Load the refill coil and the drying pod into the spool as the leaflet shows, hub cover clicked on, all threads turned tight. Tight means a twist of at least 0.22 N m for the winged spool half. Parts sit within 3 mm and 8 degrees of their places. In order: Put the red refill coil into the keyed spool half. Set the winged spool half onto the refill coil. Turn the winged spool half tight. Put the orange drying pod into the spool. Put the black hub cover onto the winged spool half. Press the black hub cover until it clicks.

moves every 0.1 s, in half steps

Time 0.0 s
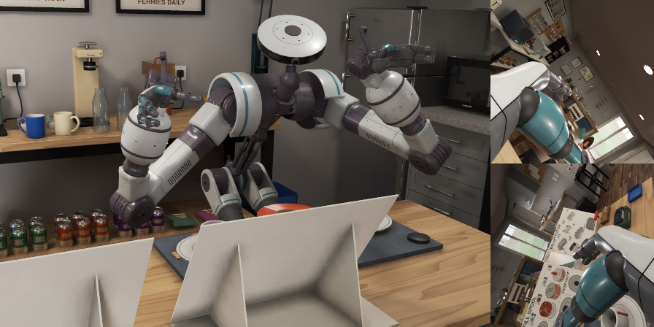C516 R459572617572508431431522431119t521486652i530630654m506630655e411670699 L606535640472494404404508527119t521513652i530370654m506370654e665626732

hold
R500498500
R500494500e507498495 L500502500
R500490500e511494491
R500484500e511490491 Le501498510
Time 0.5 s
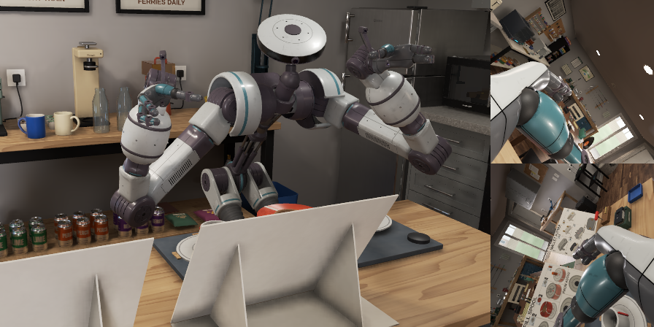C516 R459570617572508431431522431119t521486652i530630654m506630655e412670698 L606535640472494404404508527119t521513652i530370654m506370654e665626732

R500480502e509486493 Le501496512
R500476502e511480493 Le500494516
R500472500e511476493 L500502500e500494518
R500468500e511472493 Le500494522
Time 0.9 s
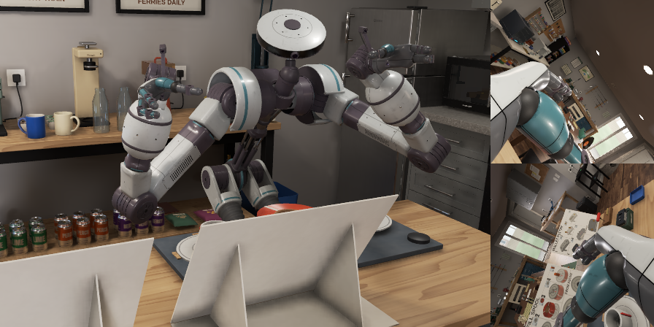C516 R459566617571508431431522431119t521486652i530630654m506630655e413666696 L606535640472494404404508527119t521513652i530370654m506370654e665625735

R500464500e509468491 Le500492524
R500460500e511466491 Le500490524
R500458500e509462491 Le499488526
R500456500e509460491 Le499486528
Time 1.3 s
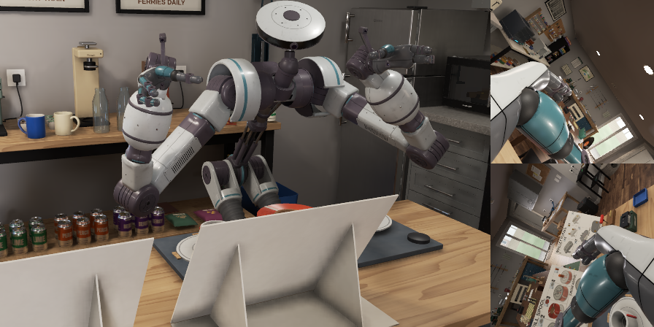C516 R459557617572508431431522431119t521486652i530630654m506630655e415659694 L606536640472494404404508527119t521513652i530370654m506370654e664623740

R500454500500500500500e509458491 Le499486528
R502452500e509458489 Le499486528
R502452500e509456489 Le497486528
R500452500e509456489 Le497486528
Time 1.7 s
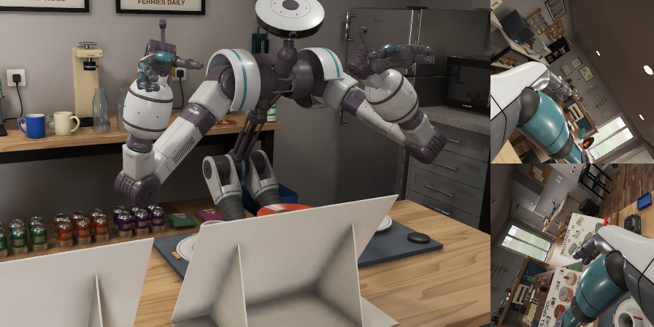C516 R459548617572508431431522431119t521486652i530630654m506630655e417650692 L606536640472494404404508527119t521513652i530370654m506370654e664620746

R500452500e511456489 Le497484528
R500452500e511458489 Le497482530
R500454500e513458491 Le497480532
R500456500e515462495 Le497480532
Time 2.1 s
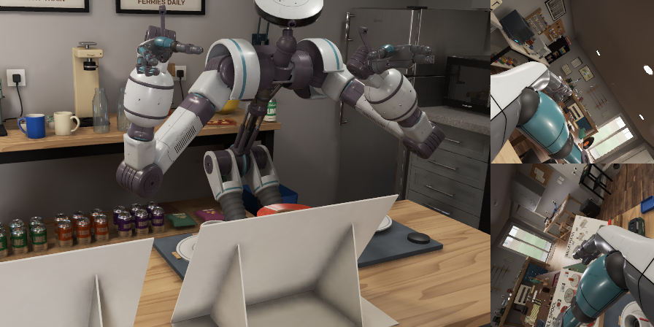C516 R459538617571508430431522431119t521486652i530630654m506630655e419641690 L606536640472494404404508527119t521513652i530370654m506370654e664616752

R500460500e518464498 Le497476532
R500464500e520468500 Le499474534
R500468500e518472500 L500500500e499476530
R502472500e516474498 Le498480524
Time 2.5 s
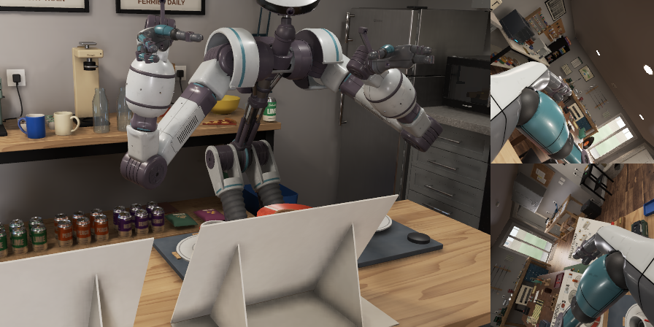C516 R458531617571508430431522431119t521486652i530630654m506630655e423634689 L606536640472494404404508527119t521513652i530370654m506370654e663612758

R502478498e515478495 L500498500e496484518
R500482498e515482495 Le497486514
R500486498e515488495
R500490500e513492493 L500496500
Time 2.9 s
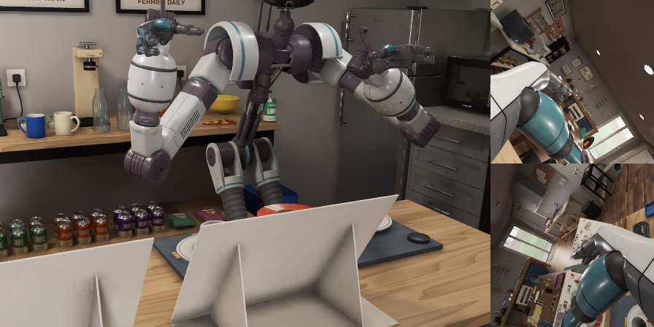C516 R459527617571508430431522431119t521486652i530630654m506630655e426630689 L606536640472494404404508527119t521513652i530370654m506370654e663609762

Re511496493 L500496500
hold
hold
R520522496507484507500t500501500i500499500m500499500
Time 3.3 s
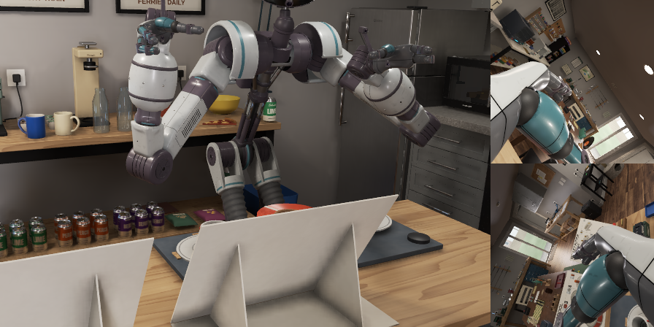C516 R459526617571508430431522431119t521486652i530630654m506630655e428630688 L606535640472494404404508527119t521513652i530370654m506370654e663609762

R543546492513466513500t500504501i500496501m500496500
R564568486518450522500t500507501i500493501m500492500
R574578483518442526500t500509501i500491501m500490500 L500500500
R580584482517438530500t500511500i500490500m500489500
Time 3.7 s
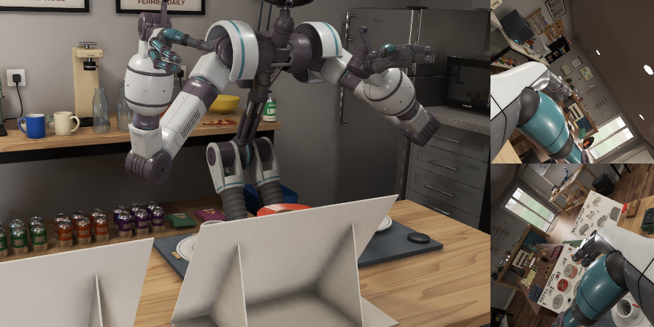C516 R471539616586525456451522416108t522494653i530622655m506623654e426631690 L606535640472494404404508527119t521513652i530370654m506370654e663609762

R582584484515438532500t500511500i500490500m500489500
R586584484513436533500t500511500i500490500m500489500
R588584485509436533500t500510500i500490500m500489500
R588586483505438533500t500506500i500491500m500495500e488472479
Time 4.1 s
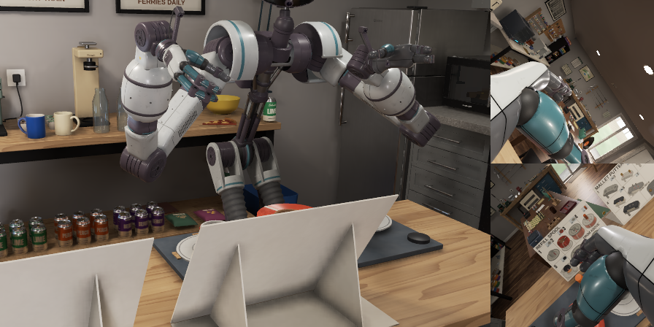C516 R488558614588547498485523404081t522507653i530608655m506609654e422628690 L606535640472494404404508527119t521513652i530370654m506370654e662609762

R590586483503438534500t500504500i500497500m500495500e493466469
R592586485499438534500t500504500i500497500m500496500
R594586485495438534500t500508500i500496500
R594586487493438533500t499500500i500499500m500499500
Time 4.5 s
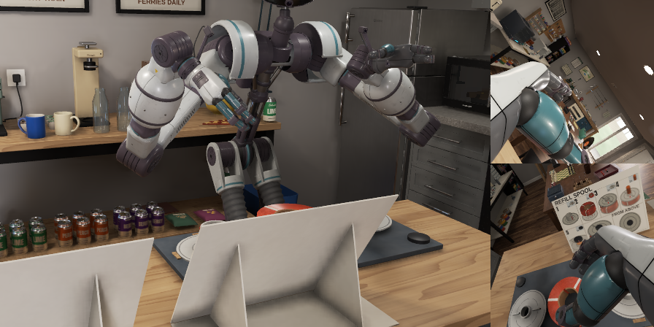C516 R503574613571564529517524405071t522512653i530604655m506603655e421620683 L606535640472494404404508527119t521513652i530370654m506370654e662608762

R594586487489438533500t500503500i500498500m500498500e528460442
R596586489485440531500t500498500i500501500m499500500e546472442
R597588492483440528500m499500500e552474443
R599586494479438528500m500501500e540458444
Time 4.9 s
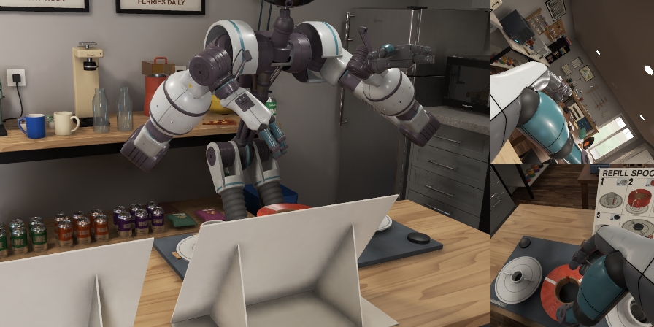C516 R523594611532581549554526420068t521514653i530602655m505602655e428613671 L606535640472494404404508527119t521513652i530370654m506370654e662609762

R595586495477438526500e550466447
R591586497474440524500
R589588499472440521500
R580580500470442519500
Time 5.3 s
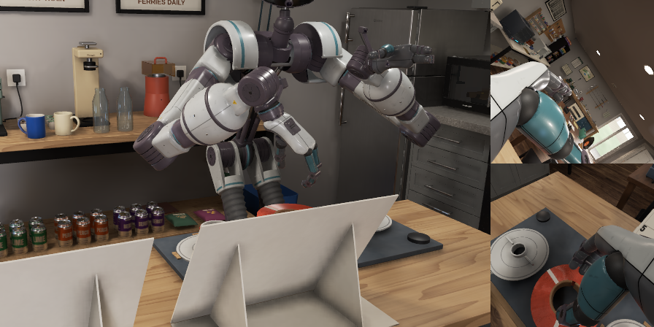C516 R539613610497591541579527446069t521513653i530602655m506603655e441609661 L606535640472494404404508527119t521513652i530370654m506370654e662609762

R570574501468446517500
R558566504469450513500
R548558505469454511500
R532542503475466508500
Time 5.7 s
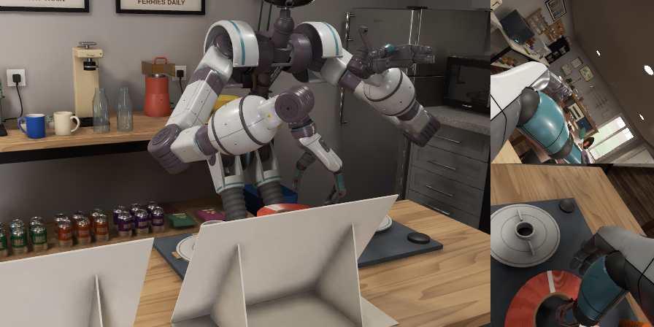C516 R551627610476596516592528471069t521513653i530602655m506603655e451610658 L606535640472494404404508527119t521513652i530370654m506370654e662609762

R520528504483478504500
R508512501492490501500
hold
hold
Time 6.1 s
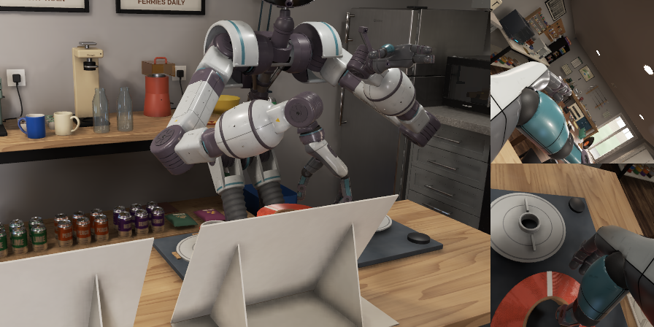C516 R553630610473596506594528479069t521513653i530602655m506603655e452611658 L606535640472494404404508527119t521513652i530370654m506370654e663609762

hold
hold
R495514493
R491530489
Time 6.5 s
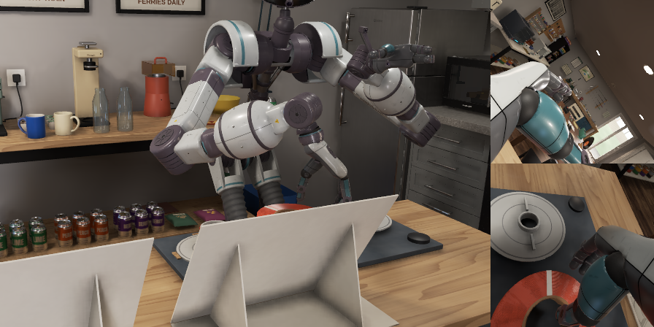C516 R553632609473596506594528479069t521513653i530602655m506603655e452611659 L606535640472494404404508527119t521513652i530370654m506370654e663609762

R491538489
R497536494
R498536498
R500538500
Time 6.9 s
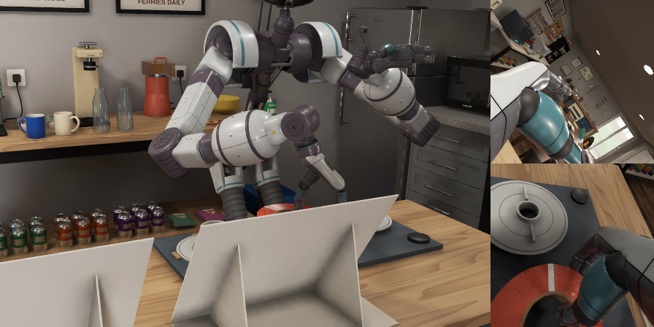C516 R552640608473596507594528479069t521513653i530602655m506603655e450613661 L606535640472494404404508527119t521513652i530370654m506370654e663609762

R500534500
R500528500
R500516500
R500506500
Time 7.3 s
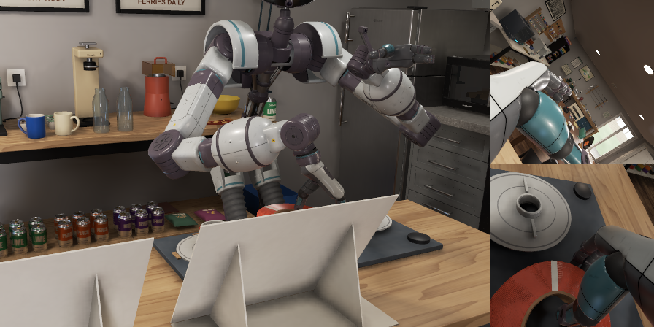C516 R552644608473596507594528479069t521513653i530602655m506603655e450615662 L606535640472494404404508527119t521513652i530370654m506370654e663609762

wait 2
Rt500504500i500497500m500496500
Rt500505500i500496500m500495500
Rt500505500i500496500m500495500
Rt500504500i500495500m500495500
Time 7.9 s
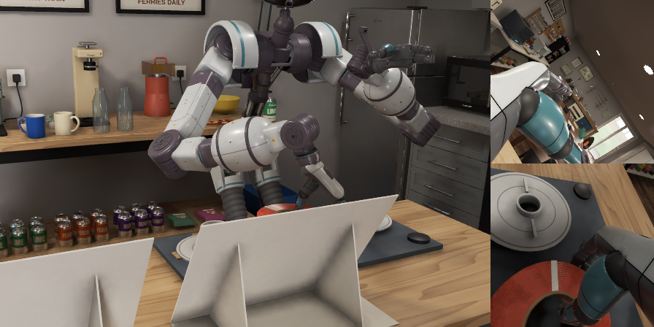C516 R552644608473596506594528479061t522517653i530599655m506599655e450615662 L606535640472494404404508527119t521513652i530370654m506370654e663609762

Rt500504500i500500499m500499500
Rt500504500
Rt500504500i500501500m500501500
Rt500504500
Rt500504500
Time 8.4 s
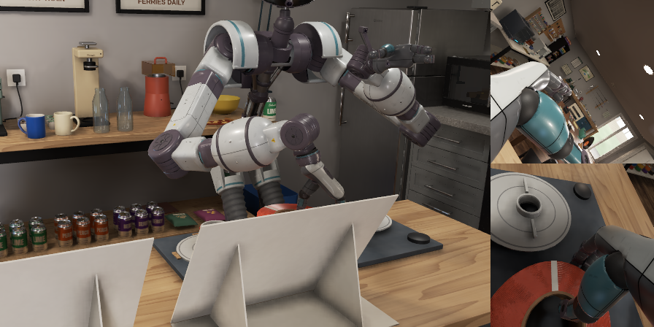C516 R552644608473596506594528479055t522524653i530600655m506599655e450615662 L606535640472494404404508527119t521513652i530370654m506370654e663609762

hold
Rt500503500
Rt500503500
hold
Rt500504499i500496499m500497499
Rt501517496i500487498m500493498
Rt502530491i500479496m500488497
Rt503533490i500477496m500487497
Rt503533490i500477496
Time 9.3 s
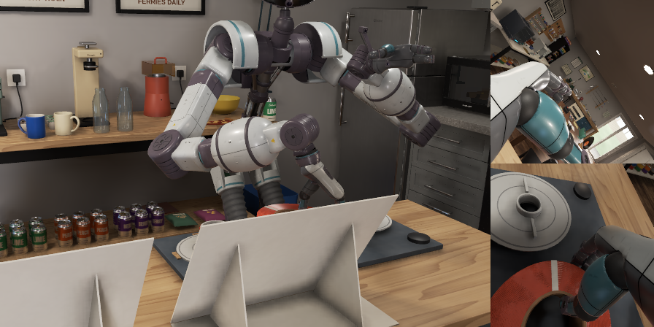C516 R552645608473596506594528479047t522529653i530597654m505597654e450615662 L606535640472494404404508527119t521513652i530370654m506370654e663609762

Rm501487498
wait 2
R502482500502500502500
R502466498502502504500
R495454489502512504500
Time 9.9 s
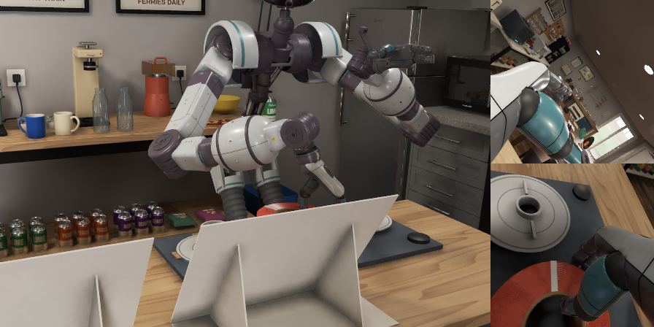C516 R552642608473596507594528478047t522529653i530597654m506596655e450615661 L606535640472494404404508527119t521513652i530370654m506370654e663609762

R486456481501524506500
R478456474501534506500
R475460469502540504500
R471466467502542504500
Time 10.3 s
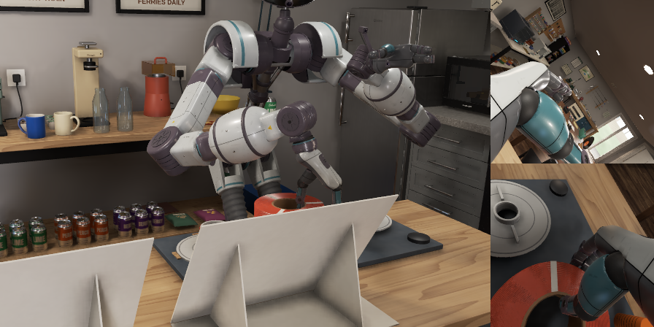C516 R548635603474596513587529459047t522529653i530597654m506596655e449612660 L606535640472494404404508527119t521513652i530370654m506370654e663609762

R467472469502542504500
R465470470502540504500
R463468470500540504500
R463470472502540504500
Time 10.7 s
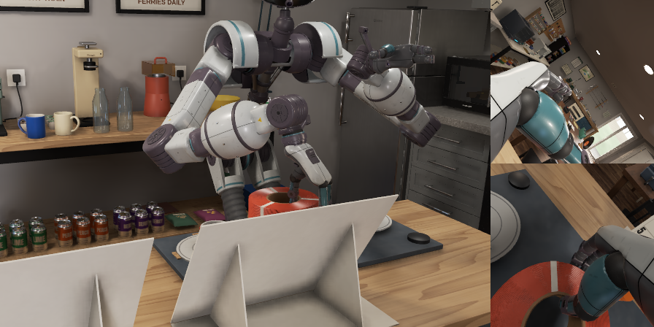C516 R542631597479596519573529438047t523529653i530597654m506597655e446610660 L606535640472494404404508527119t521513652i530370654m506370654e663609762

R462472474502542504500
R460474474502542504500
R458476476502540504500
R454480477504540504500
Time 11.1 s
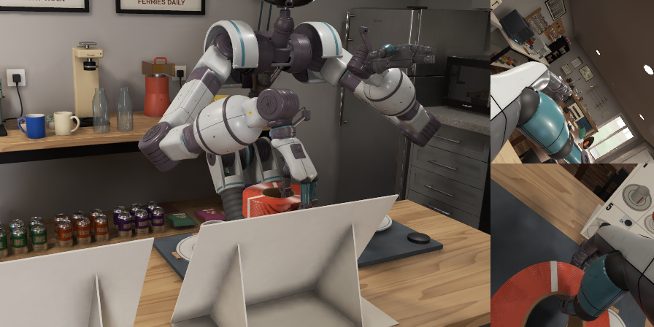C516 R535626592485596524552528420047t523529653i530597654m506597655e443609660 L606535640472494404404508527119t521513652i530370654m506370654e663609762

R454482477504540502500
R452488479504542502500
R450490479504542502500
R448492481504540502500
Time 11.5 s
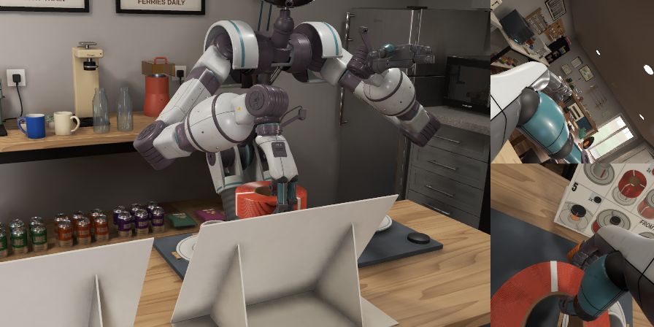C516 R526624587493596528527529408047t523529653i530597654m506597655e439608662 L606535640472494404404508527119t521513652i530370654m506370654e663609762

R447492483504540502500
R447494485504540502500
R447494485504542502500
R447494487504542502500
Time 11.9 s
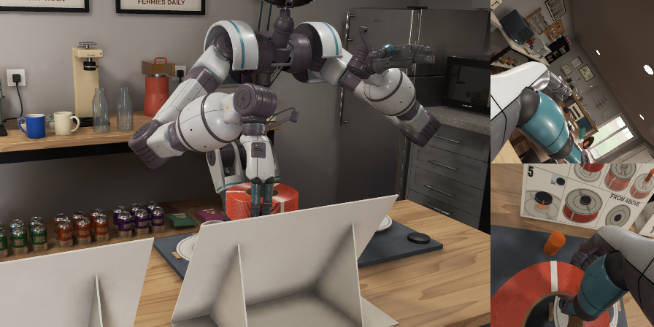C516 R514624583502596529496529404047t522529653i530597654m506597655e435608664 L606535640472494404404508527119t521513652i530370654m506370654e663609762

R447496489504540502500
R447496491504540500500e470476503
R446494493504540500500e462464500
R446492495504542500500e456454498
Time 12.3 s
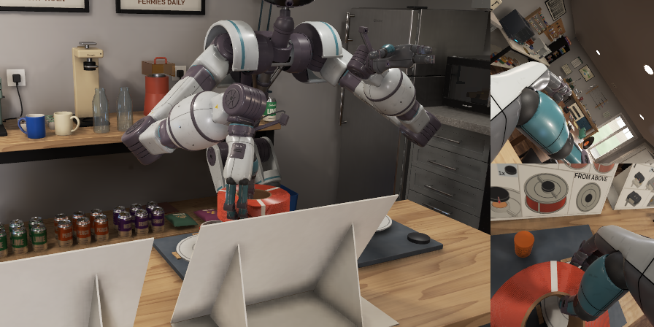C516 R504625581510596527469528409047t523529653i530597654m506596655e429605665 L606535640472494404404508527119t521513652i530370654m506370654e663608762

R450494497504542500500e456452498
R450492497504542500500e458450500
R450492497504540498500e464454500
R452494499504540498500t502534489m500487497e462452502
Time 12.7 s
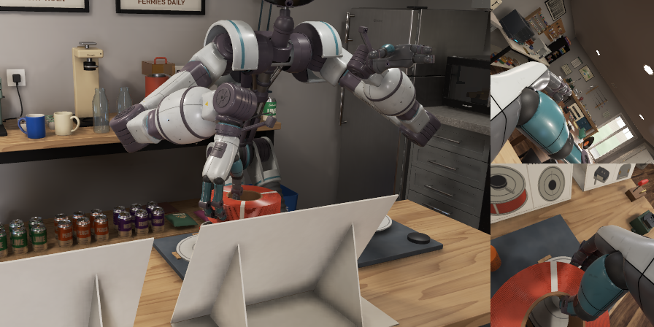C516 R495625580516596523446528420047t523529653i530597654m506596655e420596666 L606535640472494404404508527119t521513652i530370654m506370654e663608762

R452494501504540498500e462450502
R453490503502542498500e468454503
R455492504502542496500e472458503 L500498502
R457494506504540496500e477472506
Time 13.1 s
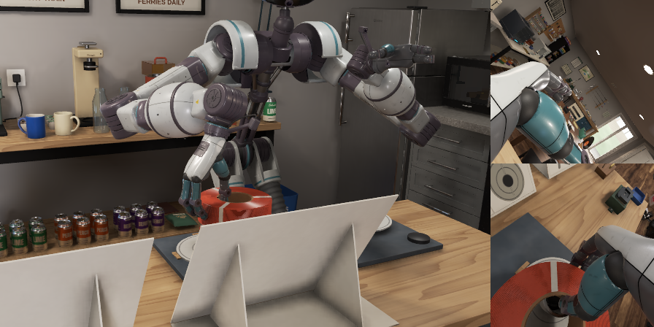C516 R485625580523596517424528442047t523529653i530597654m506596655e413587666 L606535640472494404404508527119t521513652i530370654m506370654e663608762

R457494506504540498500e480472504
R459492508502540498500e480468504
R463492508502540496500e478464504
R465492509502540496500e481466504
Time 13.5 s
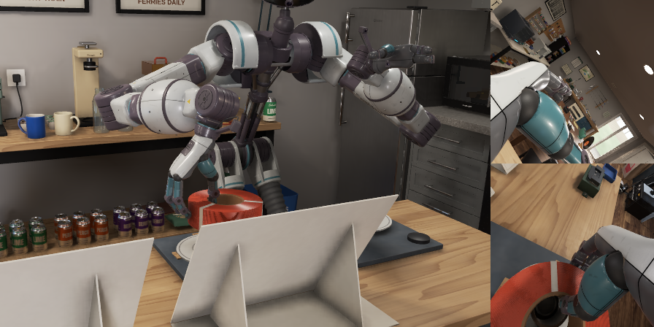C516 R477625581527596510411528465047t522529653i530597654m506597655e408581667 L606535640472494404404508527119t521513652i530370654m506370654e662608762

R469494509502536496500e485478505
R475492506502528496500e492488503
R485494505502518496500e496496502
hold
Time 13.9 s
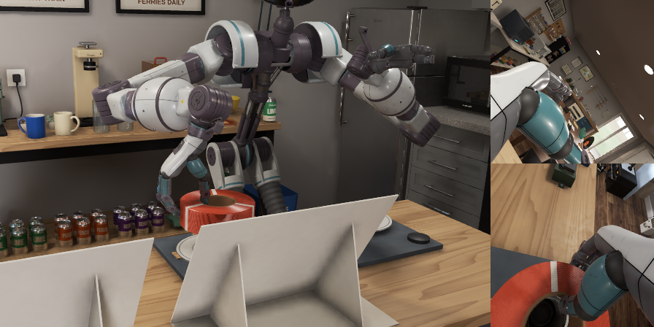C516 R472626582528596505405529485047t522529653i530597654m506597655e407578668 L606535640472494404404508527119t521513652i530370654m506370654e662609762

hold
R500492502
R500492502501500494500
hold
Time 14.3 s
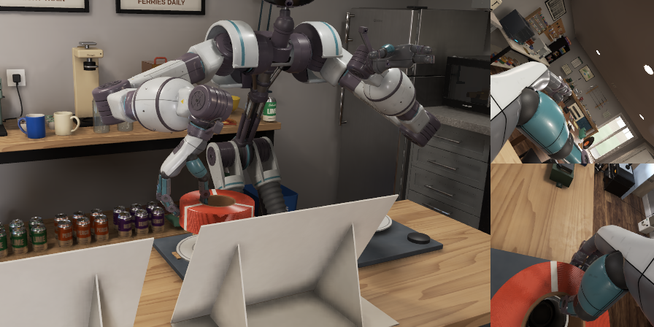C516 R472626582528596505405529486047t522529653i530597654m506597655e407578668 L606535640472494404404508527119t521513652i530370654m506370654e662608762

R498492502501500494500
hold
R500492502501500494500
hold
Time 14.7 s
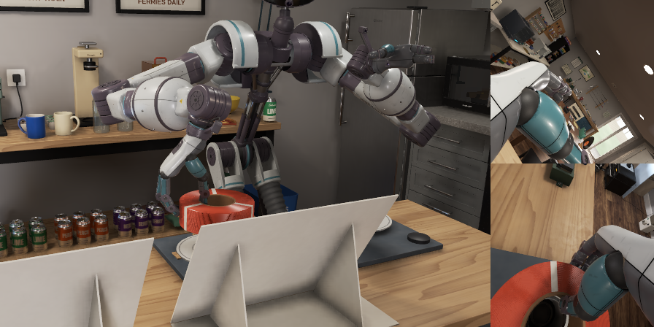C516 R472626582529596505406530486047t522529653i530597654m506597655e406578668 L606535640472494404404508527119t521513652i530370654m506370654e662608762

hold
R498500502
R496508504499502494500
R495512506
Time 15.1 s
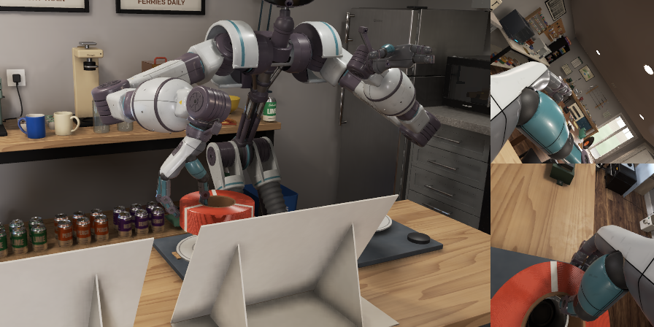C516 R472627582530595505406530486047t522529653i530597654m506597655e406578669 L606535640472494404404508527119t521513652i530370654m506370654e662608762

R498510504
R500508502
R500510500
R500514502
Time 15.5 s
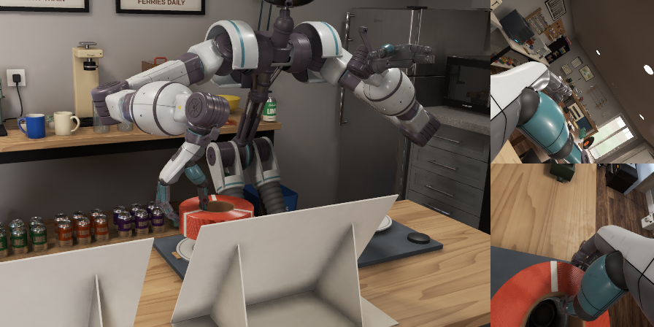C516 R471630583530595504406531486047t522529653i530597654m506597655e405579669 L606535640472494404404508527119t521513652i530370654m506370654e662608762

R500518502
R498520502
R498522500
R500522500
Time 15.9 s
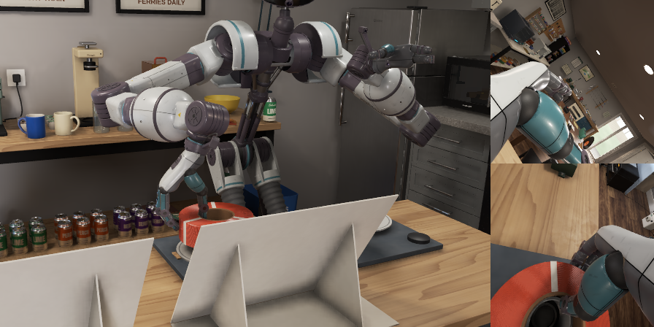C516 R471636583530595504406531486047t522529653i530597654m506597655e405580670 L606535640472494404404508527119t521513652i530370654m506370654e662608762

R500520502
R500510502
hold
hold
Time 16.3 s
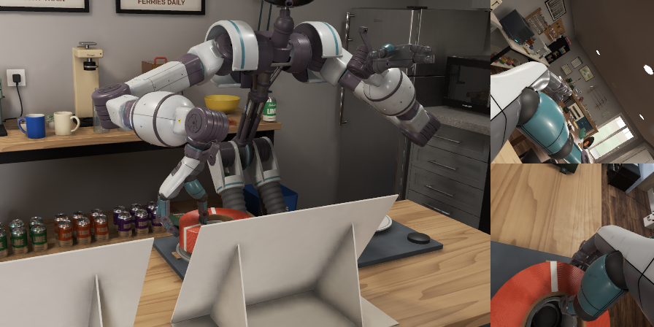C516 R471639583531595504406531486047t522529653i530597654m506597655e405581670 L606535640472494404404508527119t521513652i530370654m506370654e662608762

hold
hold
R500500502500500500500t501518496i499489499m500493499
Rt501500500i500499500m500499500
Rt500499500i500501500m500501500
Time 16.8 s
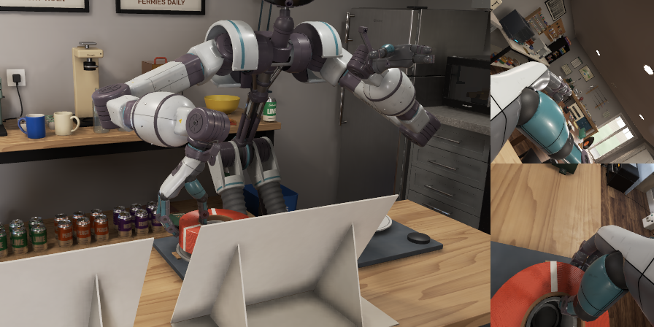C516 R471639583529595504405530486050t523527653i530598654m506597655e406581670 L606535640472494404404508527119t521513652i530370654m506370654e662608762

hold
Rt499500500i500501500m500501500
Ri500501500m500501500
Rt499495500i500505500m500505500
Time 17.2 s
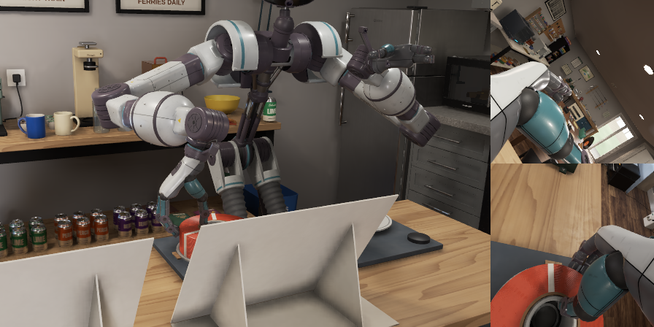C516 R471639583531595504406531486052t523526653i530599654m506598655e405581670 L606535640472494404404508527119t521513652i530370654m506370654e662609762

Rt499490500i500506500m500505500
Rt499488499i500504500
Rt499494500i500501500m500500499
Ri500498500m500498500
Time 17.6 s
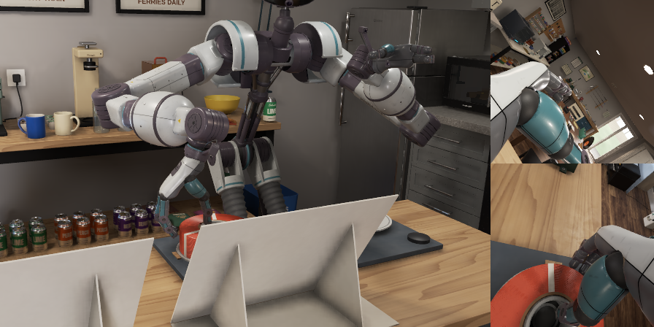C516 R471639583531595504406531486067t521515653i530604654m506603654e405581670 L606535640472494404404508527119t521513652i530370654m506370654e662609762

Rt500501500m500497500
Ri500497500
Rt500501500i500497500
Rm500499500
R500494498t500498500i500501500m500502500
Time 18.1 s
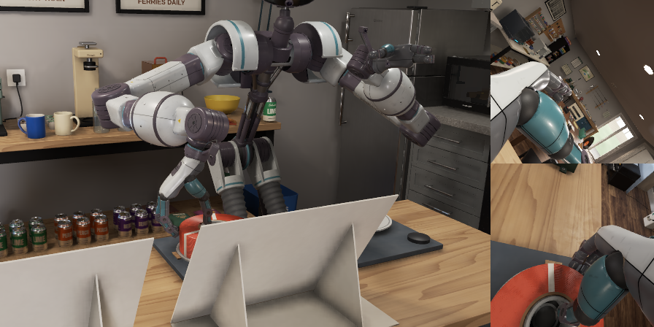C516 R471639583531595504406531486063t521516653i530600654m506600654e405581670 L606535640472494404404508527119t521513652i530370654m506370654e662608762

R500468498
R506438501500498500500
R525424513500486502500
R550430525500472504500e509484487
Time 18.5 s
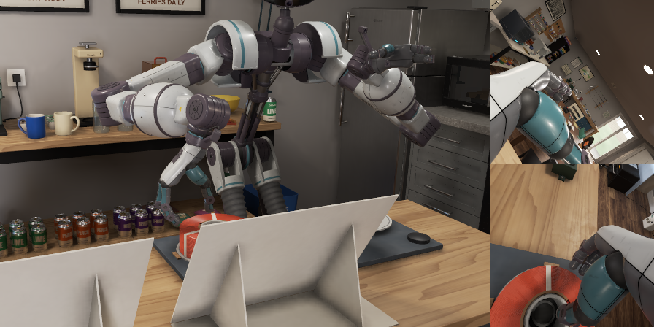C516 R473629583530595505406530483066t521515653i530602654m506602654e406579669 L606535640472494404404508527119t521513652i530370654m506370654e662608762

R583452538499454506500e518496484
R608474547497440506500e526508480
R621494554497430508500e534520479
R623498554497430508500e538522478
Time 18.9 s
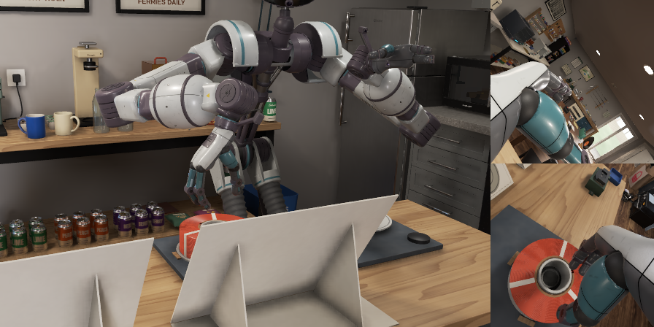C516 R492623593522597513418525448066t521515653i530602654m506602654e410580666 L606535640472494404404508527119t521513652i530370654m506370654e662609762

R623498556495430506500
R621500558496432504500
R621498558494432503500
R621498558494432501500
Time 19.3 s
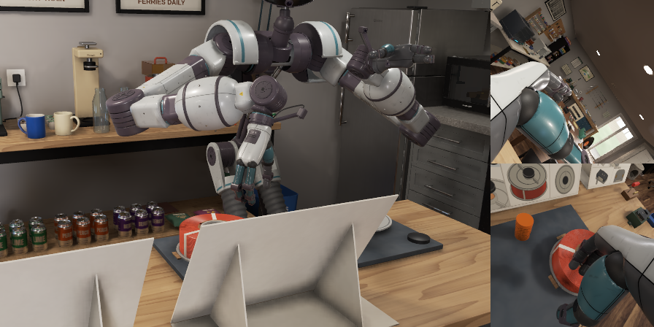C516 R516622605509598517451520415066t521515653i530602654m506602654e420585661 L606535640472494404404508527119t521513652i530370654m506370654e662608762

R623500558494432501500e549518477
R621500558494432501500
R621498558492430499500
R621498558492430497500
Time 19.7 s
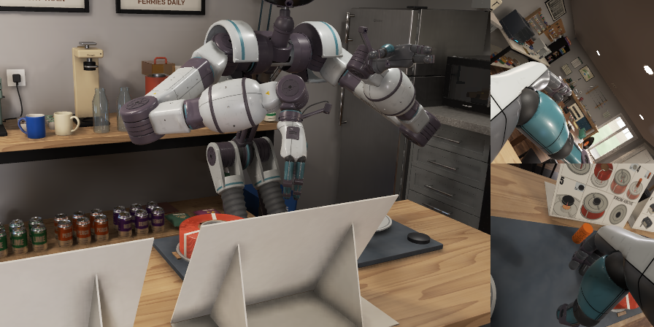C516 R540622616499599515496514401066t521515653i530602654m506602654e431589656 L606535640472494404404508527119t521513652i530370654m506370654e662608762

R621500560492432495500e554518481
R619500560494432495500e556516481
R617504558494432495500e556516483
R613512555495432493500
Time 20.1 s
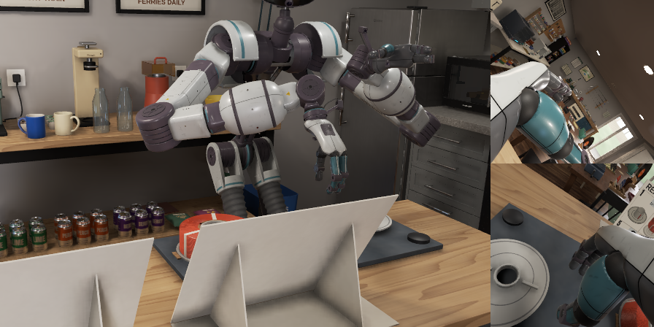C516 R564622628495600508543510410066t521515653i530602654m506602654e443593652 L606535640472494404404508527119t521513652i530370654m506370654e662608762

R600524548495438493500
R582534542495444491500
R563552532497454492500
R546564523497460492500
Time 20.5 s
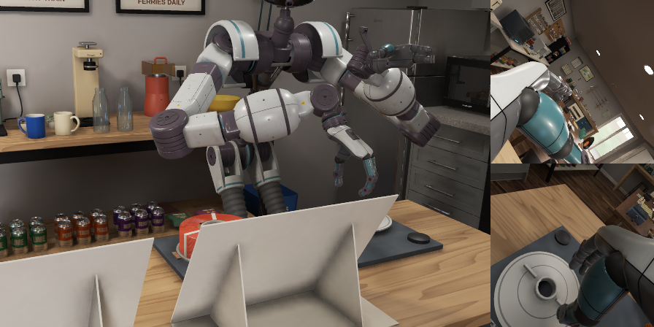C516 R582629637496600502575504434066t521515653i530602654m506602654e451598652 L606535640472494404404508527119t521513652i530370654m506370654e662608762

R529564515497470492500e493520513
R515554508499480494500
R506532503500490496500
hold
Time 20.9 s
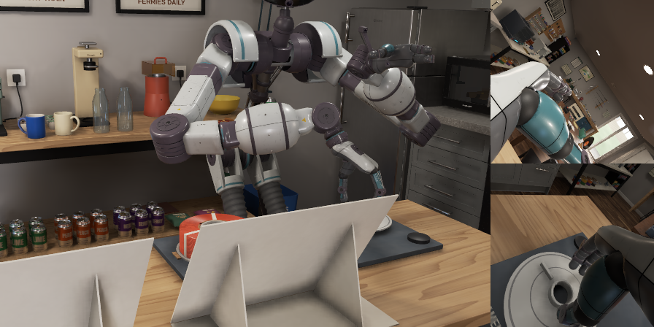C516 R586639640499600500585501448066t521515653i530602654m506602654e451601653 L606535640472494404404508527119t521513652i530370654m506370654e662608762

hold
R498502498
hold
hold
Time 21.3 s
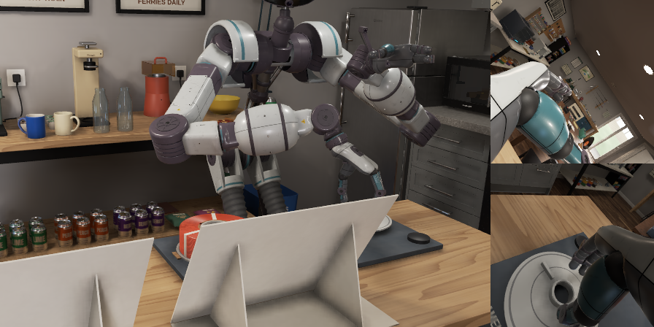C516 R586639639499600500585500448066t521515653i530602654m506602654e450601654 L606535640472494404404508527119t521513652i530370654m506370654e662608762

R500514498
R500528498
R498534500
R500530498500502498500
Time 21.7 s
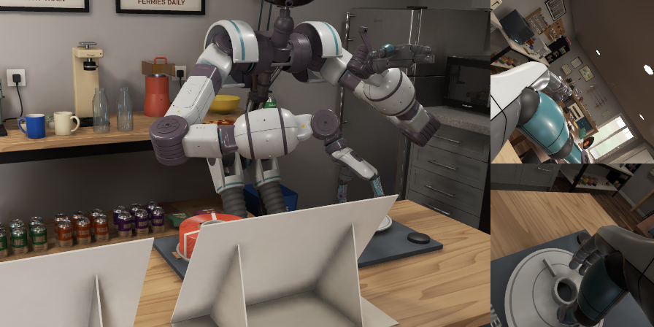C516 R586643639499600500585501447066t521515653i530602654m506602654e450603655 L606535640472494404404508527119t521513652i530370654m506370654e662608762

R500524498
R500522500
hold
hold
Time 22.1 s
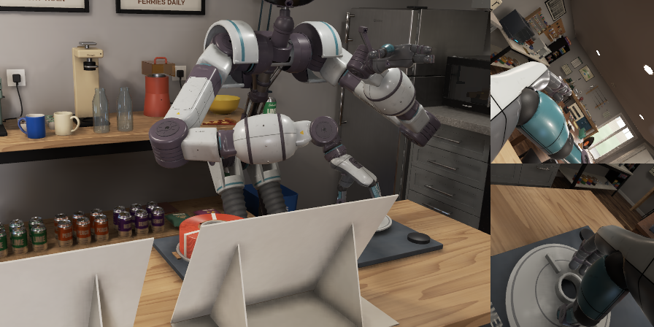C516 R586648639500600501585500447066t521515653i530602654m506602654e449605656 L606535640472494404404508527119t521513652i530370654m506370654e662608762

R500500500
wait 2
Rt500504500i500496500m500497500
Rt500506500i500495500m500495500
Ri500495500m500495500
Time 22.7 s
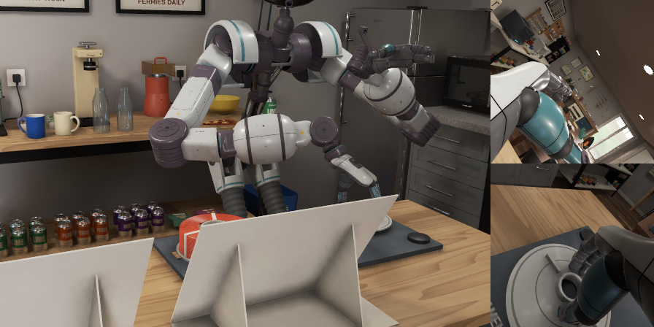C516 R586648639500600500585500447059t521519653i530598654m506598654e449605656 L606535640472494404404508527119t521513652i530370654m506370654e662608762

Rt500504500i500495500m500495500
Rt500503500i500495500m500495500
Rt500503500i500495500m500495500
Rt500503500i500495500m500495500
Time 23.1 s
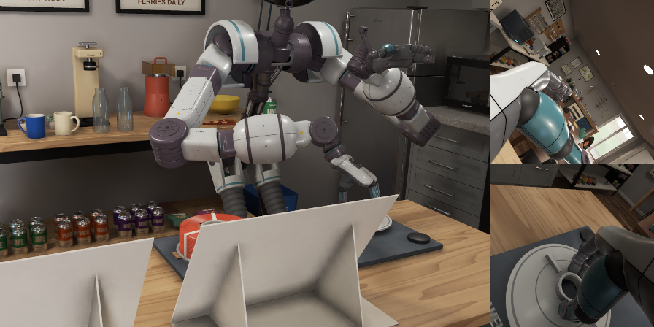C516 R586648639500600500585500447050t521522653i530592654m506592654e449605656 L606535640472494404404508527119t521513652i530370654m506370654e662608762

Rt500499500i500496500m500495500
Ri500496500m500495500
Ri500501500m500495500
Rt500501500i499500500m500499500
Rt500508499i500497499m500499499
Rt501515498i500491499m500497499
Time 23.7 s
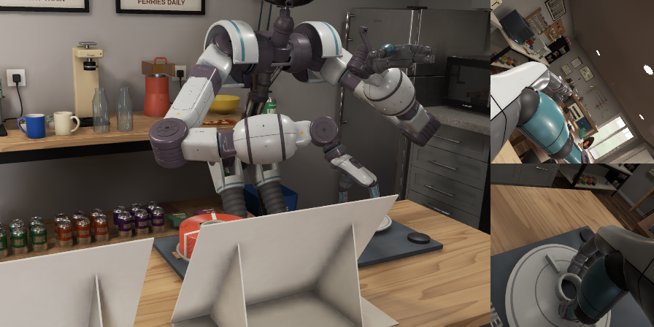C516 R586648639500600500585500447046t521522653i530589654m506588654e449605656 L606535640472494404404508527119t521513652i530370654m506370654e662608762

Rt501519497i500489498m500495498
Rm500494498
Rt501518497i500488498m500493498
hold
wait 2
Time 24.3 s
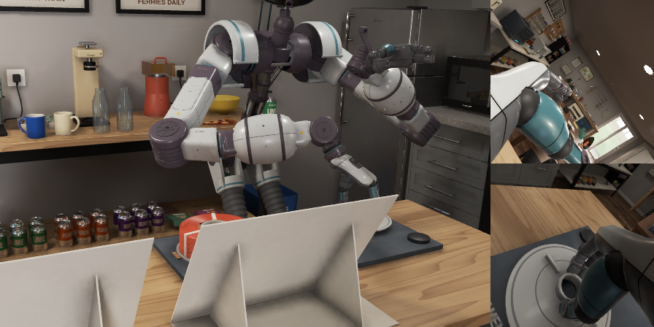C516 R586648639500600500585500447044t521523653i530588655m506587654e449605656 L606535640472494404404508527119t521513652i530370654m506370654e662608762

R498484500
R494470497500502500500
R479460486500508500500
R458466478500516500500
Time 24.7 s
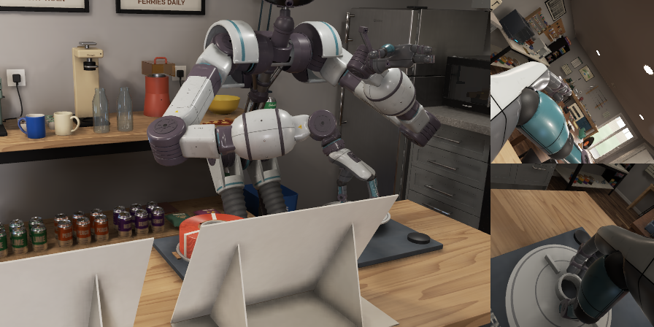C516 R584642637500600500583500444044t521523653i530588655m506587654e448603655 L606535640472494404404508527119t521513652i530370654m506370654e662608762

R433468465500526500500e447472505
R420472456500532500500e435468508
R412472451500532500500
R412474451500532500500
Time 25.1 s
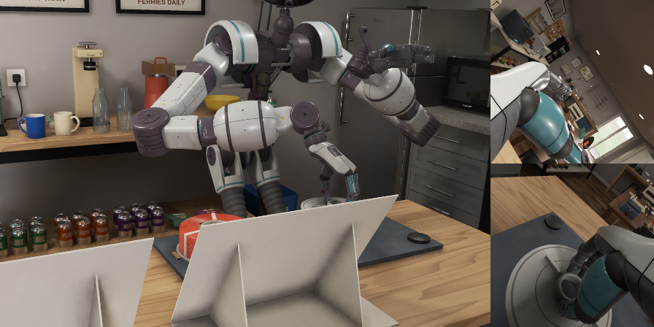C516 R567637629501600500569499428044t521523653i530588655m506587654e436598657 L606535640472494404404508527119t521513652i530370654m506370654e663609762

R412472453500534500500
R412474453500534502500
R412472453500534502500e444460515
R412472451500534502500e446458515
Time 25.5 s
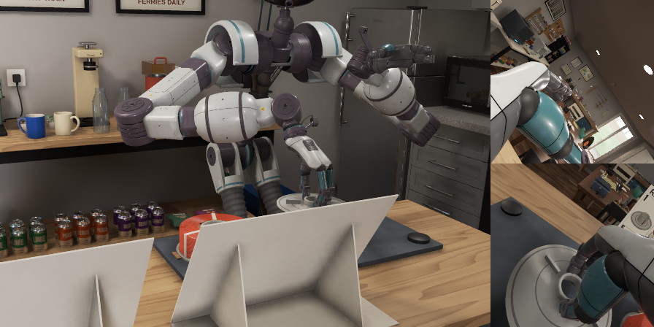C516 R550631619501600500550499413044t521523653i530588655m506587654e424591661 L606535640472494404404508527119t521513652i530370654m506370654e663608762

R412478451500534500500e448460517
R410484453500534500500
R410490453500534502500t503519497i499489497
R410492451500534502500
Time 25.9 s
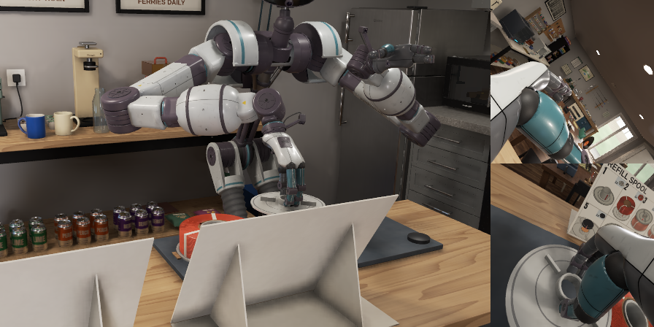C516 R532628609501600500528500404044t521523653i530588655m506587654e413583665 L606535640472494404404508527119t521513652i530370654m506370654e663608762

R410498451500534502500
R408500451500534500500
R408500451500532500500e462464520
R408502451500532502500e466464519
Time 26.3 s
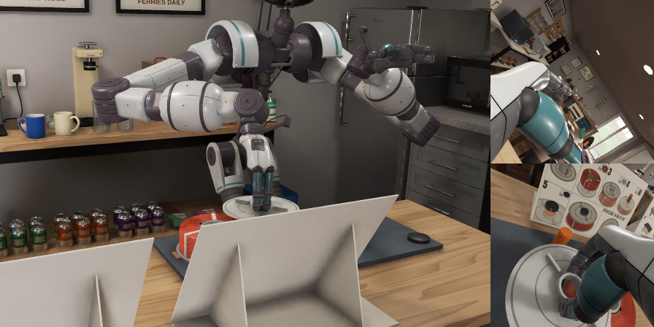C516 R513628599501600500505500400043t522523653i530588654m505587654e405577669 L606535640472494404404508527119t521513652i530370654m506370654e663608762

R410502451500534502500e472468515
R410502451498534502500
R412502453500532502500
R418500456500530502500t501518497
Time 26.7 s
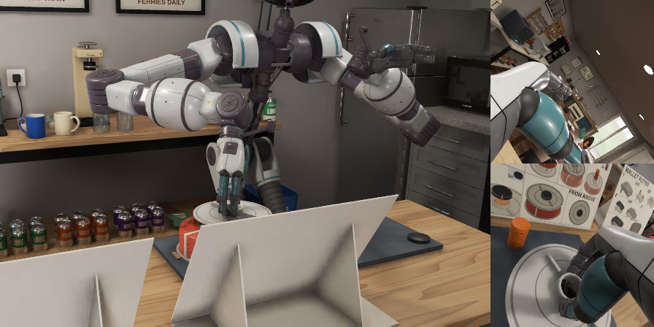C516 R496629589501600500482500402043t522523653i530588654m505587654e399571673 L606535640472494404404508527119t521513652i530370654m506370654e662609762

R433500465500524500500
R454502475498518500500
R477500488
hold
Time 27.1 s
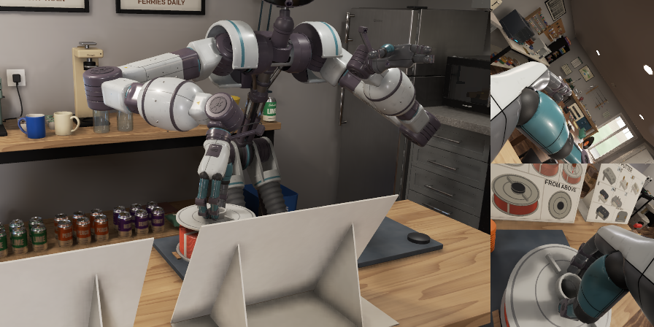C516 R487629585501600500471500404043t522523653i530588654m505587654e397569674 L606535640472494404404508527119t521513652i530370654m506370654e662608762

R500498500500500502500
hold
hold
R500506498
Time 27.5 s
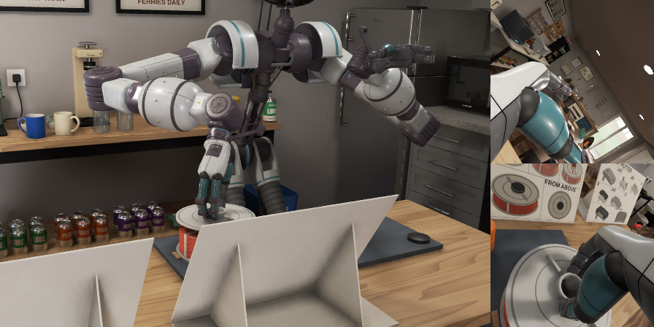C516 R487629585500600500471500404043t522523653i530588654m505587654e398569674 L606535640472494404404508527119t521513652i530370654m506370654e662608762

R502512498500500498500
R502514498t500518497m501494499
R502512500
R500510500
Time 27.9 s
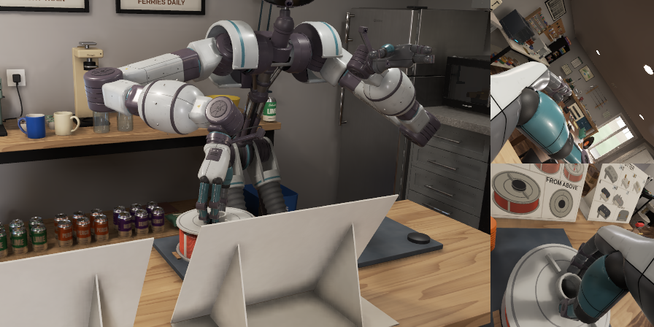C516 R488632584501600500471500404044t521523653i530588654m506587655e398570674 L606535640472494404404508527119t521513652i530370654m506370654e662608762

R500510502
hold
hold
R500504500502500500500t501514498i499491499m500495499
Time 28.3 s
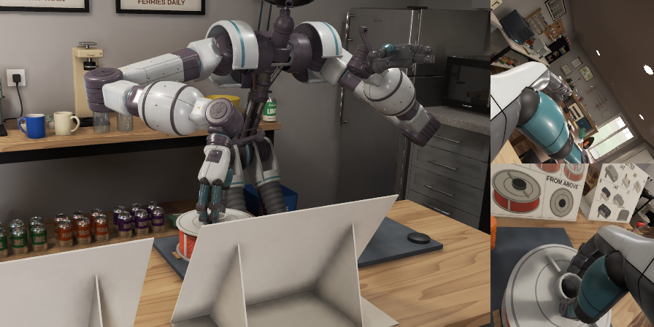C516 R488633584501600500471500404044t521523653i530588654m506587655e398570674 L606535640472494404404508527119t521513652i530370654m506370654e662608762

Rt500505500i500497500m500498500
Rt500499500i500501500m500501500
hold
R500504502t500499500i500501500m500501500
Ri500501500m500501500
Rt500497500i500503500m500504500
Rt500495500i500508500m500510500
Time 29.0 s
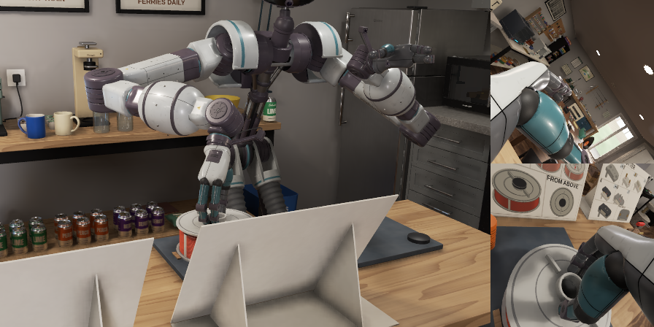C516 R488633585501600500471500404050t521520653i530591654m506590654e398570674 L606535640472494404404508527119t521513652i530370654m506370654e662609762

Rt500492500i500513500m500515500
Ri500513500m500514500
Rt500498500i500510500m500510500
Rt500501500
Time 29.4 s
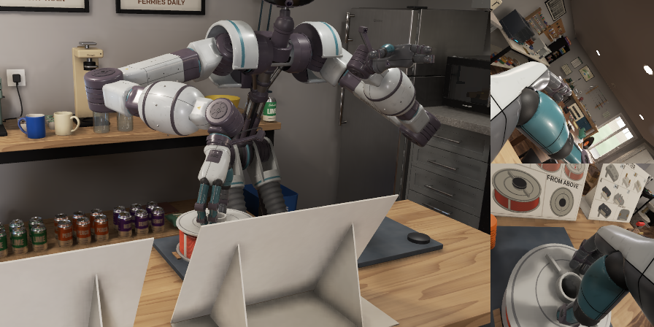C516 R488633585501600500471500404070t521514653i530605655m506604654e398570674 L606535640472494404404508527119t521513652i530370654m506370654e662609762

R500500500498500500500m500503500
R505494507487500505500t500504500m500503500
R513486511473500509500t501510499i500494500m500497500
R523484514465500513500t501516499i500489500m500493500
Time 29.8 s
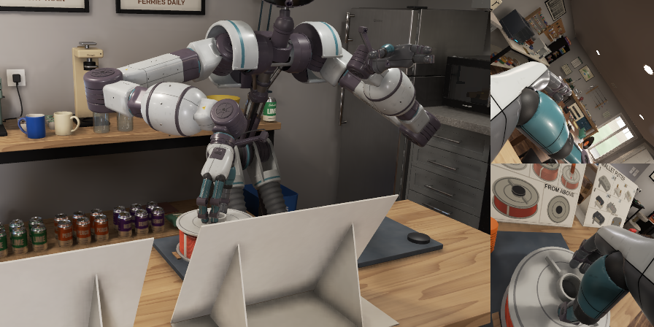C516 R489631586497599488472488405062t522521653i530603655m506605654e398570674 L606535640472494404404508527119t521513652i530370654m506370654e662609762

R531484511463500512500t501517498i500488500m500492500
R538488504465500513500t500492500i500499500m500497500
R543492492465500513500i500504500
R543492476465502513500
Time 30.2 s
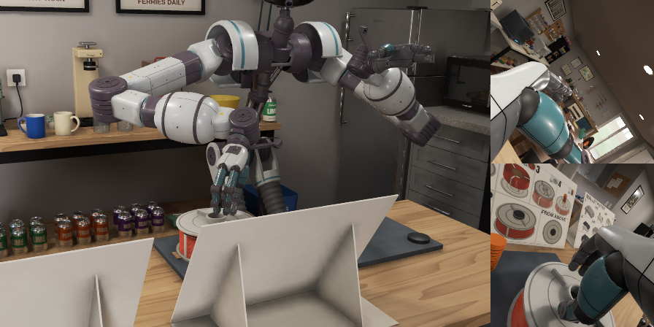C516 R496628585489593464474463411060t522519653i530599655m506600654e401577673 L606535640472494404404508527119t521513652i530370654m506370654e662608762

R534494459465502511500e540544478
R516494437477500508500
R496498423
R468498418
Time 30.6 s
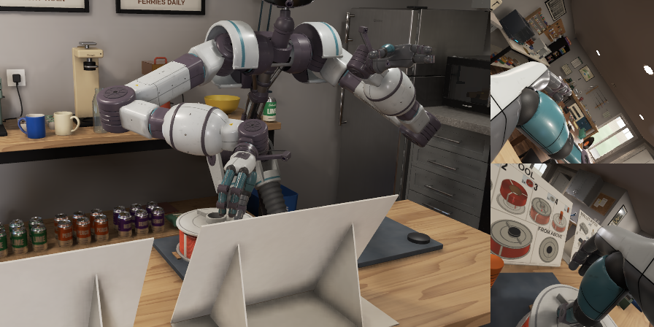C516 R498627571485587453475451416064t522516653i530600655m506600654e408584669 L606535640472494404404508527119t521513652i530370654m506370654e663609762

R443500424498500500500
R417498448
R402500474
R401500510t499502500
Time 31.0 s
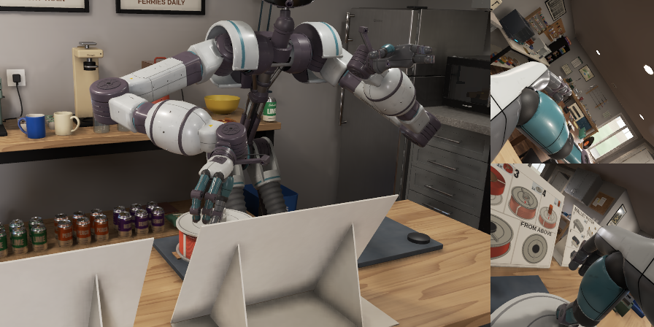C516 R482628563485587453475450417065t522515653i530600655m506600654e402578672 L606535640472494404404508527119t521513652i530370654m506370654e663609762

R410500539
R431498570t498501501
R457500586
R493502596500500500500
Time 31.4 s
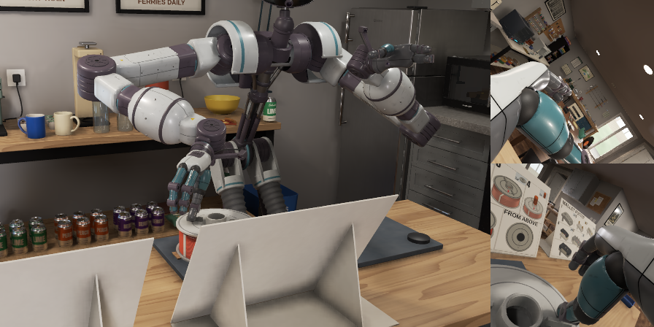C516 R470627577486586452475450417062t521517654i530600655m506600654e390562681 L606535640472494404404508527119t521513652i530370654m506370654e663609762

R523504593
R555504578
R577504558t499498499e531552475
R596504528t500497499e548580461
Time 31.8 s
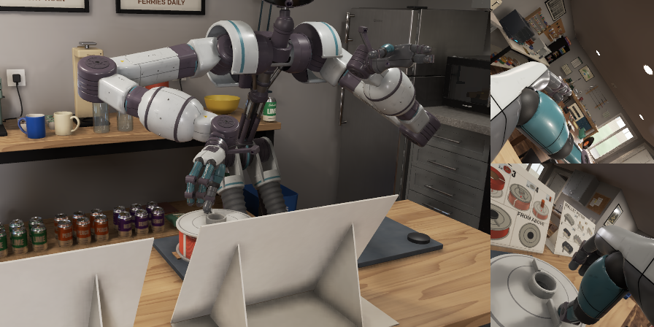C516 R481628591486586452475450417062t520517653i530600655m506600654e390563681 L606535640472494404404508527119t521513652i530370654m506370654e663609762

R603502496e565594452
R594506463e573592451
R579502437t501498500
R548502416t502498500
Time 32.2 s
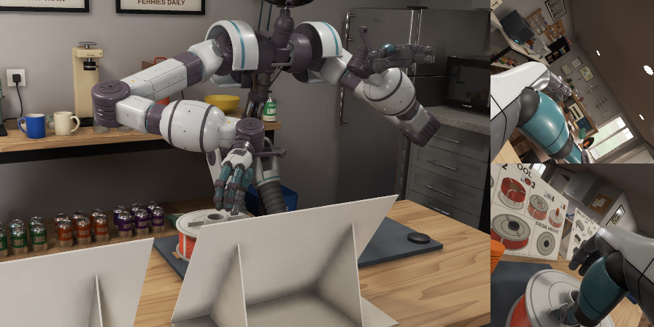C516 R497628585485587452475450417064t520515653i530600655m506600654e403580672 L606535640472494404404508527119t521513652i530370654m506370654e662608762

R519500405t502499501
R481500406t502500501
R452500415t502501501
R424500436t501502500e469462513
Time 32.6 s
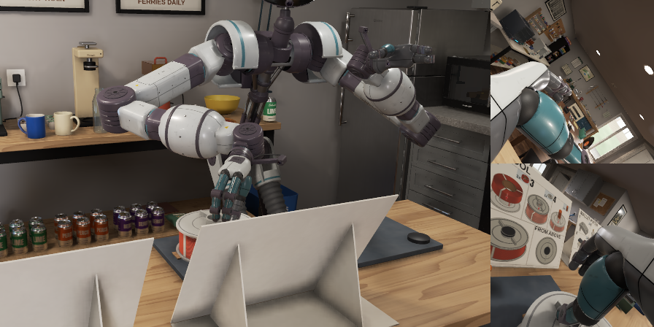C516 R494628565485587453475450417066t522514654i530600655m506600654e408584669 L606535640472494404404508527119t521513652i530370654m506370654e662608762

R407500463t501502500
R400500496
R403500529t499502500
R420500558
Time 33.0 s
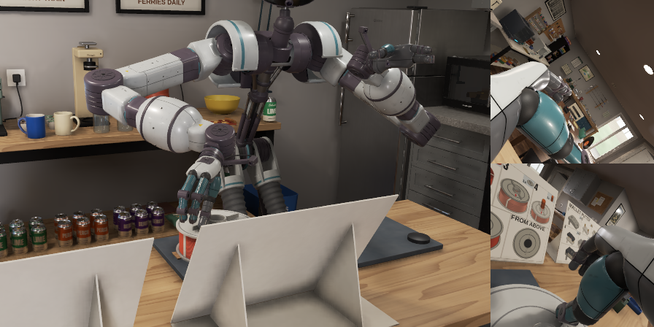C516 R475628566485586452475450417064t523516654i530600655m506600654e397572675 L606535640472494404404508527119t521513652i530370654m506370654e663608762

R444500579
R479502592t498500499
R509502595
R544504587
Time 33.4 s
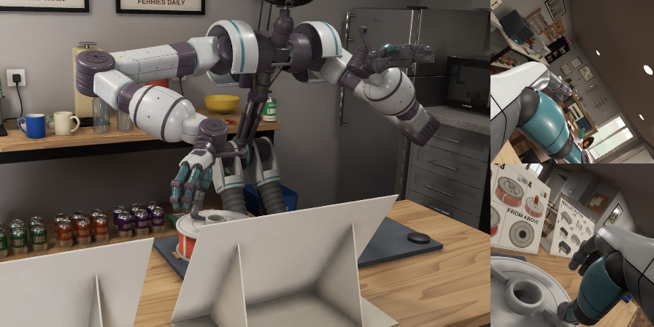C516 R471628582486586451475449417061t522518653i530600655m506600654e388559682 L606535640472494404404508527119t521513652i530370654m506370654e663608762

R570504569t498497500
R591504539t499496500
R600504510e559590456
R599504476
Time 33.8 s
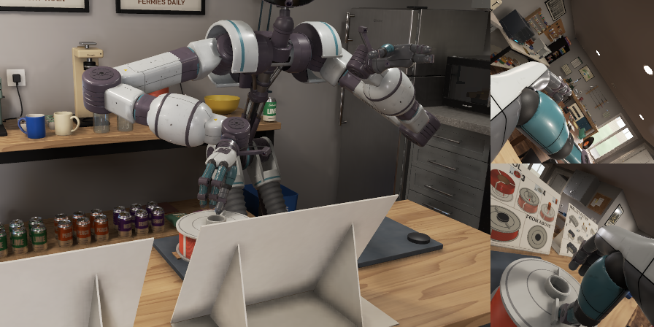C516 R489629591486587452475450417063t520516653i530600655m506600654e395571678 L606535640472494404404508527119t521513652i530370654m506370654e662609762

R588502448t501497501
R559502431
R533500427500500500500t502499501
R507500430
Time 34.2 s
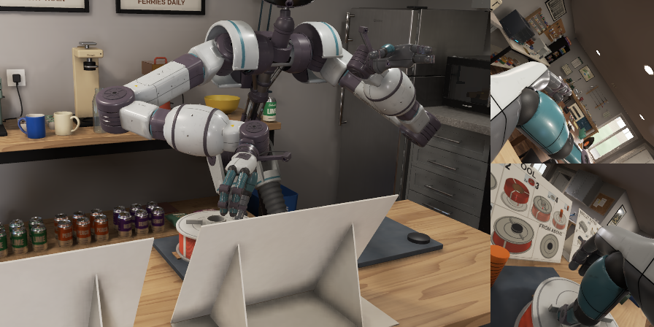C516 R500629578485587453475451417066t520514654i530600655m506600654e407584670 L606535640472494404404508527119t521513652i530370654m506370654e662609762

R492500441t503501500
R484500454e502492496
R483500466t502502500
R484502474t502504500
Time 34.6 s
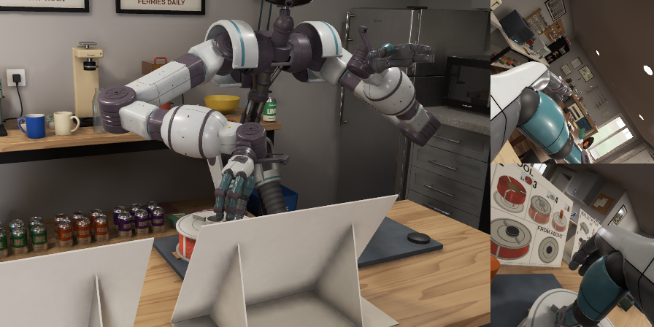C516 R497629569485587453475451417070t521510653i530600655m506600654e409584669 L606535640472494404404508527119t521513652i530370654m506370654e662608762

R486504479t502507500
R487504485t501508500
R489504487t501510500
Rt501511500
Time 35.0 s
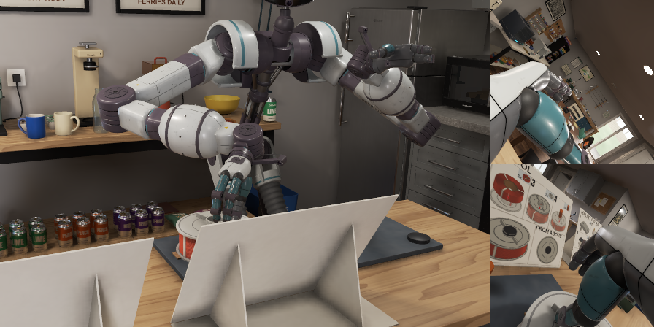C516 R496629567486587453475451416070t522510653i530600655m506600654e408583669 L606535640472494404404508527119t521513652i530370654m506370654e662608762

Rt501512500
R495502493t501513499
Rt501514499
Rt501514499
R502500502t501515499
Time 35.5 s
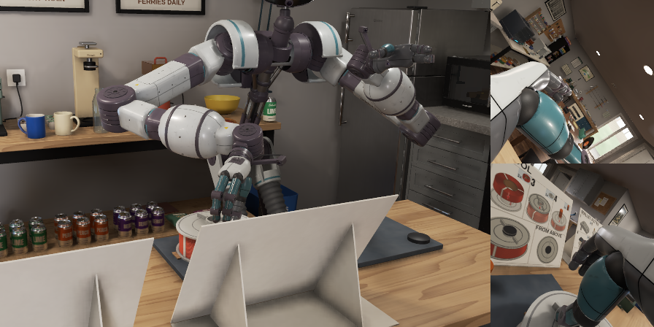C516 R496629568486587453475451416068t522512653i530600655m506600654e408583669 L606535640472494404404508527119t521513652i530370654m506370654e662608762

R511496515
R516478522t500514499
R512452519t499506500
R505438511t499494501
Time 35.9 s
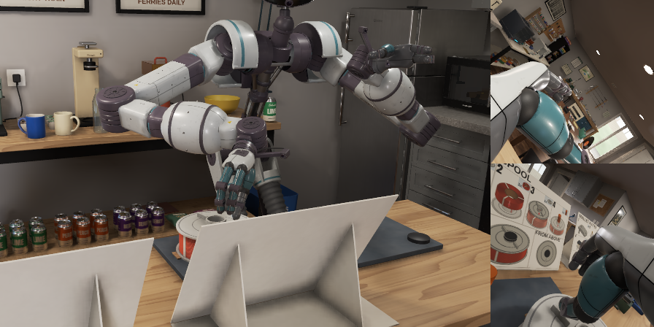C516 R498623571486587452475450417053t522526652i530600655m506600654e408583669 L606535640472494404404508527119t521513652i530370654m506370654e662608762

R502446504t499490501
R500466502t499491501
hold
R500498500t500498500
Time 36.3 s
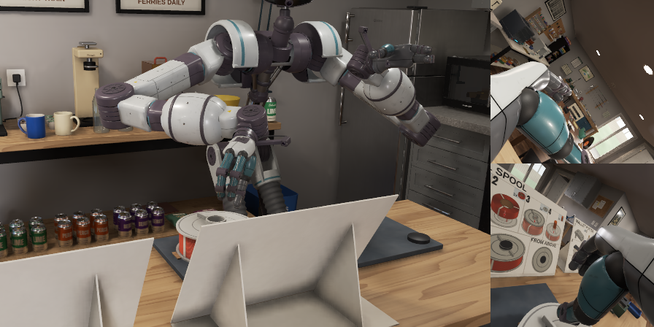C516 R498617571485587452475450417063t521517653i530600655m506600654e408581668 L606535640472494404404508527119t521513652i530370654m506370654e662608762

hold
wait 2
Rt500496501i499505501m500494498
Rt500488501i497514501m500479487
Rt500480501i493523500m501462466
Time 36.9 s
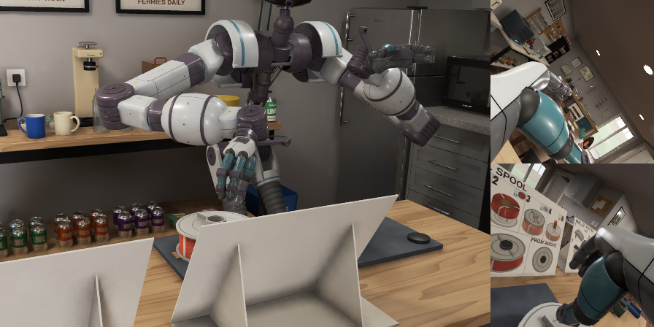C516 R498617571485587452475450417067t521511654i529606656m506591650e408581668 L606535640472494404404508527119t521513652i530370654m506370654e662608762

Rt501480499i493522498m502462450
Rt501484498i495511498m501480458
Rt500489497i498506498m501493479
Ri499503499m501497491
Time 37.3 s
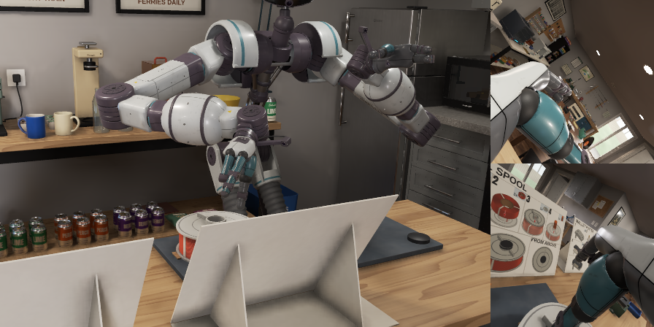C516 R498617571485587452475450417082t522489653i522627654m508556599e408581668 L606535640472494404404508527119t521513652i530370654m506370654e662608762

Rm501499494
Rt500499500
R502500498500500498500t500507502i500499501e500494496
R515502495505502486500t500510502i500495502
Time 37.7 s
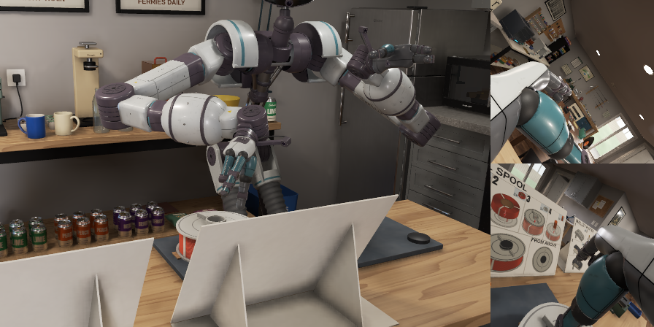C516 R499617571486587452475450417084t521487652i522629653m509555593e408581668 L606535640472494404404508527119t521513652i530370654m506370654e662608762

R531504493511506473500t500513501i500492501
R549510491516512457500t500512500i500490501
R559516488515516447500t500510499i500490500
R563522488514518443500t500509500i500491500
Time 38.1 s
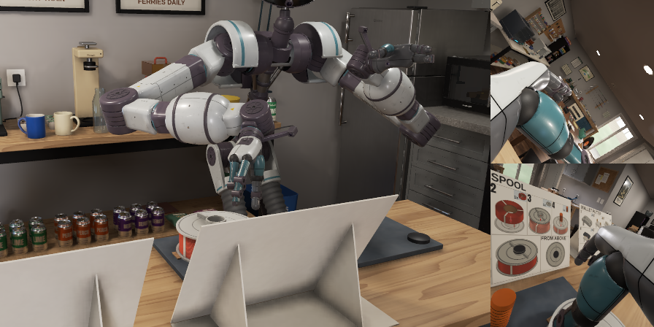C516 R508619570506592461458467416062t522503653i522617654m509555593e413585666 L606535640472494404404508527119t521513652i530370654m506370654e662609762

R561526488510520443500t500510500i500490500e533540495
R557532492505522446500t500511500i500490500e530542499
R553536493501522450500t500511500i500489500e530546503
R543540496500518462500t500508500i500489500e523546506
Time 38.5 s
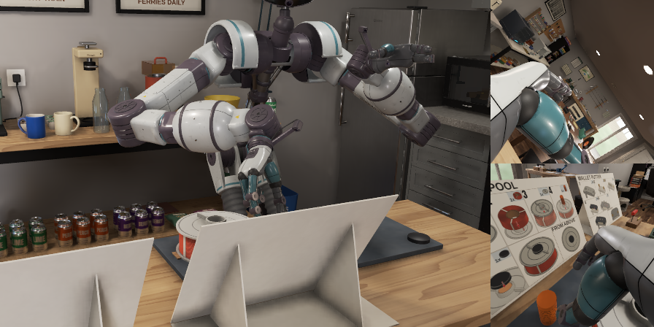C516 R521625568535586462438491422043t522516653i522604654m509555593e419594665 L606535640472494404404508527119t521513652i530370654m506370654e662608762

R531532495496514476500t500502500i500495500
R514520497497508488500t500502500i500495500
R506508501t500499500i500498500
Rt500505500i500493500m500499498
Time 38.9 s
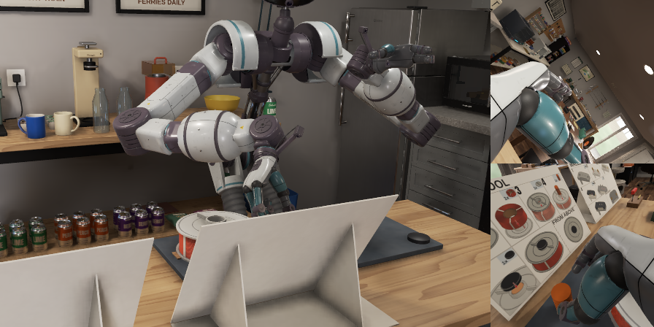C516 R526629567542581459432498427036t522519653i522597654m509555593e422599666 L606535640472494404404508527119t521513652i530370654m506370654e662608762

Rt500501500i500499500m500499500
Rt500504500i500496500
R504506498t500499500i500502500m500500501
R509516493
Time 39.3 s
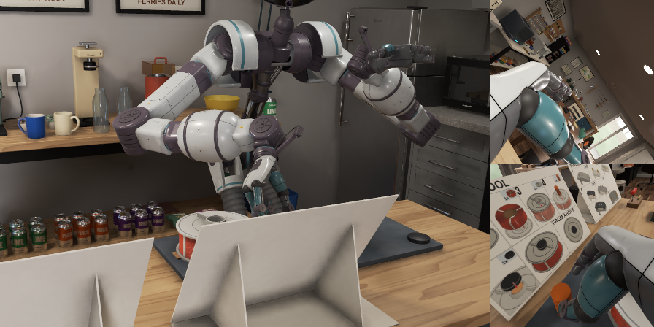C516 R526629567542581459432498427031t521522653i522593655m509554593e422600666 L606535640472494404404508527119t521513652i530370654m506370654e662608762

R513526487t500499500
R516528485
R515526489
R511520491500500500500
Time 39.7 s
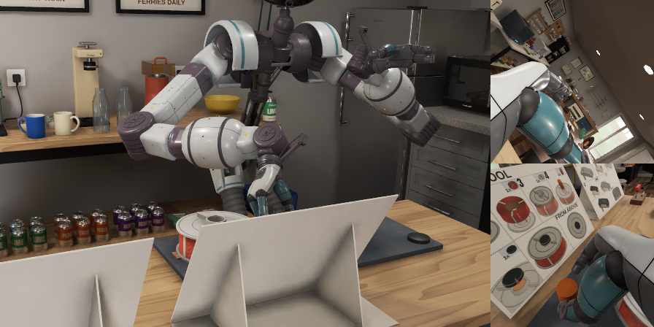C516 R528634565542581459432498427033t521521653i522595655m509554593e426603666 L606535640472494404404508527119t521513652i530370654m506370654e662608762

R509516493
hold
hold
hold
hold
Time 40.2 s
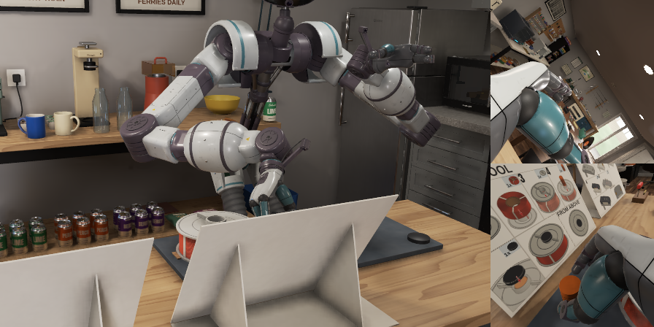C516 R530636564542581459432498427033t521521653i522595655m509554593e428604665 L606535640472494404404508527119t521513652i530370654m506370654e662608762

Rt500502500i500499500
Rt500505500i500496500
Rt500505500
Rt500505500i500496500
Rt500504500i500496500
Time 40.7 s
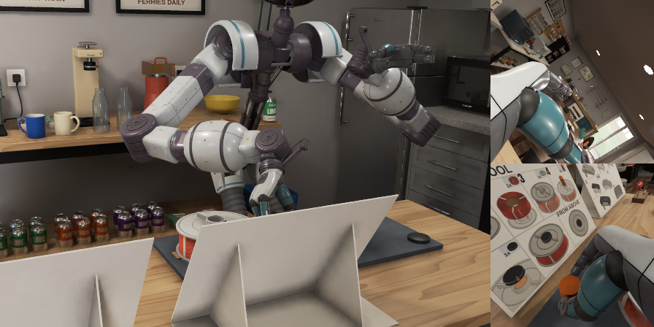C516 R530636564542581459432498427026t522526653i522591655m509554593e427604665 L606535640472494404404508527119t521513652i530370654m506370654e662608762

Rt500504500i501496500
Rt500504500i501496500
Rt499504500i500496500
Rt500504500i500496500
Rt500501500i500499500
Rt500503499i500498499m500500497
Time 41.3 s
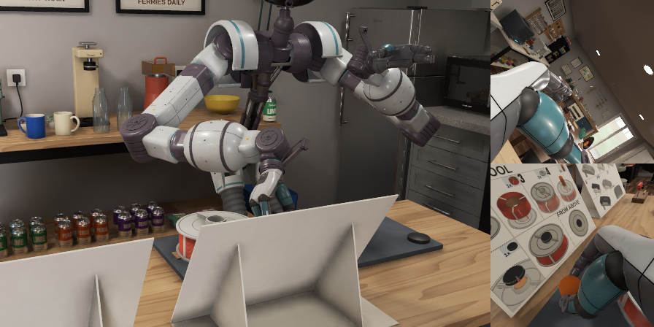C516 R530636564542581459432498427020t521530654i523587655m509554593e427604665 L606535640472494404404508527119t521513652i530370654m506370654e662608762

Rt500505499i500496499m500500496
hold
Rm500500496
hold
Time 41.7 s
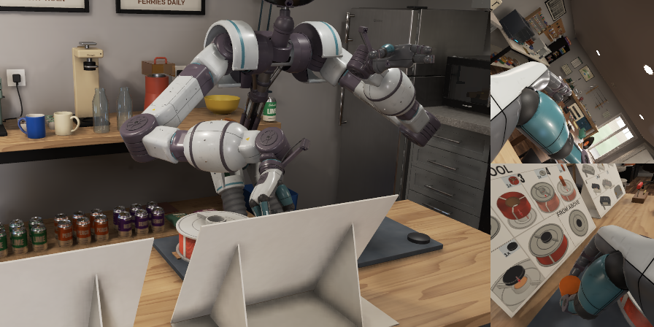C516 R530636564542581459432498427019t521531653i522587654m509554588e427604665 L606535640472494404404508527119t521513652i530370654m506370654e662608762

Rm500500497
R500494500
R500478500500498500500
R496462502500496500500e489478493
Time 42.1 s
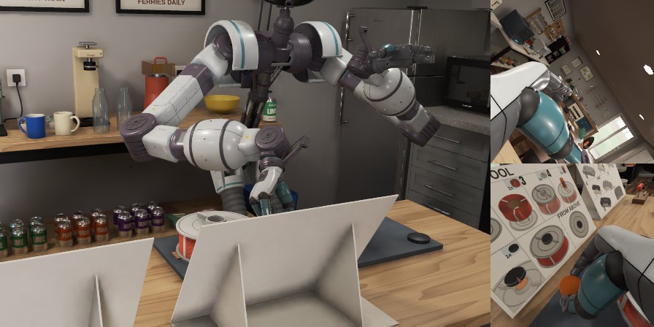C516 R530634564543581459433498426019t521531653i522587654m509554586e427604665 L606535640472494404404508527119t521513652i530370654m506370654e662608762

R489452505500494500500e476468496
R479444510500488500500
R466426515500482500500
R450424521500476500500
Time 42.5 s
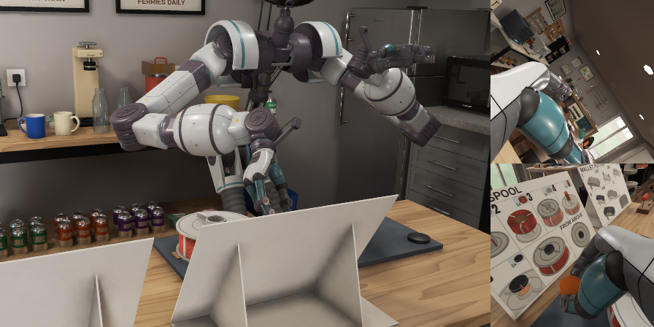C516 R525622566546581463440498420019t521531653i522587654m509554586e420596666 L606535640472494404404508527119t521513652i530370654m506370654e663608762

R435430528500472500500
R422448532502472498500e391394545
R416466536502472498500e388376557
R412482539500472498500e393358566
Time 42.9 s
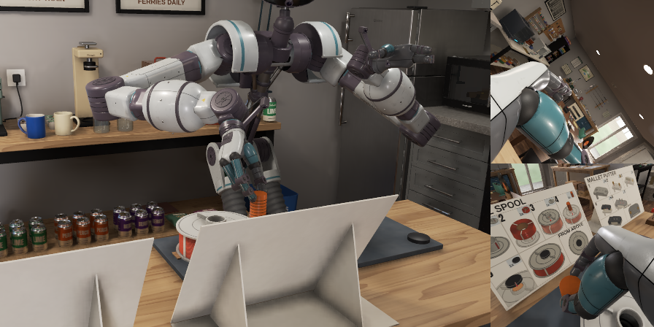C516 R510613573552581473456498410019t521531653i522587654m509554586e400577674 L606535640472494404404508528119t521513652i530370654m506370654e663609762

R409494541500472500500
R409502541500474500500
R412502539502476498500
R422502534502478498500
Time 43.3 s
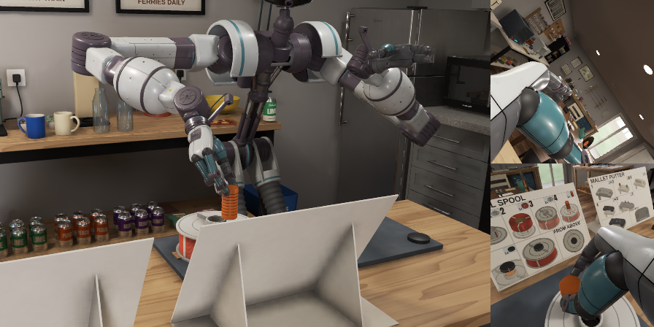C516 R493613582556581482472498404019t521531653i522587654m509554586e385545687 L606535640472494404404508527119t521513652i530370654m506370654e663608762

R441502526502484500500
R462502516500490500500
hold
hold
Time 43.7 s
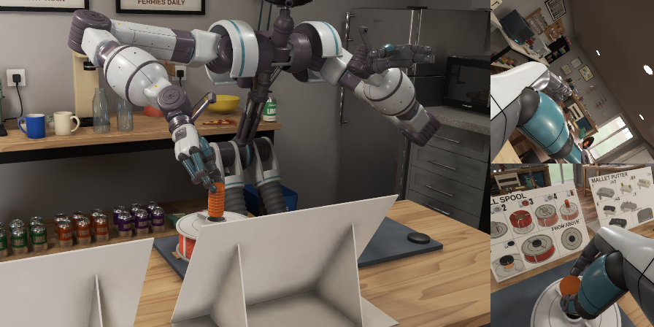C516 R486613585557581485478498403019t521531653i522587654m509554586e383530692 L606535640472494404404508527119t521513652i530370654m506370654e662608762

R500500500502498500500
hold
hold
R500508502
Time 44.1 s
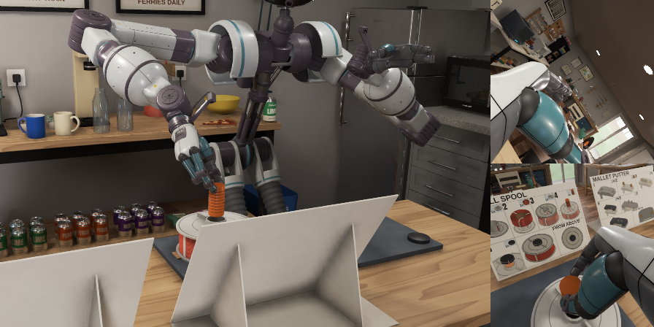C516 R486613585557581486478499402019t521531653i522587654m509554586e383529692 L606535640472494404404508527119t521513652i530370654m506370654e662608762

R498518504500500498500
R498522502
R498520500
R500522500
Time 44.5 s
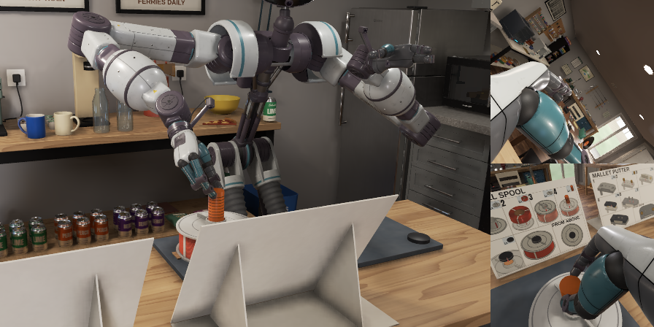C516 R486617585558581486478499402019t521531653i522587654m509554586e383531692 L606535640472494404404508527119t521513652i530370654m506370654e662608762

R502526502
R502532502
R500540500
R500544500498500502500
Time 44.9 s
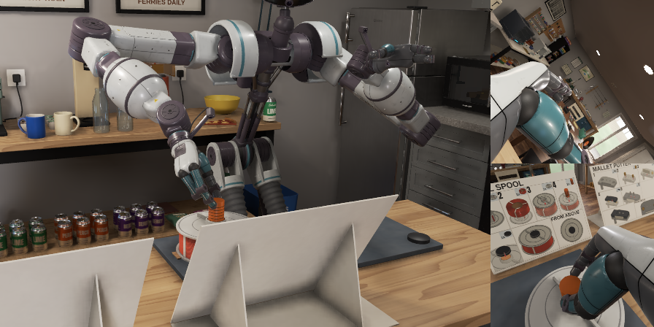C516 R486624586558581486478499402019t521531653i522587654m509554586e383535690 L606535640472494404404508527119t521513652i530370654m506370654e662608762

R500544500
R500538502
R500532502
R500518500
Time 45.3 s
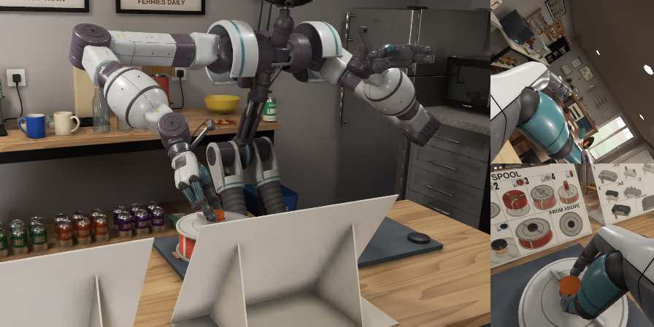C516 R486632586557581486479498402019t521531653i522587654m509554586e383540689 L606535640472494404404508527119t521513652i530370654m506370654e662608762

hold
hold
hold
Rt500502500i500498500
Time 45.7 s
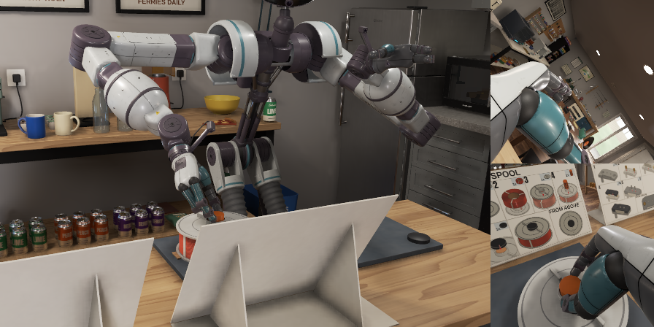C516 R486632586557581486478498402019t521531653i522587655m509554586e383541689 L606535640472494404404508527119t521513652i530370654m506370654e662608762

Rt500499500i500499500
Ri500501500
Rt500499500
Rt500499500i500501500
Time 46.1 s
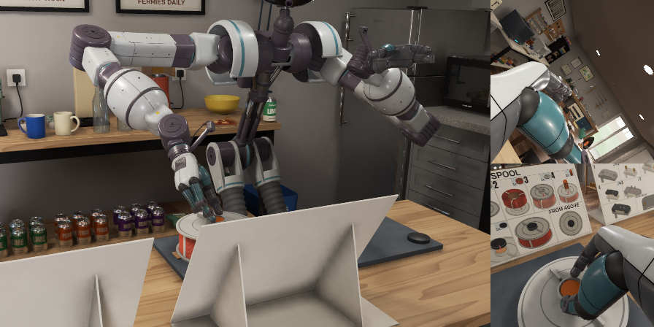C516 R486632586557581486478498402021t521530653i522588655m509554586e383541689 L606535640472494404404508527119t521513652i530370654m506370654e662608762

Rt500496500i499504500m500500502
Rt500492500i499507500m500500505
Rm500500506
Ri500503500
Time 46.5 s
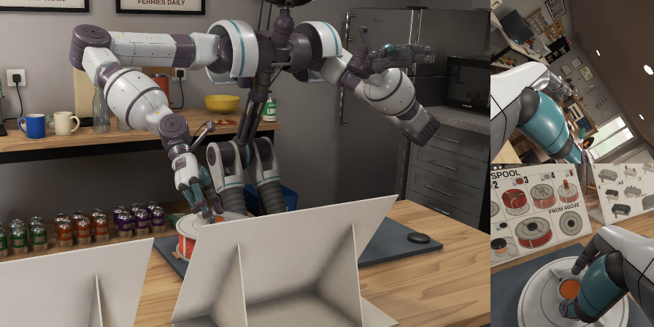C516 R486632586557581486478498402031t521523653i521594655m509554591e383541689 L606535640472494404404508527119t521513652i530370654m506370654e662608762

hold
Rt501499500m500500501
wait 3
R500472504t500498500i500501500
R505444507500496502500t500495500i500505500
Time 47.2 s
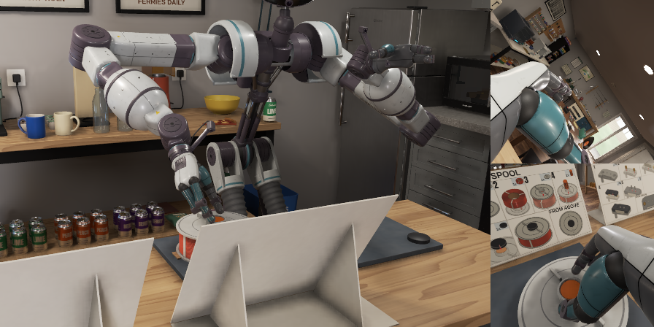C516 R486631586557581486478498402032t521521653i522595655m509554592e383540689 L606535640472494404404508527119t521513652i530370654m506370654e662608762

R543440512501488506500t500492500i500508500
R590462521503480510500t500492500i500508500
R622486522503476514500
R633496519503474514500
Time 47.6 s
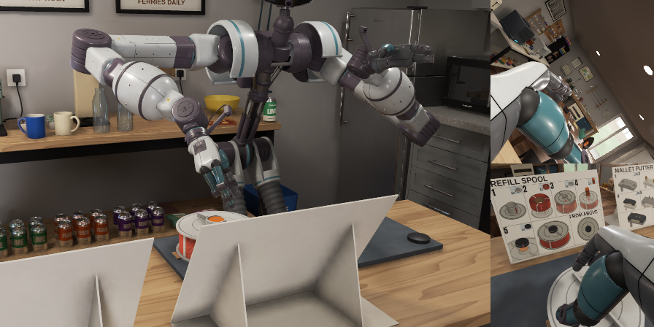C516 R501622590553585492490497401045t521513653i522603655m509554592e385547686 L606535641472494404404508527119t521513652i530370654m506370654e662608762

R635500519503472514500e555654447
R635500521501472514500e576646441
R636496524498472516500e589626438
R636500524498472516500
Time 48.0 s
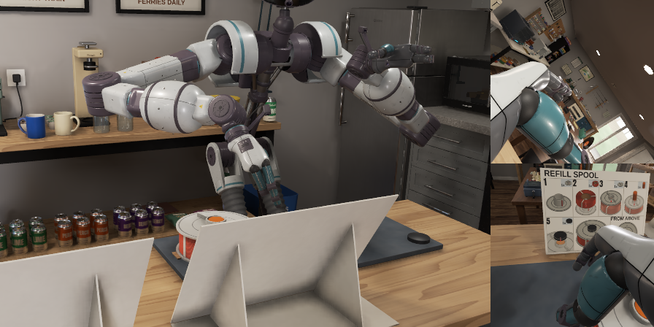C516 R527622594544590502509498400046t521512653i522604655m509554592e399576675 L606535640472494404404508527119t521513652i530370654m506370654e662609762

R637498522498474516500
R635502521499474514500
R636500524497474514500
R634500523495474514500e624542444
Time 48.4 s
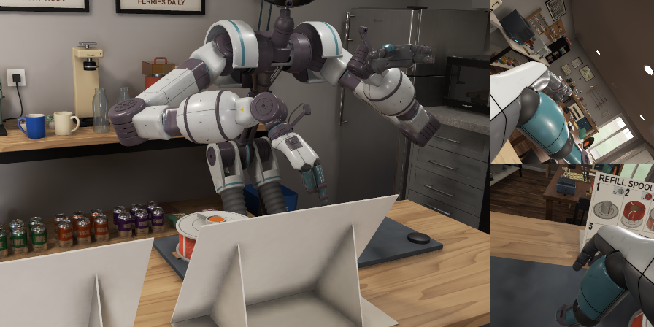C516 R554622599533594508528499404046t521512653i522604655m509554592e423593662 L606535640472494404404508527119t521513652i530370654m506370654e662608762

R636498526495472514500
R634498523495472514500
R634500525495474514500
R632500525493474513500
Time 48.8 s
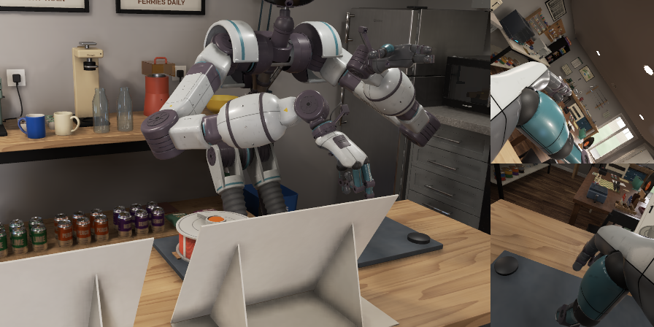C516 R581622604522597511546499411046t521512653i522604655m509554592e449599653 L606535640472494404404508527119t521513652i530370654m506370654e662608762

R632502525491474513500e628500468
R632506525491472513500e625494474
R622514524491474511500e616494483
R608526521491474511500
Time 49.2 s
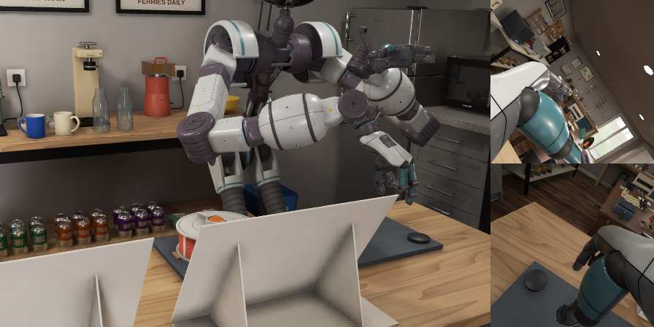C516 R603623608512599509560500420046t521512653i522604655m509554592e475598647 L606535640472494404404508527119t521513652i530370654m506370654e662609762

R587542517491476509500
R567554513491478507500
R543570508491480507500
R528576505491482505500
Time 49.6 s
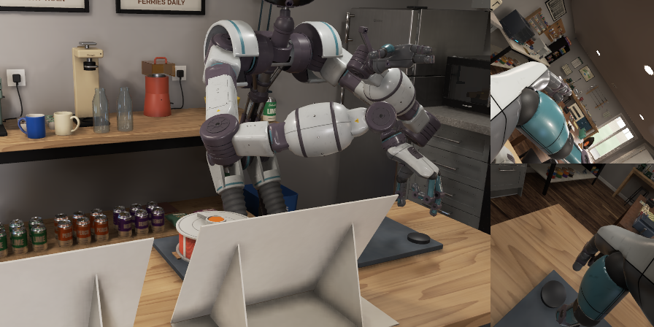C516 R620632611504600504573500431046t521512653i522604655m509554592e489600648 L606535640472494404404508527119t521513652i530370654m506370654e662608762

R516572504492486503500
R510556503494488501500e503514506
R504530500
R500510500
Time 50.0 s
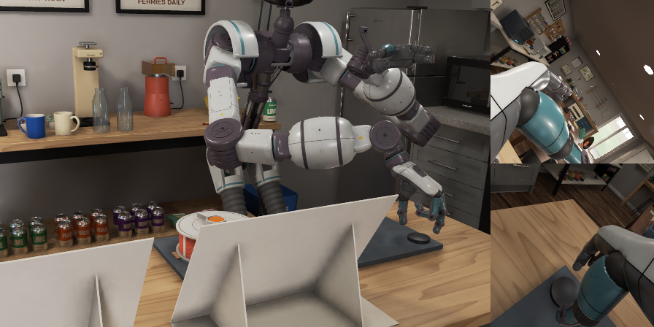C516 R623645612500600500579500439046t521512653i522604655m509554592e490603650 L606535640472494404404508527119t521513652i530370654m506370654e662609762

hold
R500500500500500500500
hold
R500508496
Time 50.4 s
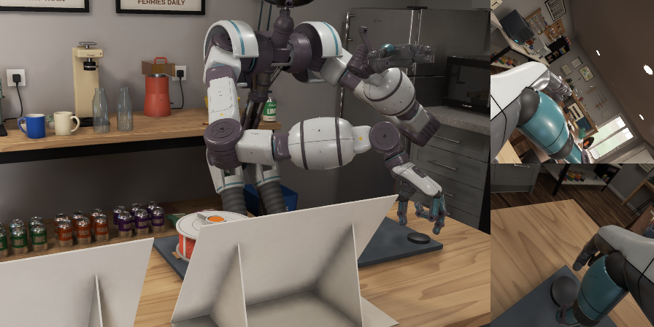C516 R623645612500600500579500439046t521512653i522604655m509554592e490603650 L606535640472494404404508527119t521513652i530370654m506370654e662608762

R499524490500502500500
R499536490
R499536494
R498526498
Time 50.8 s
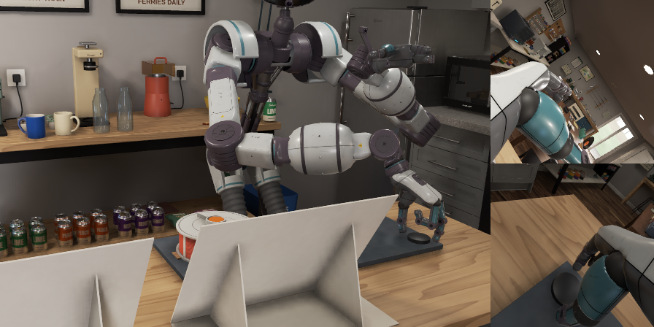C516 R623651610500600500579500438046t521512653i522604655m509554592e491605651 L606535640472494404404508527119t521513652i530370654m506370654e662609762

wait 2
R500506500
hold
Rt500504500i500499500
R500504500t500507500i500495500
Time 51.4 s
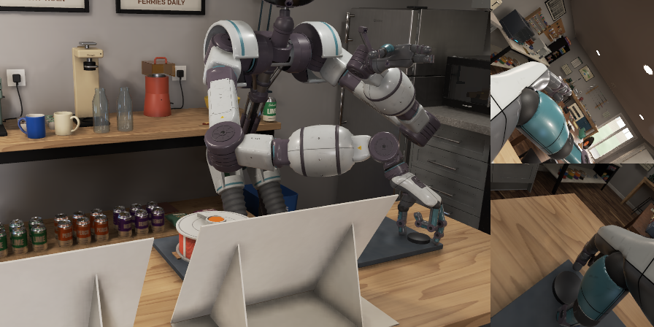C516 R623652610500600500579499438046t521512653i521604655m509554592e491606651 L606535640472494404404508527119t521513652i530370654m506370654e662609762

hold
Rt500505500
Rt500505500i500495500
Ri500495500
hold
Ri500495500
Rt501504500i501495500
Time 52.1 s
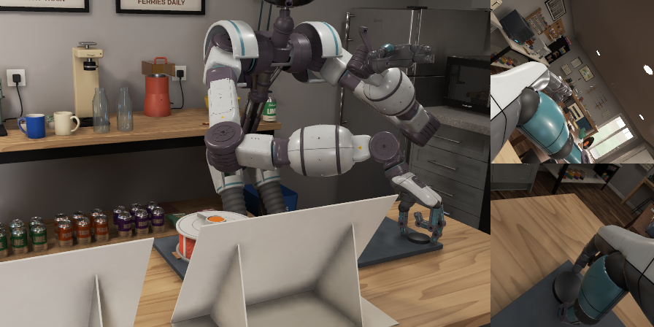C516 R623652610500600500579499439037t521517653i521597655m509554592e491606651 L606535640472494404404508527119t521513652i530370654m506370654e662609762

Ri501495500
Rt501505500i501494500
hold
Rt500501500i500499500
Rt500503499i500497499m500500499
R498496500m500500497
R498480500t500504500i500496500
R486466497500504500500m500500497
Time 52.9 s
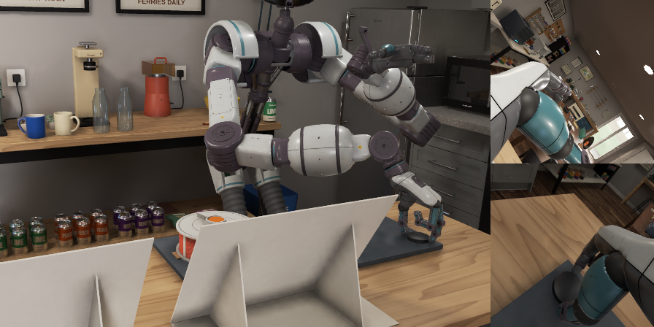C516 R623651610500600500579500438035t521519653i521594654m509554590e490605651 L606535640472494404404508527119t521513652i530370654m506370654e662609762

R467462493500510500500
R439470488500518500500m500500498e450488493
R417474484500524500500e432490495
R399478480500530500500e420492498
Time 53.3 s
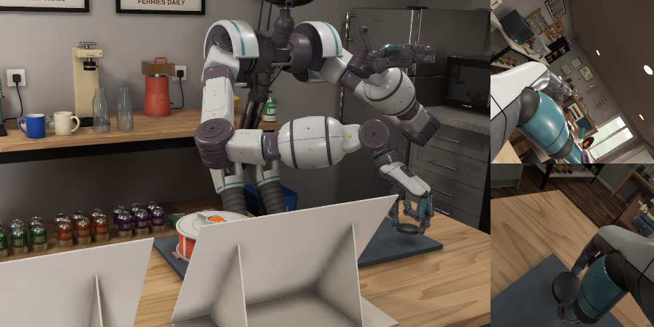C516 R613644608501600499571499430035t521519654i521594655m509554587e481603650 L606535640472494404404508527119t521513652i530370654m506370654e663608762

R396480480502530502500e420494500
R396478480500530502500e421492502
R397478480500530502500e423490504
R397478480500530500500e425488507
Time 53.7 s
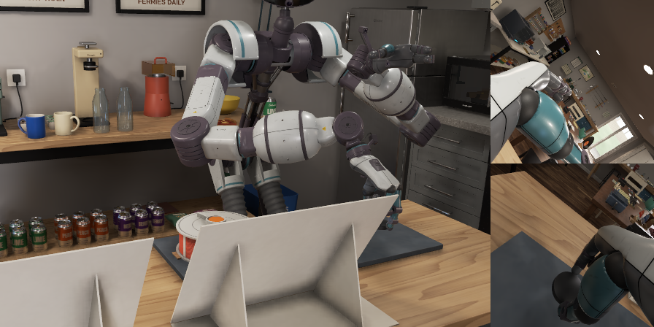C516 R591639604501600499555499417035t521519654i521594655m509554587e465602650 L606535640472494404404508527119t521513652i530370654m506370654e663608762

R396478480502530502500e427484507
R395480482502532502500e429482509
R396478480502532502500
R397478480500530502500
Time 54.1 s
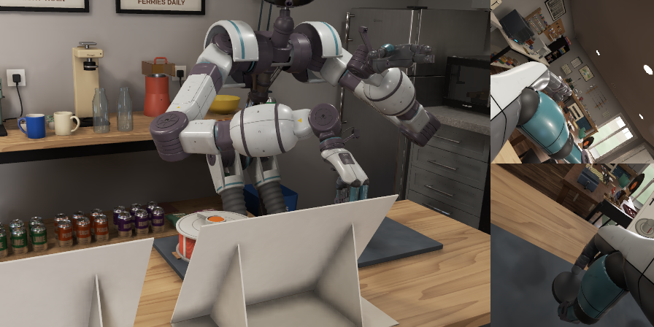C516 R570635600501600499536499407035t521519654i521594655m509554587e450599652 L606535640472494404404508527119t521513652i530370654m506370654e663608762

R396478480500530502500
R395478482500530502500
R396478480502532502500e432472515
R397480480502530500500e436466516
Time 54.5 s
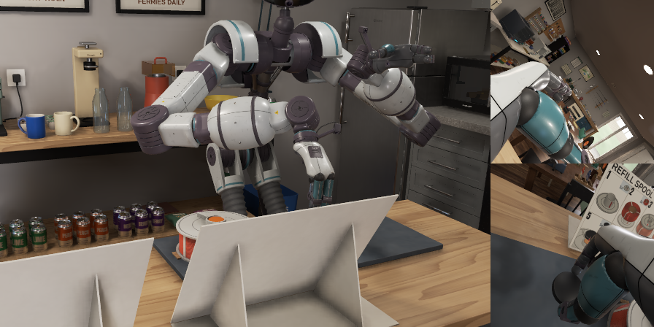C516 R549630596500600499515499401035t521519654i521594655m509554587e436594656 L606535640472494404404508527119t521513652i530370654m506370654e663608762

R396482480502530502500e438466518
R395486482500530502500e440470520
R396488480500532502500e440470522
R394496479500532500500
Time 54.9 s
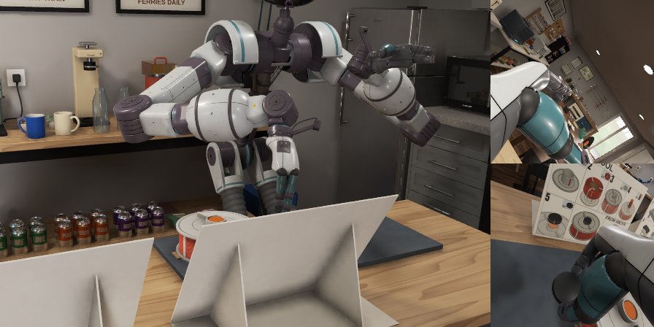C516 R528627592500600499494499400035t521519654i521594655m509554587e423588660 L606535640472494404404508527119t521513652i530370654m506370654e662609762

R394498479500532500500
R393502481502530502500
R395502482502530502500
R396504480500530502500
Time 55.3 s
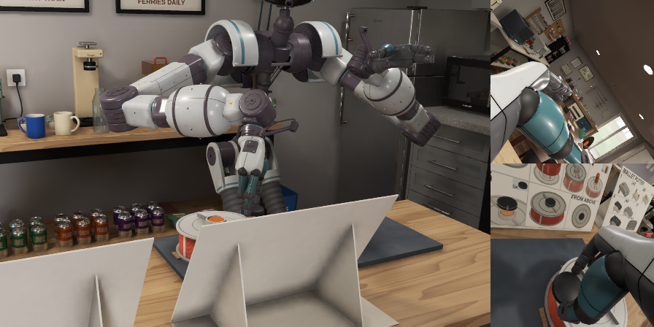C516 R507627588500600500473500404035t521519654i521594655m509554587e411582666 L606535640472494404404508527119t521513652i530370654m506370654e662608762

R397506480500530502500e451460525
R409504483500526502500
R433500487500520500500
R460500494500512500500
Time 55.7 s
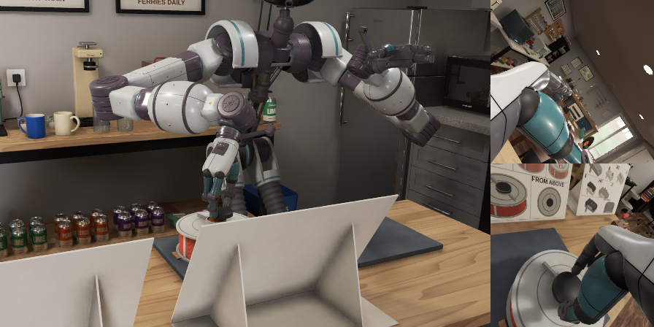C516 R489628585500600499456499410035t521519654i521594655m509554587e403575670 L606535640472494404404508527119t521513652i530370654m506370654e663608762

R482500496
hold
hold
hold
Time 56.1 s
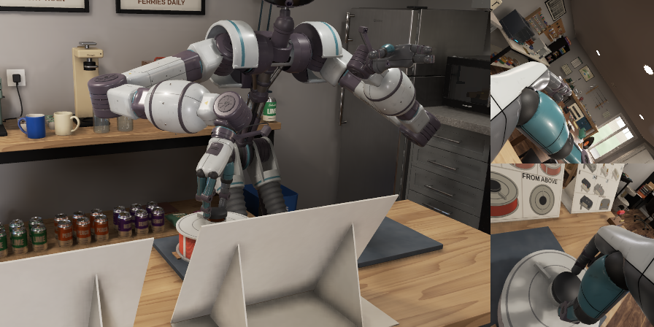C516 R487628584500600499454499411035t521519654i521594655m509554587e402574671 L606535640472494404404508527119t521513652i530370654m506370654e662608762

R502506500
R502514498
R502518498500500498500
R502514500
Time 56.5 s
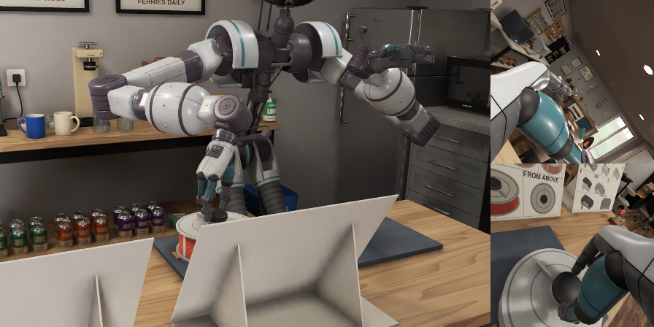C516 R487630584500600499454499411035t521519654i521594655m509554587e402575671 L606535640472494404404508527119t521513652i530370654m506370654e662608762

R500512500
R500510500
R500508500
hold
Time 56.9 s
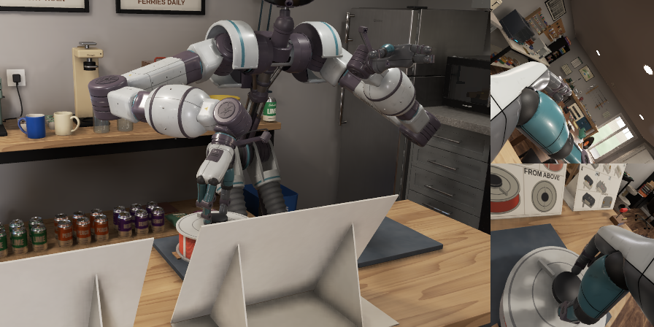C516 R487632584500600499454500411035t521519654i521594655m509554587e402575671 L606535640472494404404508527119t521513652i530370654m506370654e662608762

hold
Rt500502500i500498500
Rt500499500i500499500
Ri500501500
Rt500499500
Rt500499500i500501500
Rt500498500i500501500
Rt500495500i500505500
Rt500494500i500508500m500500503
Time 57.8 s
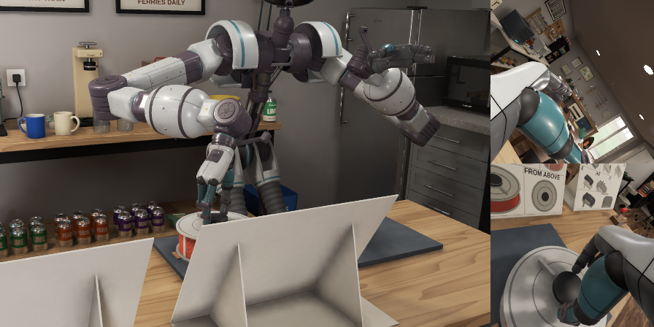C516 R487633584500600499454500411041t520514654i521599655m509554587e402575671 L606535640472494404404508527119t521513652i530370654m506370654e662608762

Rt501496500m500500504
Rt501499500m500500504
R500490500i500501500m500501503
R500470500
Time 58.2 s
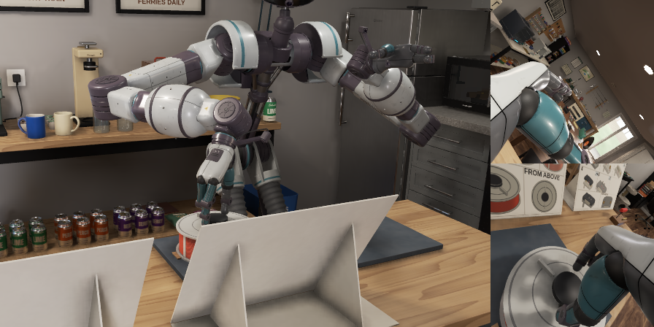C516 R487631584500600499454500411046t521512654i521604655m509554592e402575671 L606535640472494404404508527119t521513652i530370654m506370654e662609762

R495460489496500504500
R487466473487500509500
R480482462481500512500
R478494460479500512500
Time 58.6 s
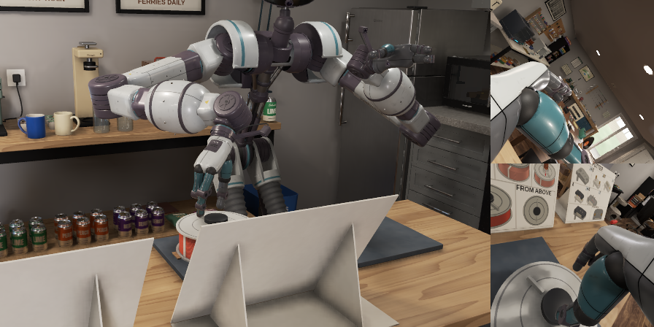C516 R485625579496600492454491412046t521512654i521604655m509555593e402574671 L606535640472494404404508527119t521513652i530370654m506370654e662608762

R483506470485500509500
R492518483491500505500
R496524496
R500526500
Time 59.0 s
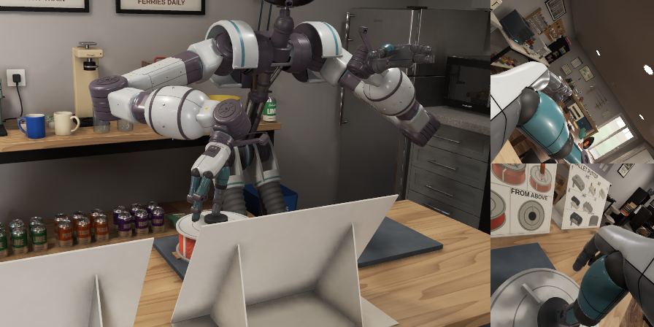C516 R482628575492599485454483413046t522512654i521604655m509555593e403576671 L606535640472494404404508527119t521513652i530370654m506370654e662608762

R498526500
R500534500
R498536498t500499500
hold
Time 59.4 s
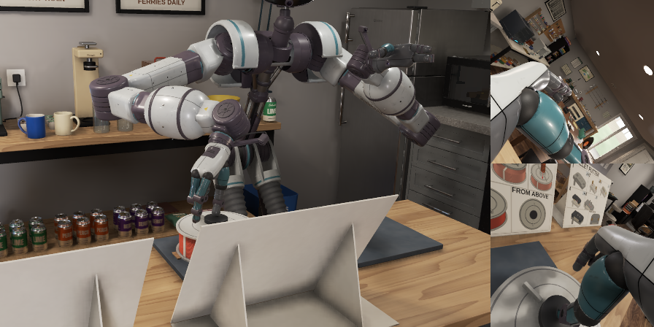C516 R483628575494599486454485412044t521515653i521604655m509555593e403576671 L606535641472494404404508527119t521513652i530370654m506370654e662608762

Rt500497500
hold
Rt500496500
R498528498t500494501i500501500
R498506498t500489501i500505500
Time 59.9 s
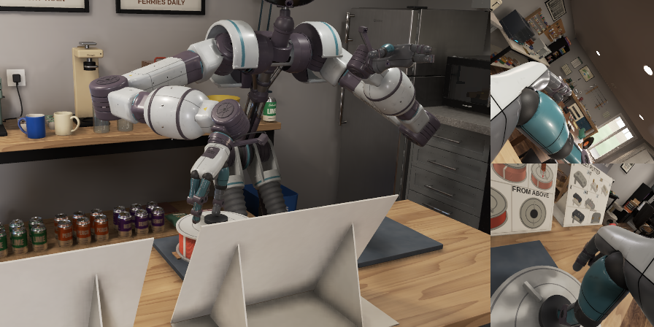C516 R482629575494599487454486412044t521515652i521604655m509555593e403576671 L606535641472494404404508527119t521513652i530370654m506370654e662609762

R496480498t500483501i500508500
R492446499491498505500t500478499i500511499e492476501
R481416504489498507500t500485499i500510500e479456508
R458414514483494508500t500497500i500506500
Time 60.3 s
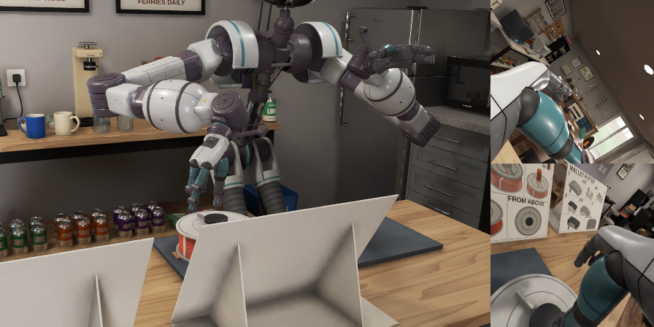C516 R481620575491598483455481413070t522495653i521616655m509555593e401572672 L606535640472494404404508527119t521513652i530370654m506370654e662608762

R434428520477490512500t500503501
R415444524471486513500
R409452523469486513500
R413458524471486511500t500501500
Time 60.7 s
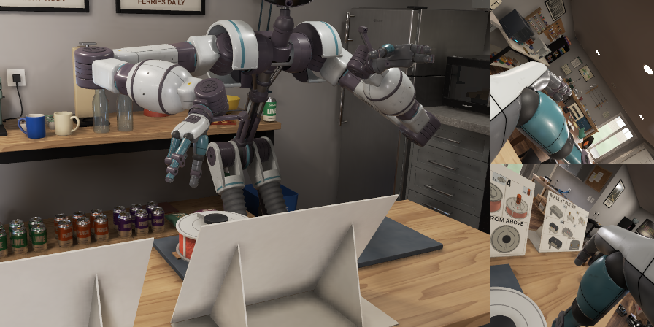C516 R465607578485592464465461415068t521497654i521618655m509555593e387551684 L606535640472494404404508528119t521513652i530370654m506370654e662608762

R421462522473486509500
R440470516479490508500
R457480512485492505500
R478494504
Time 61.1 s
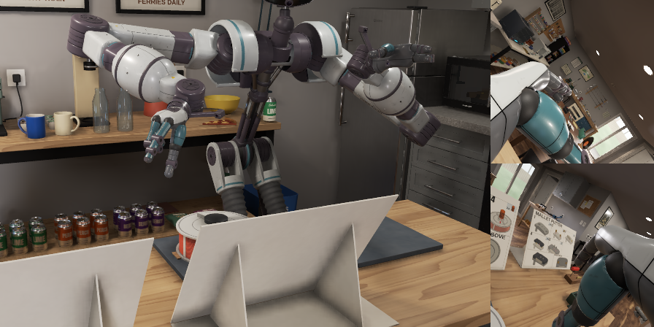C516 R453600581483584449474447420068t521498654i521618655m509555593e380531696 L606535641472494404404508527119t521513652i530370654m506370654e663608762

hold
R500502498500500500500
hold
hold
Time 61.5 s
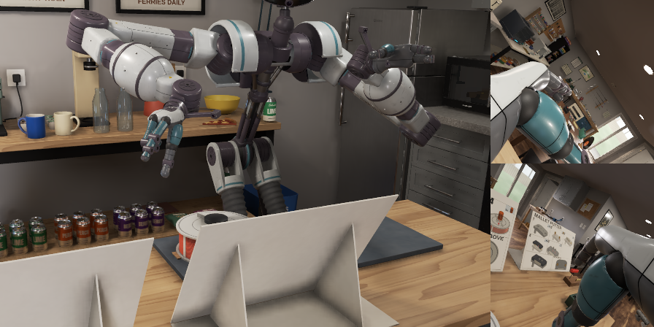C516 R452600581484584448475446420068t521498654i521618655m509555593e380530697 L606535640472494404404508527119t521513652i530370654m506370654e662608762

hold
hold
hold
hold
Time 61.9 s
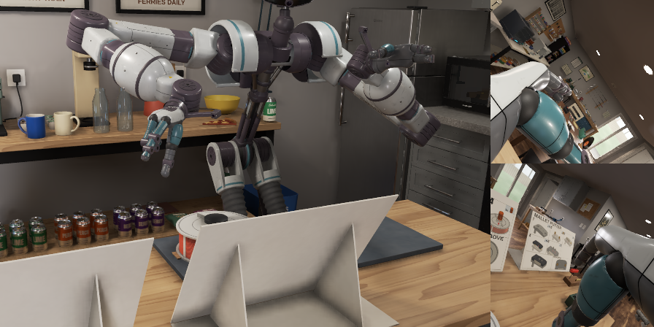C516 R452600581484584448475446420068t521498654i521618655m509555593e380530697 L606535640472494404404508527119t521513652i530370654m506370654e662608762

hold
hold
hold
hold
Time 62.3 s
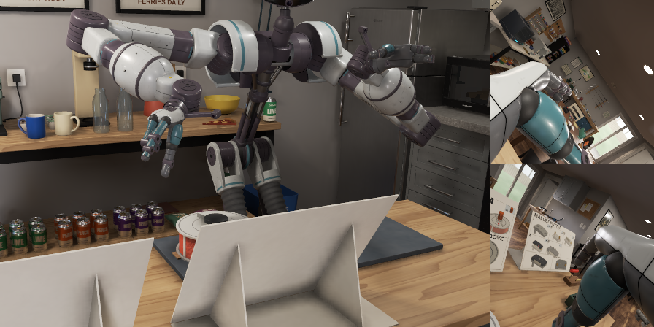C516 R452600581484584448475446420068t521498654i521618655m509555593e380530697 L606535640472494404404508527119t521513652i530370654m506370654e662608762

done
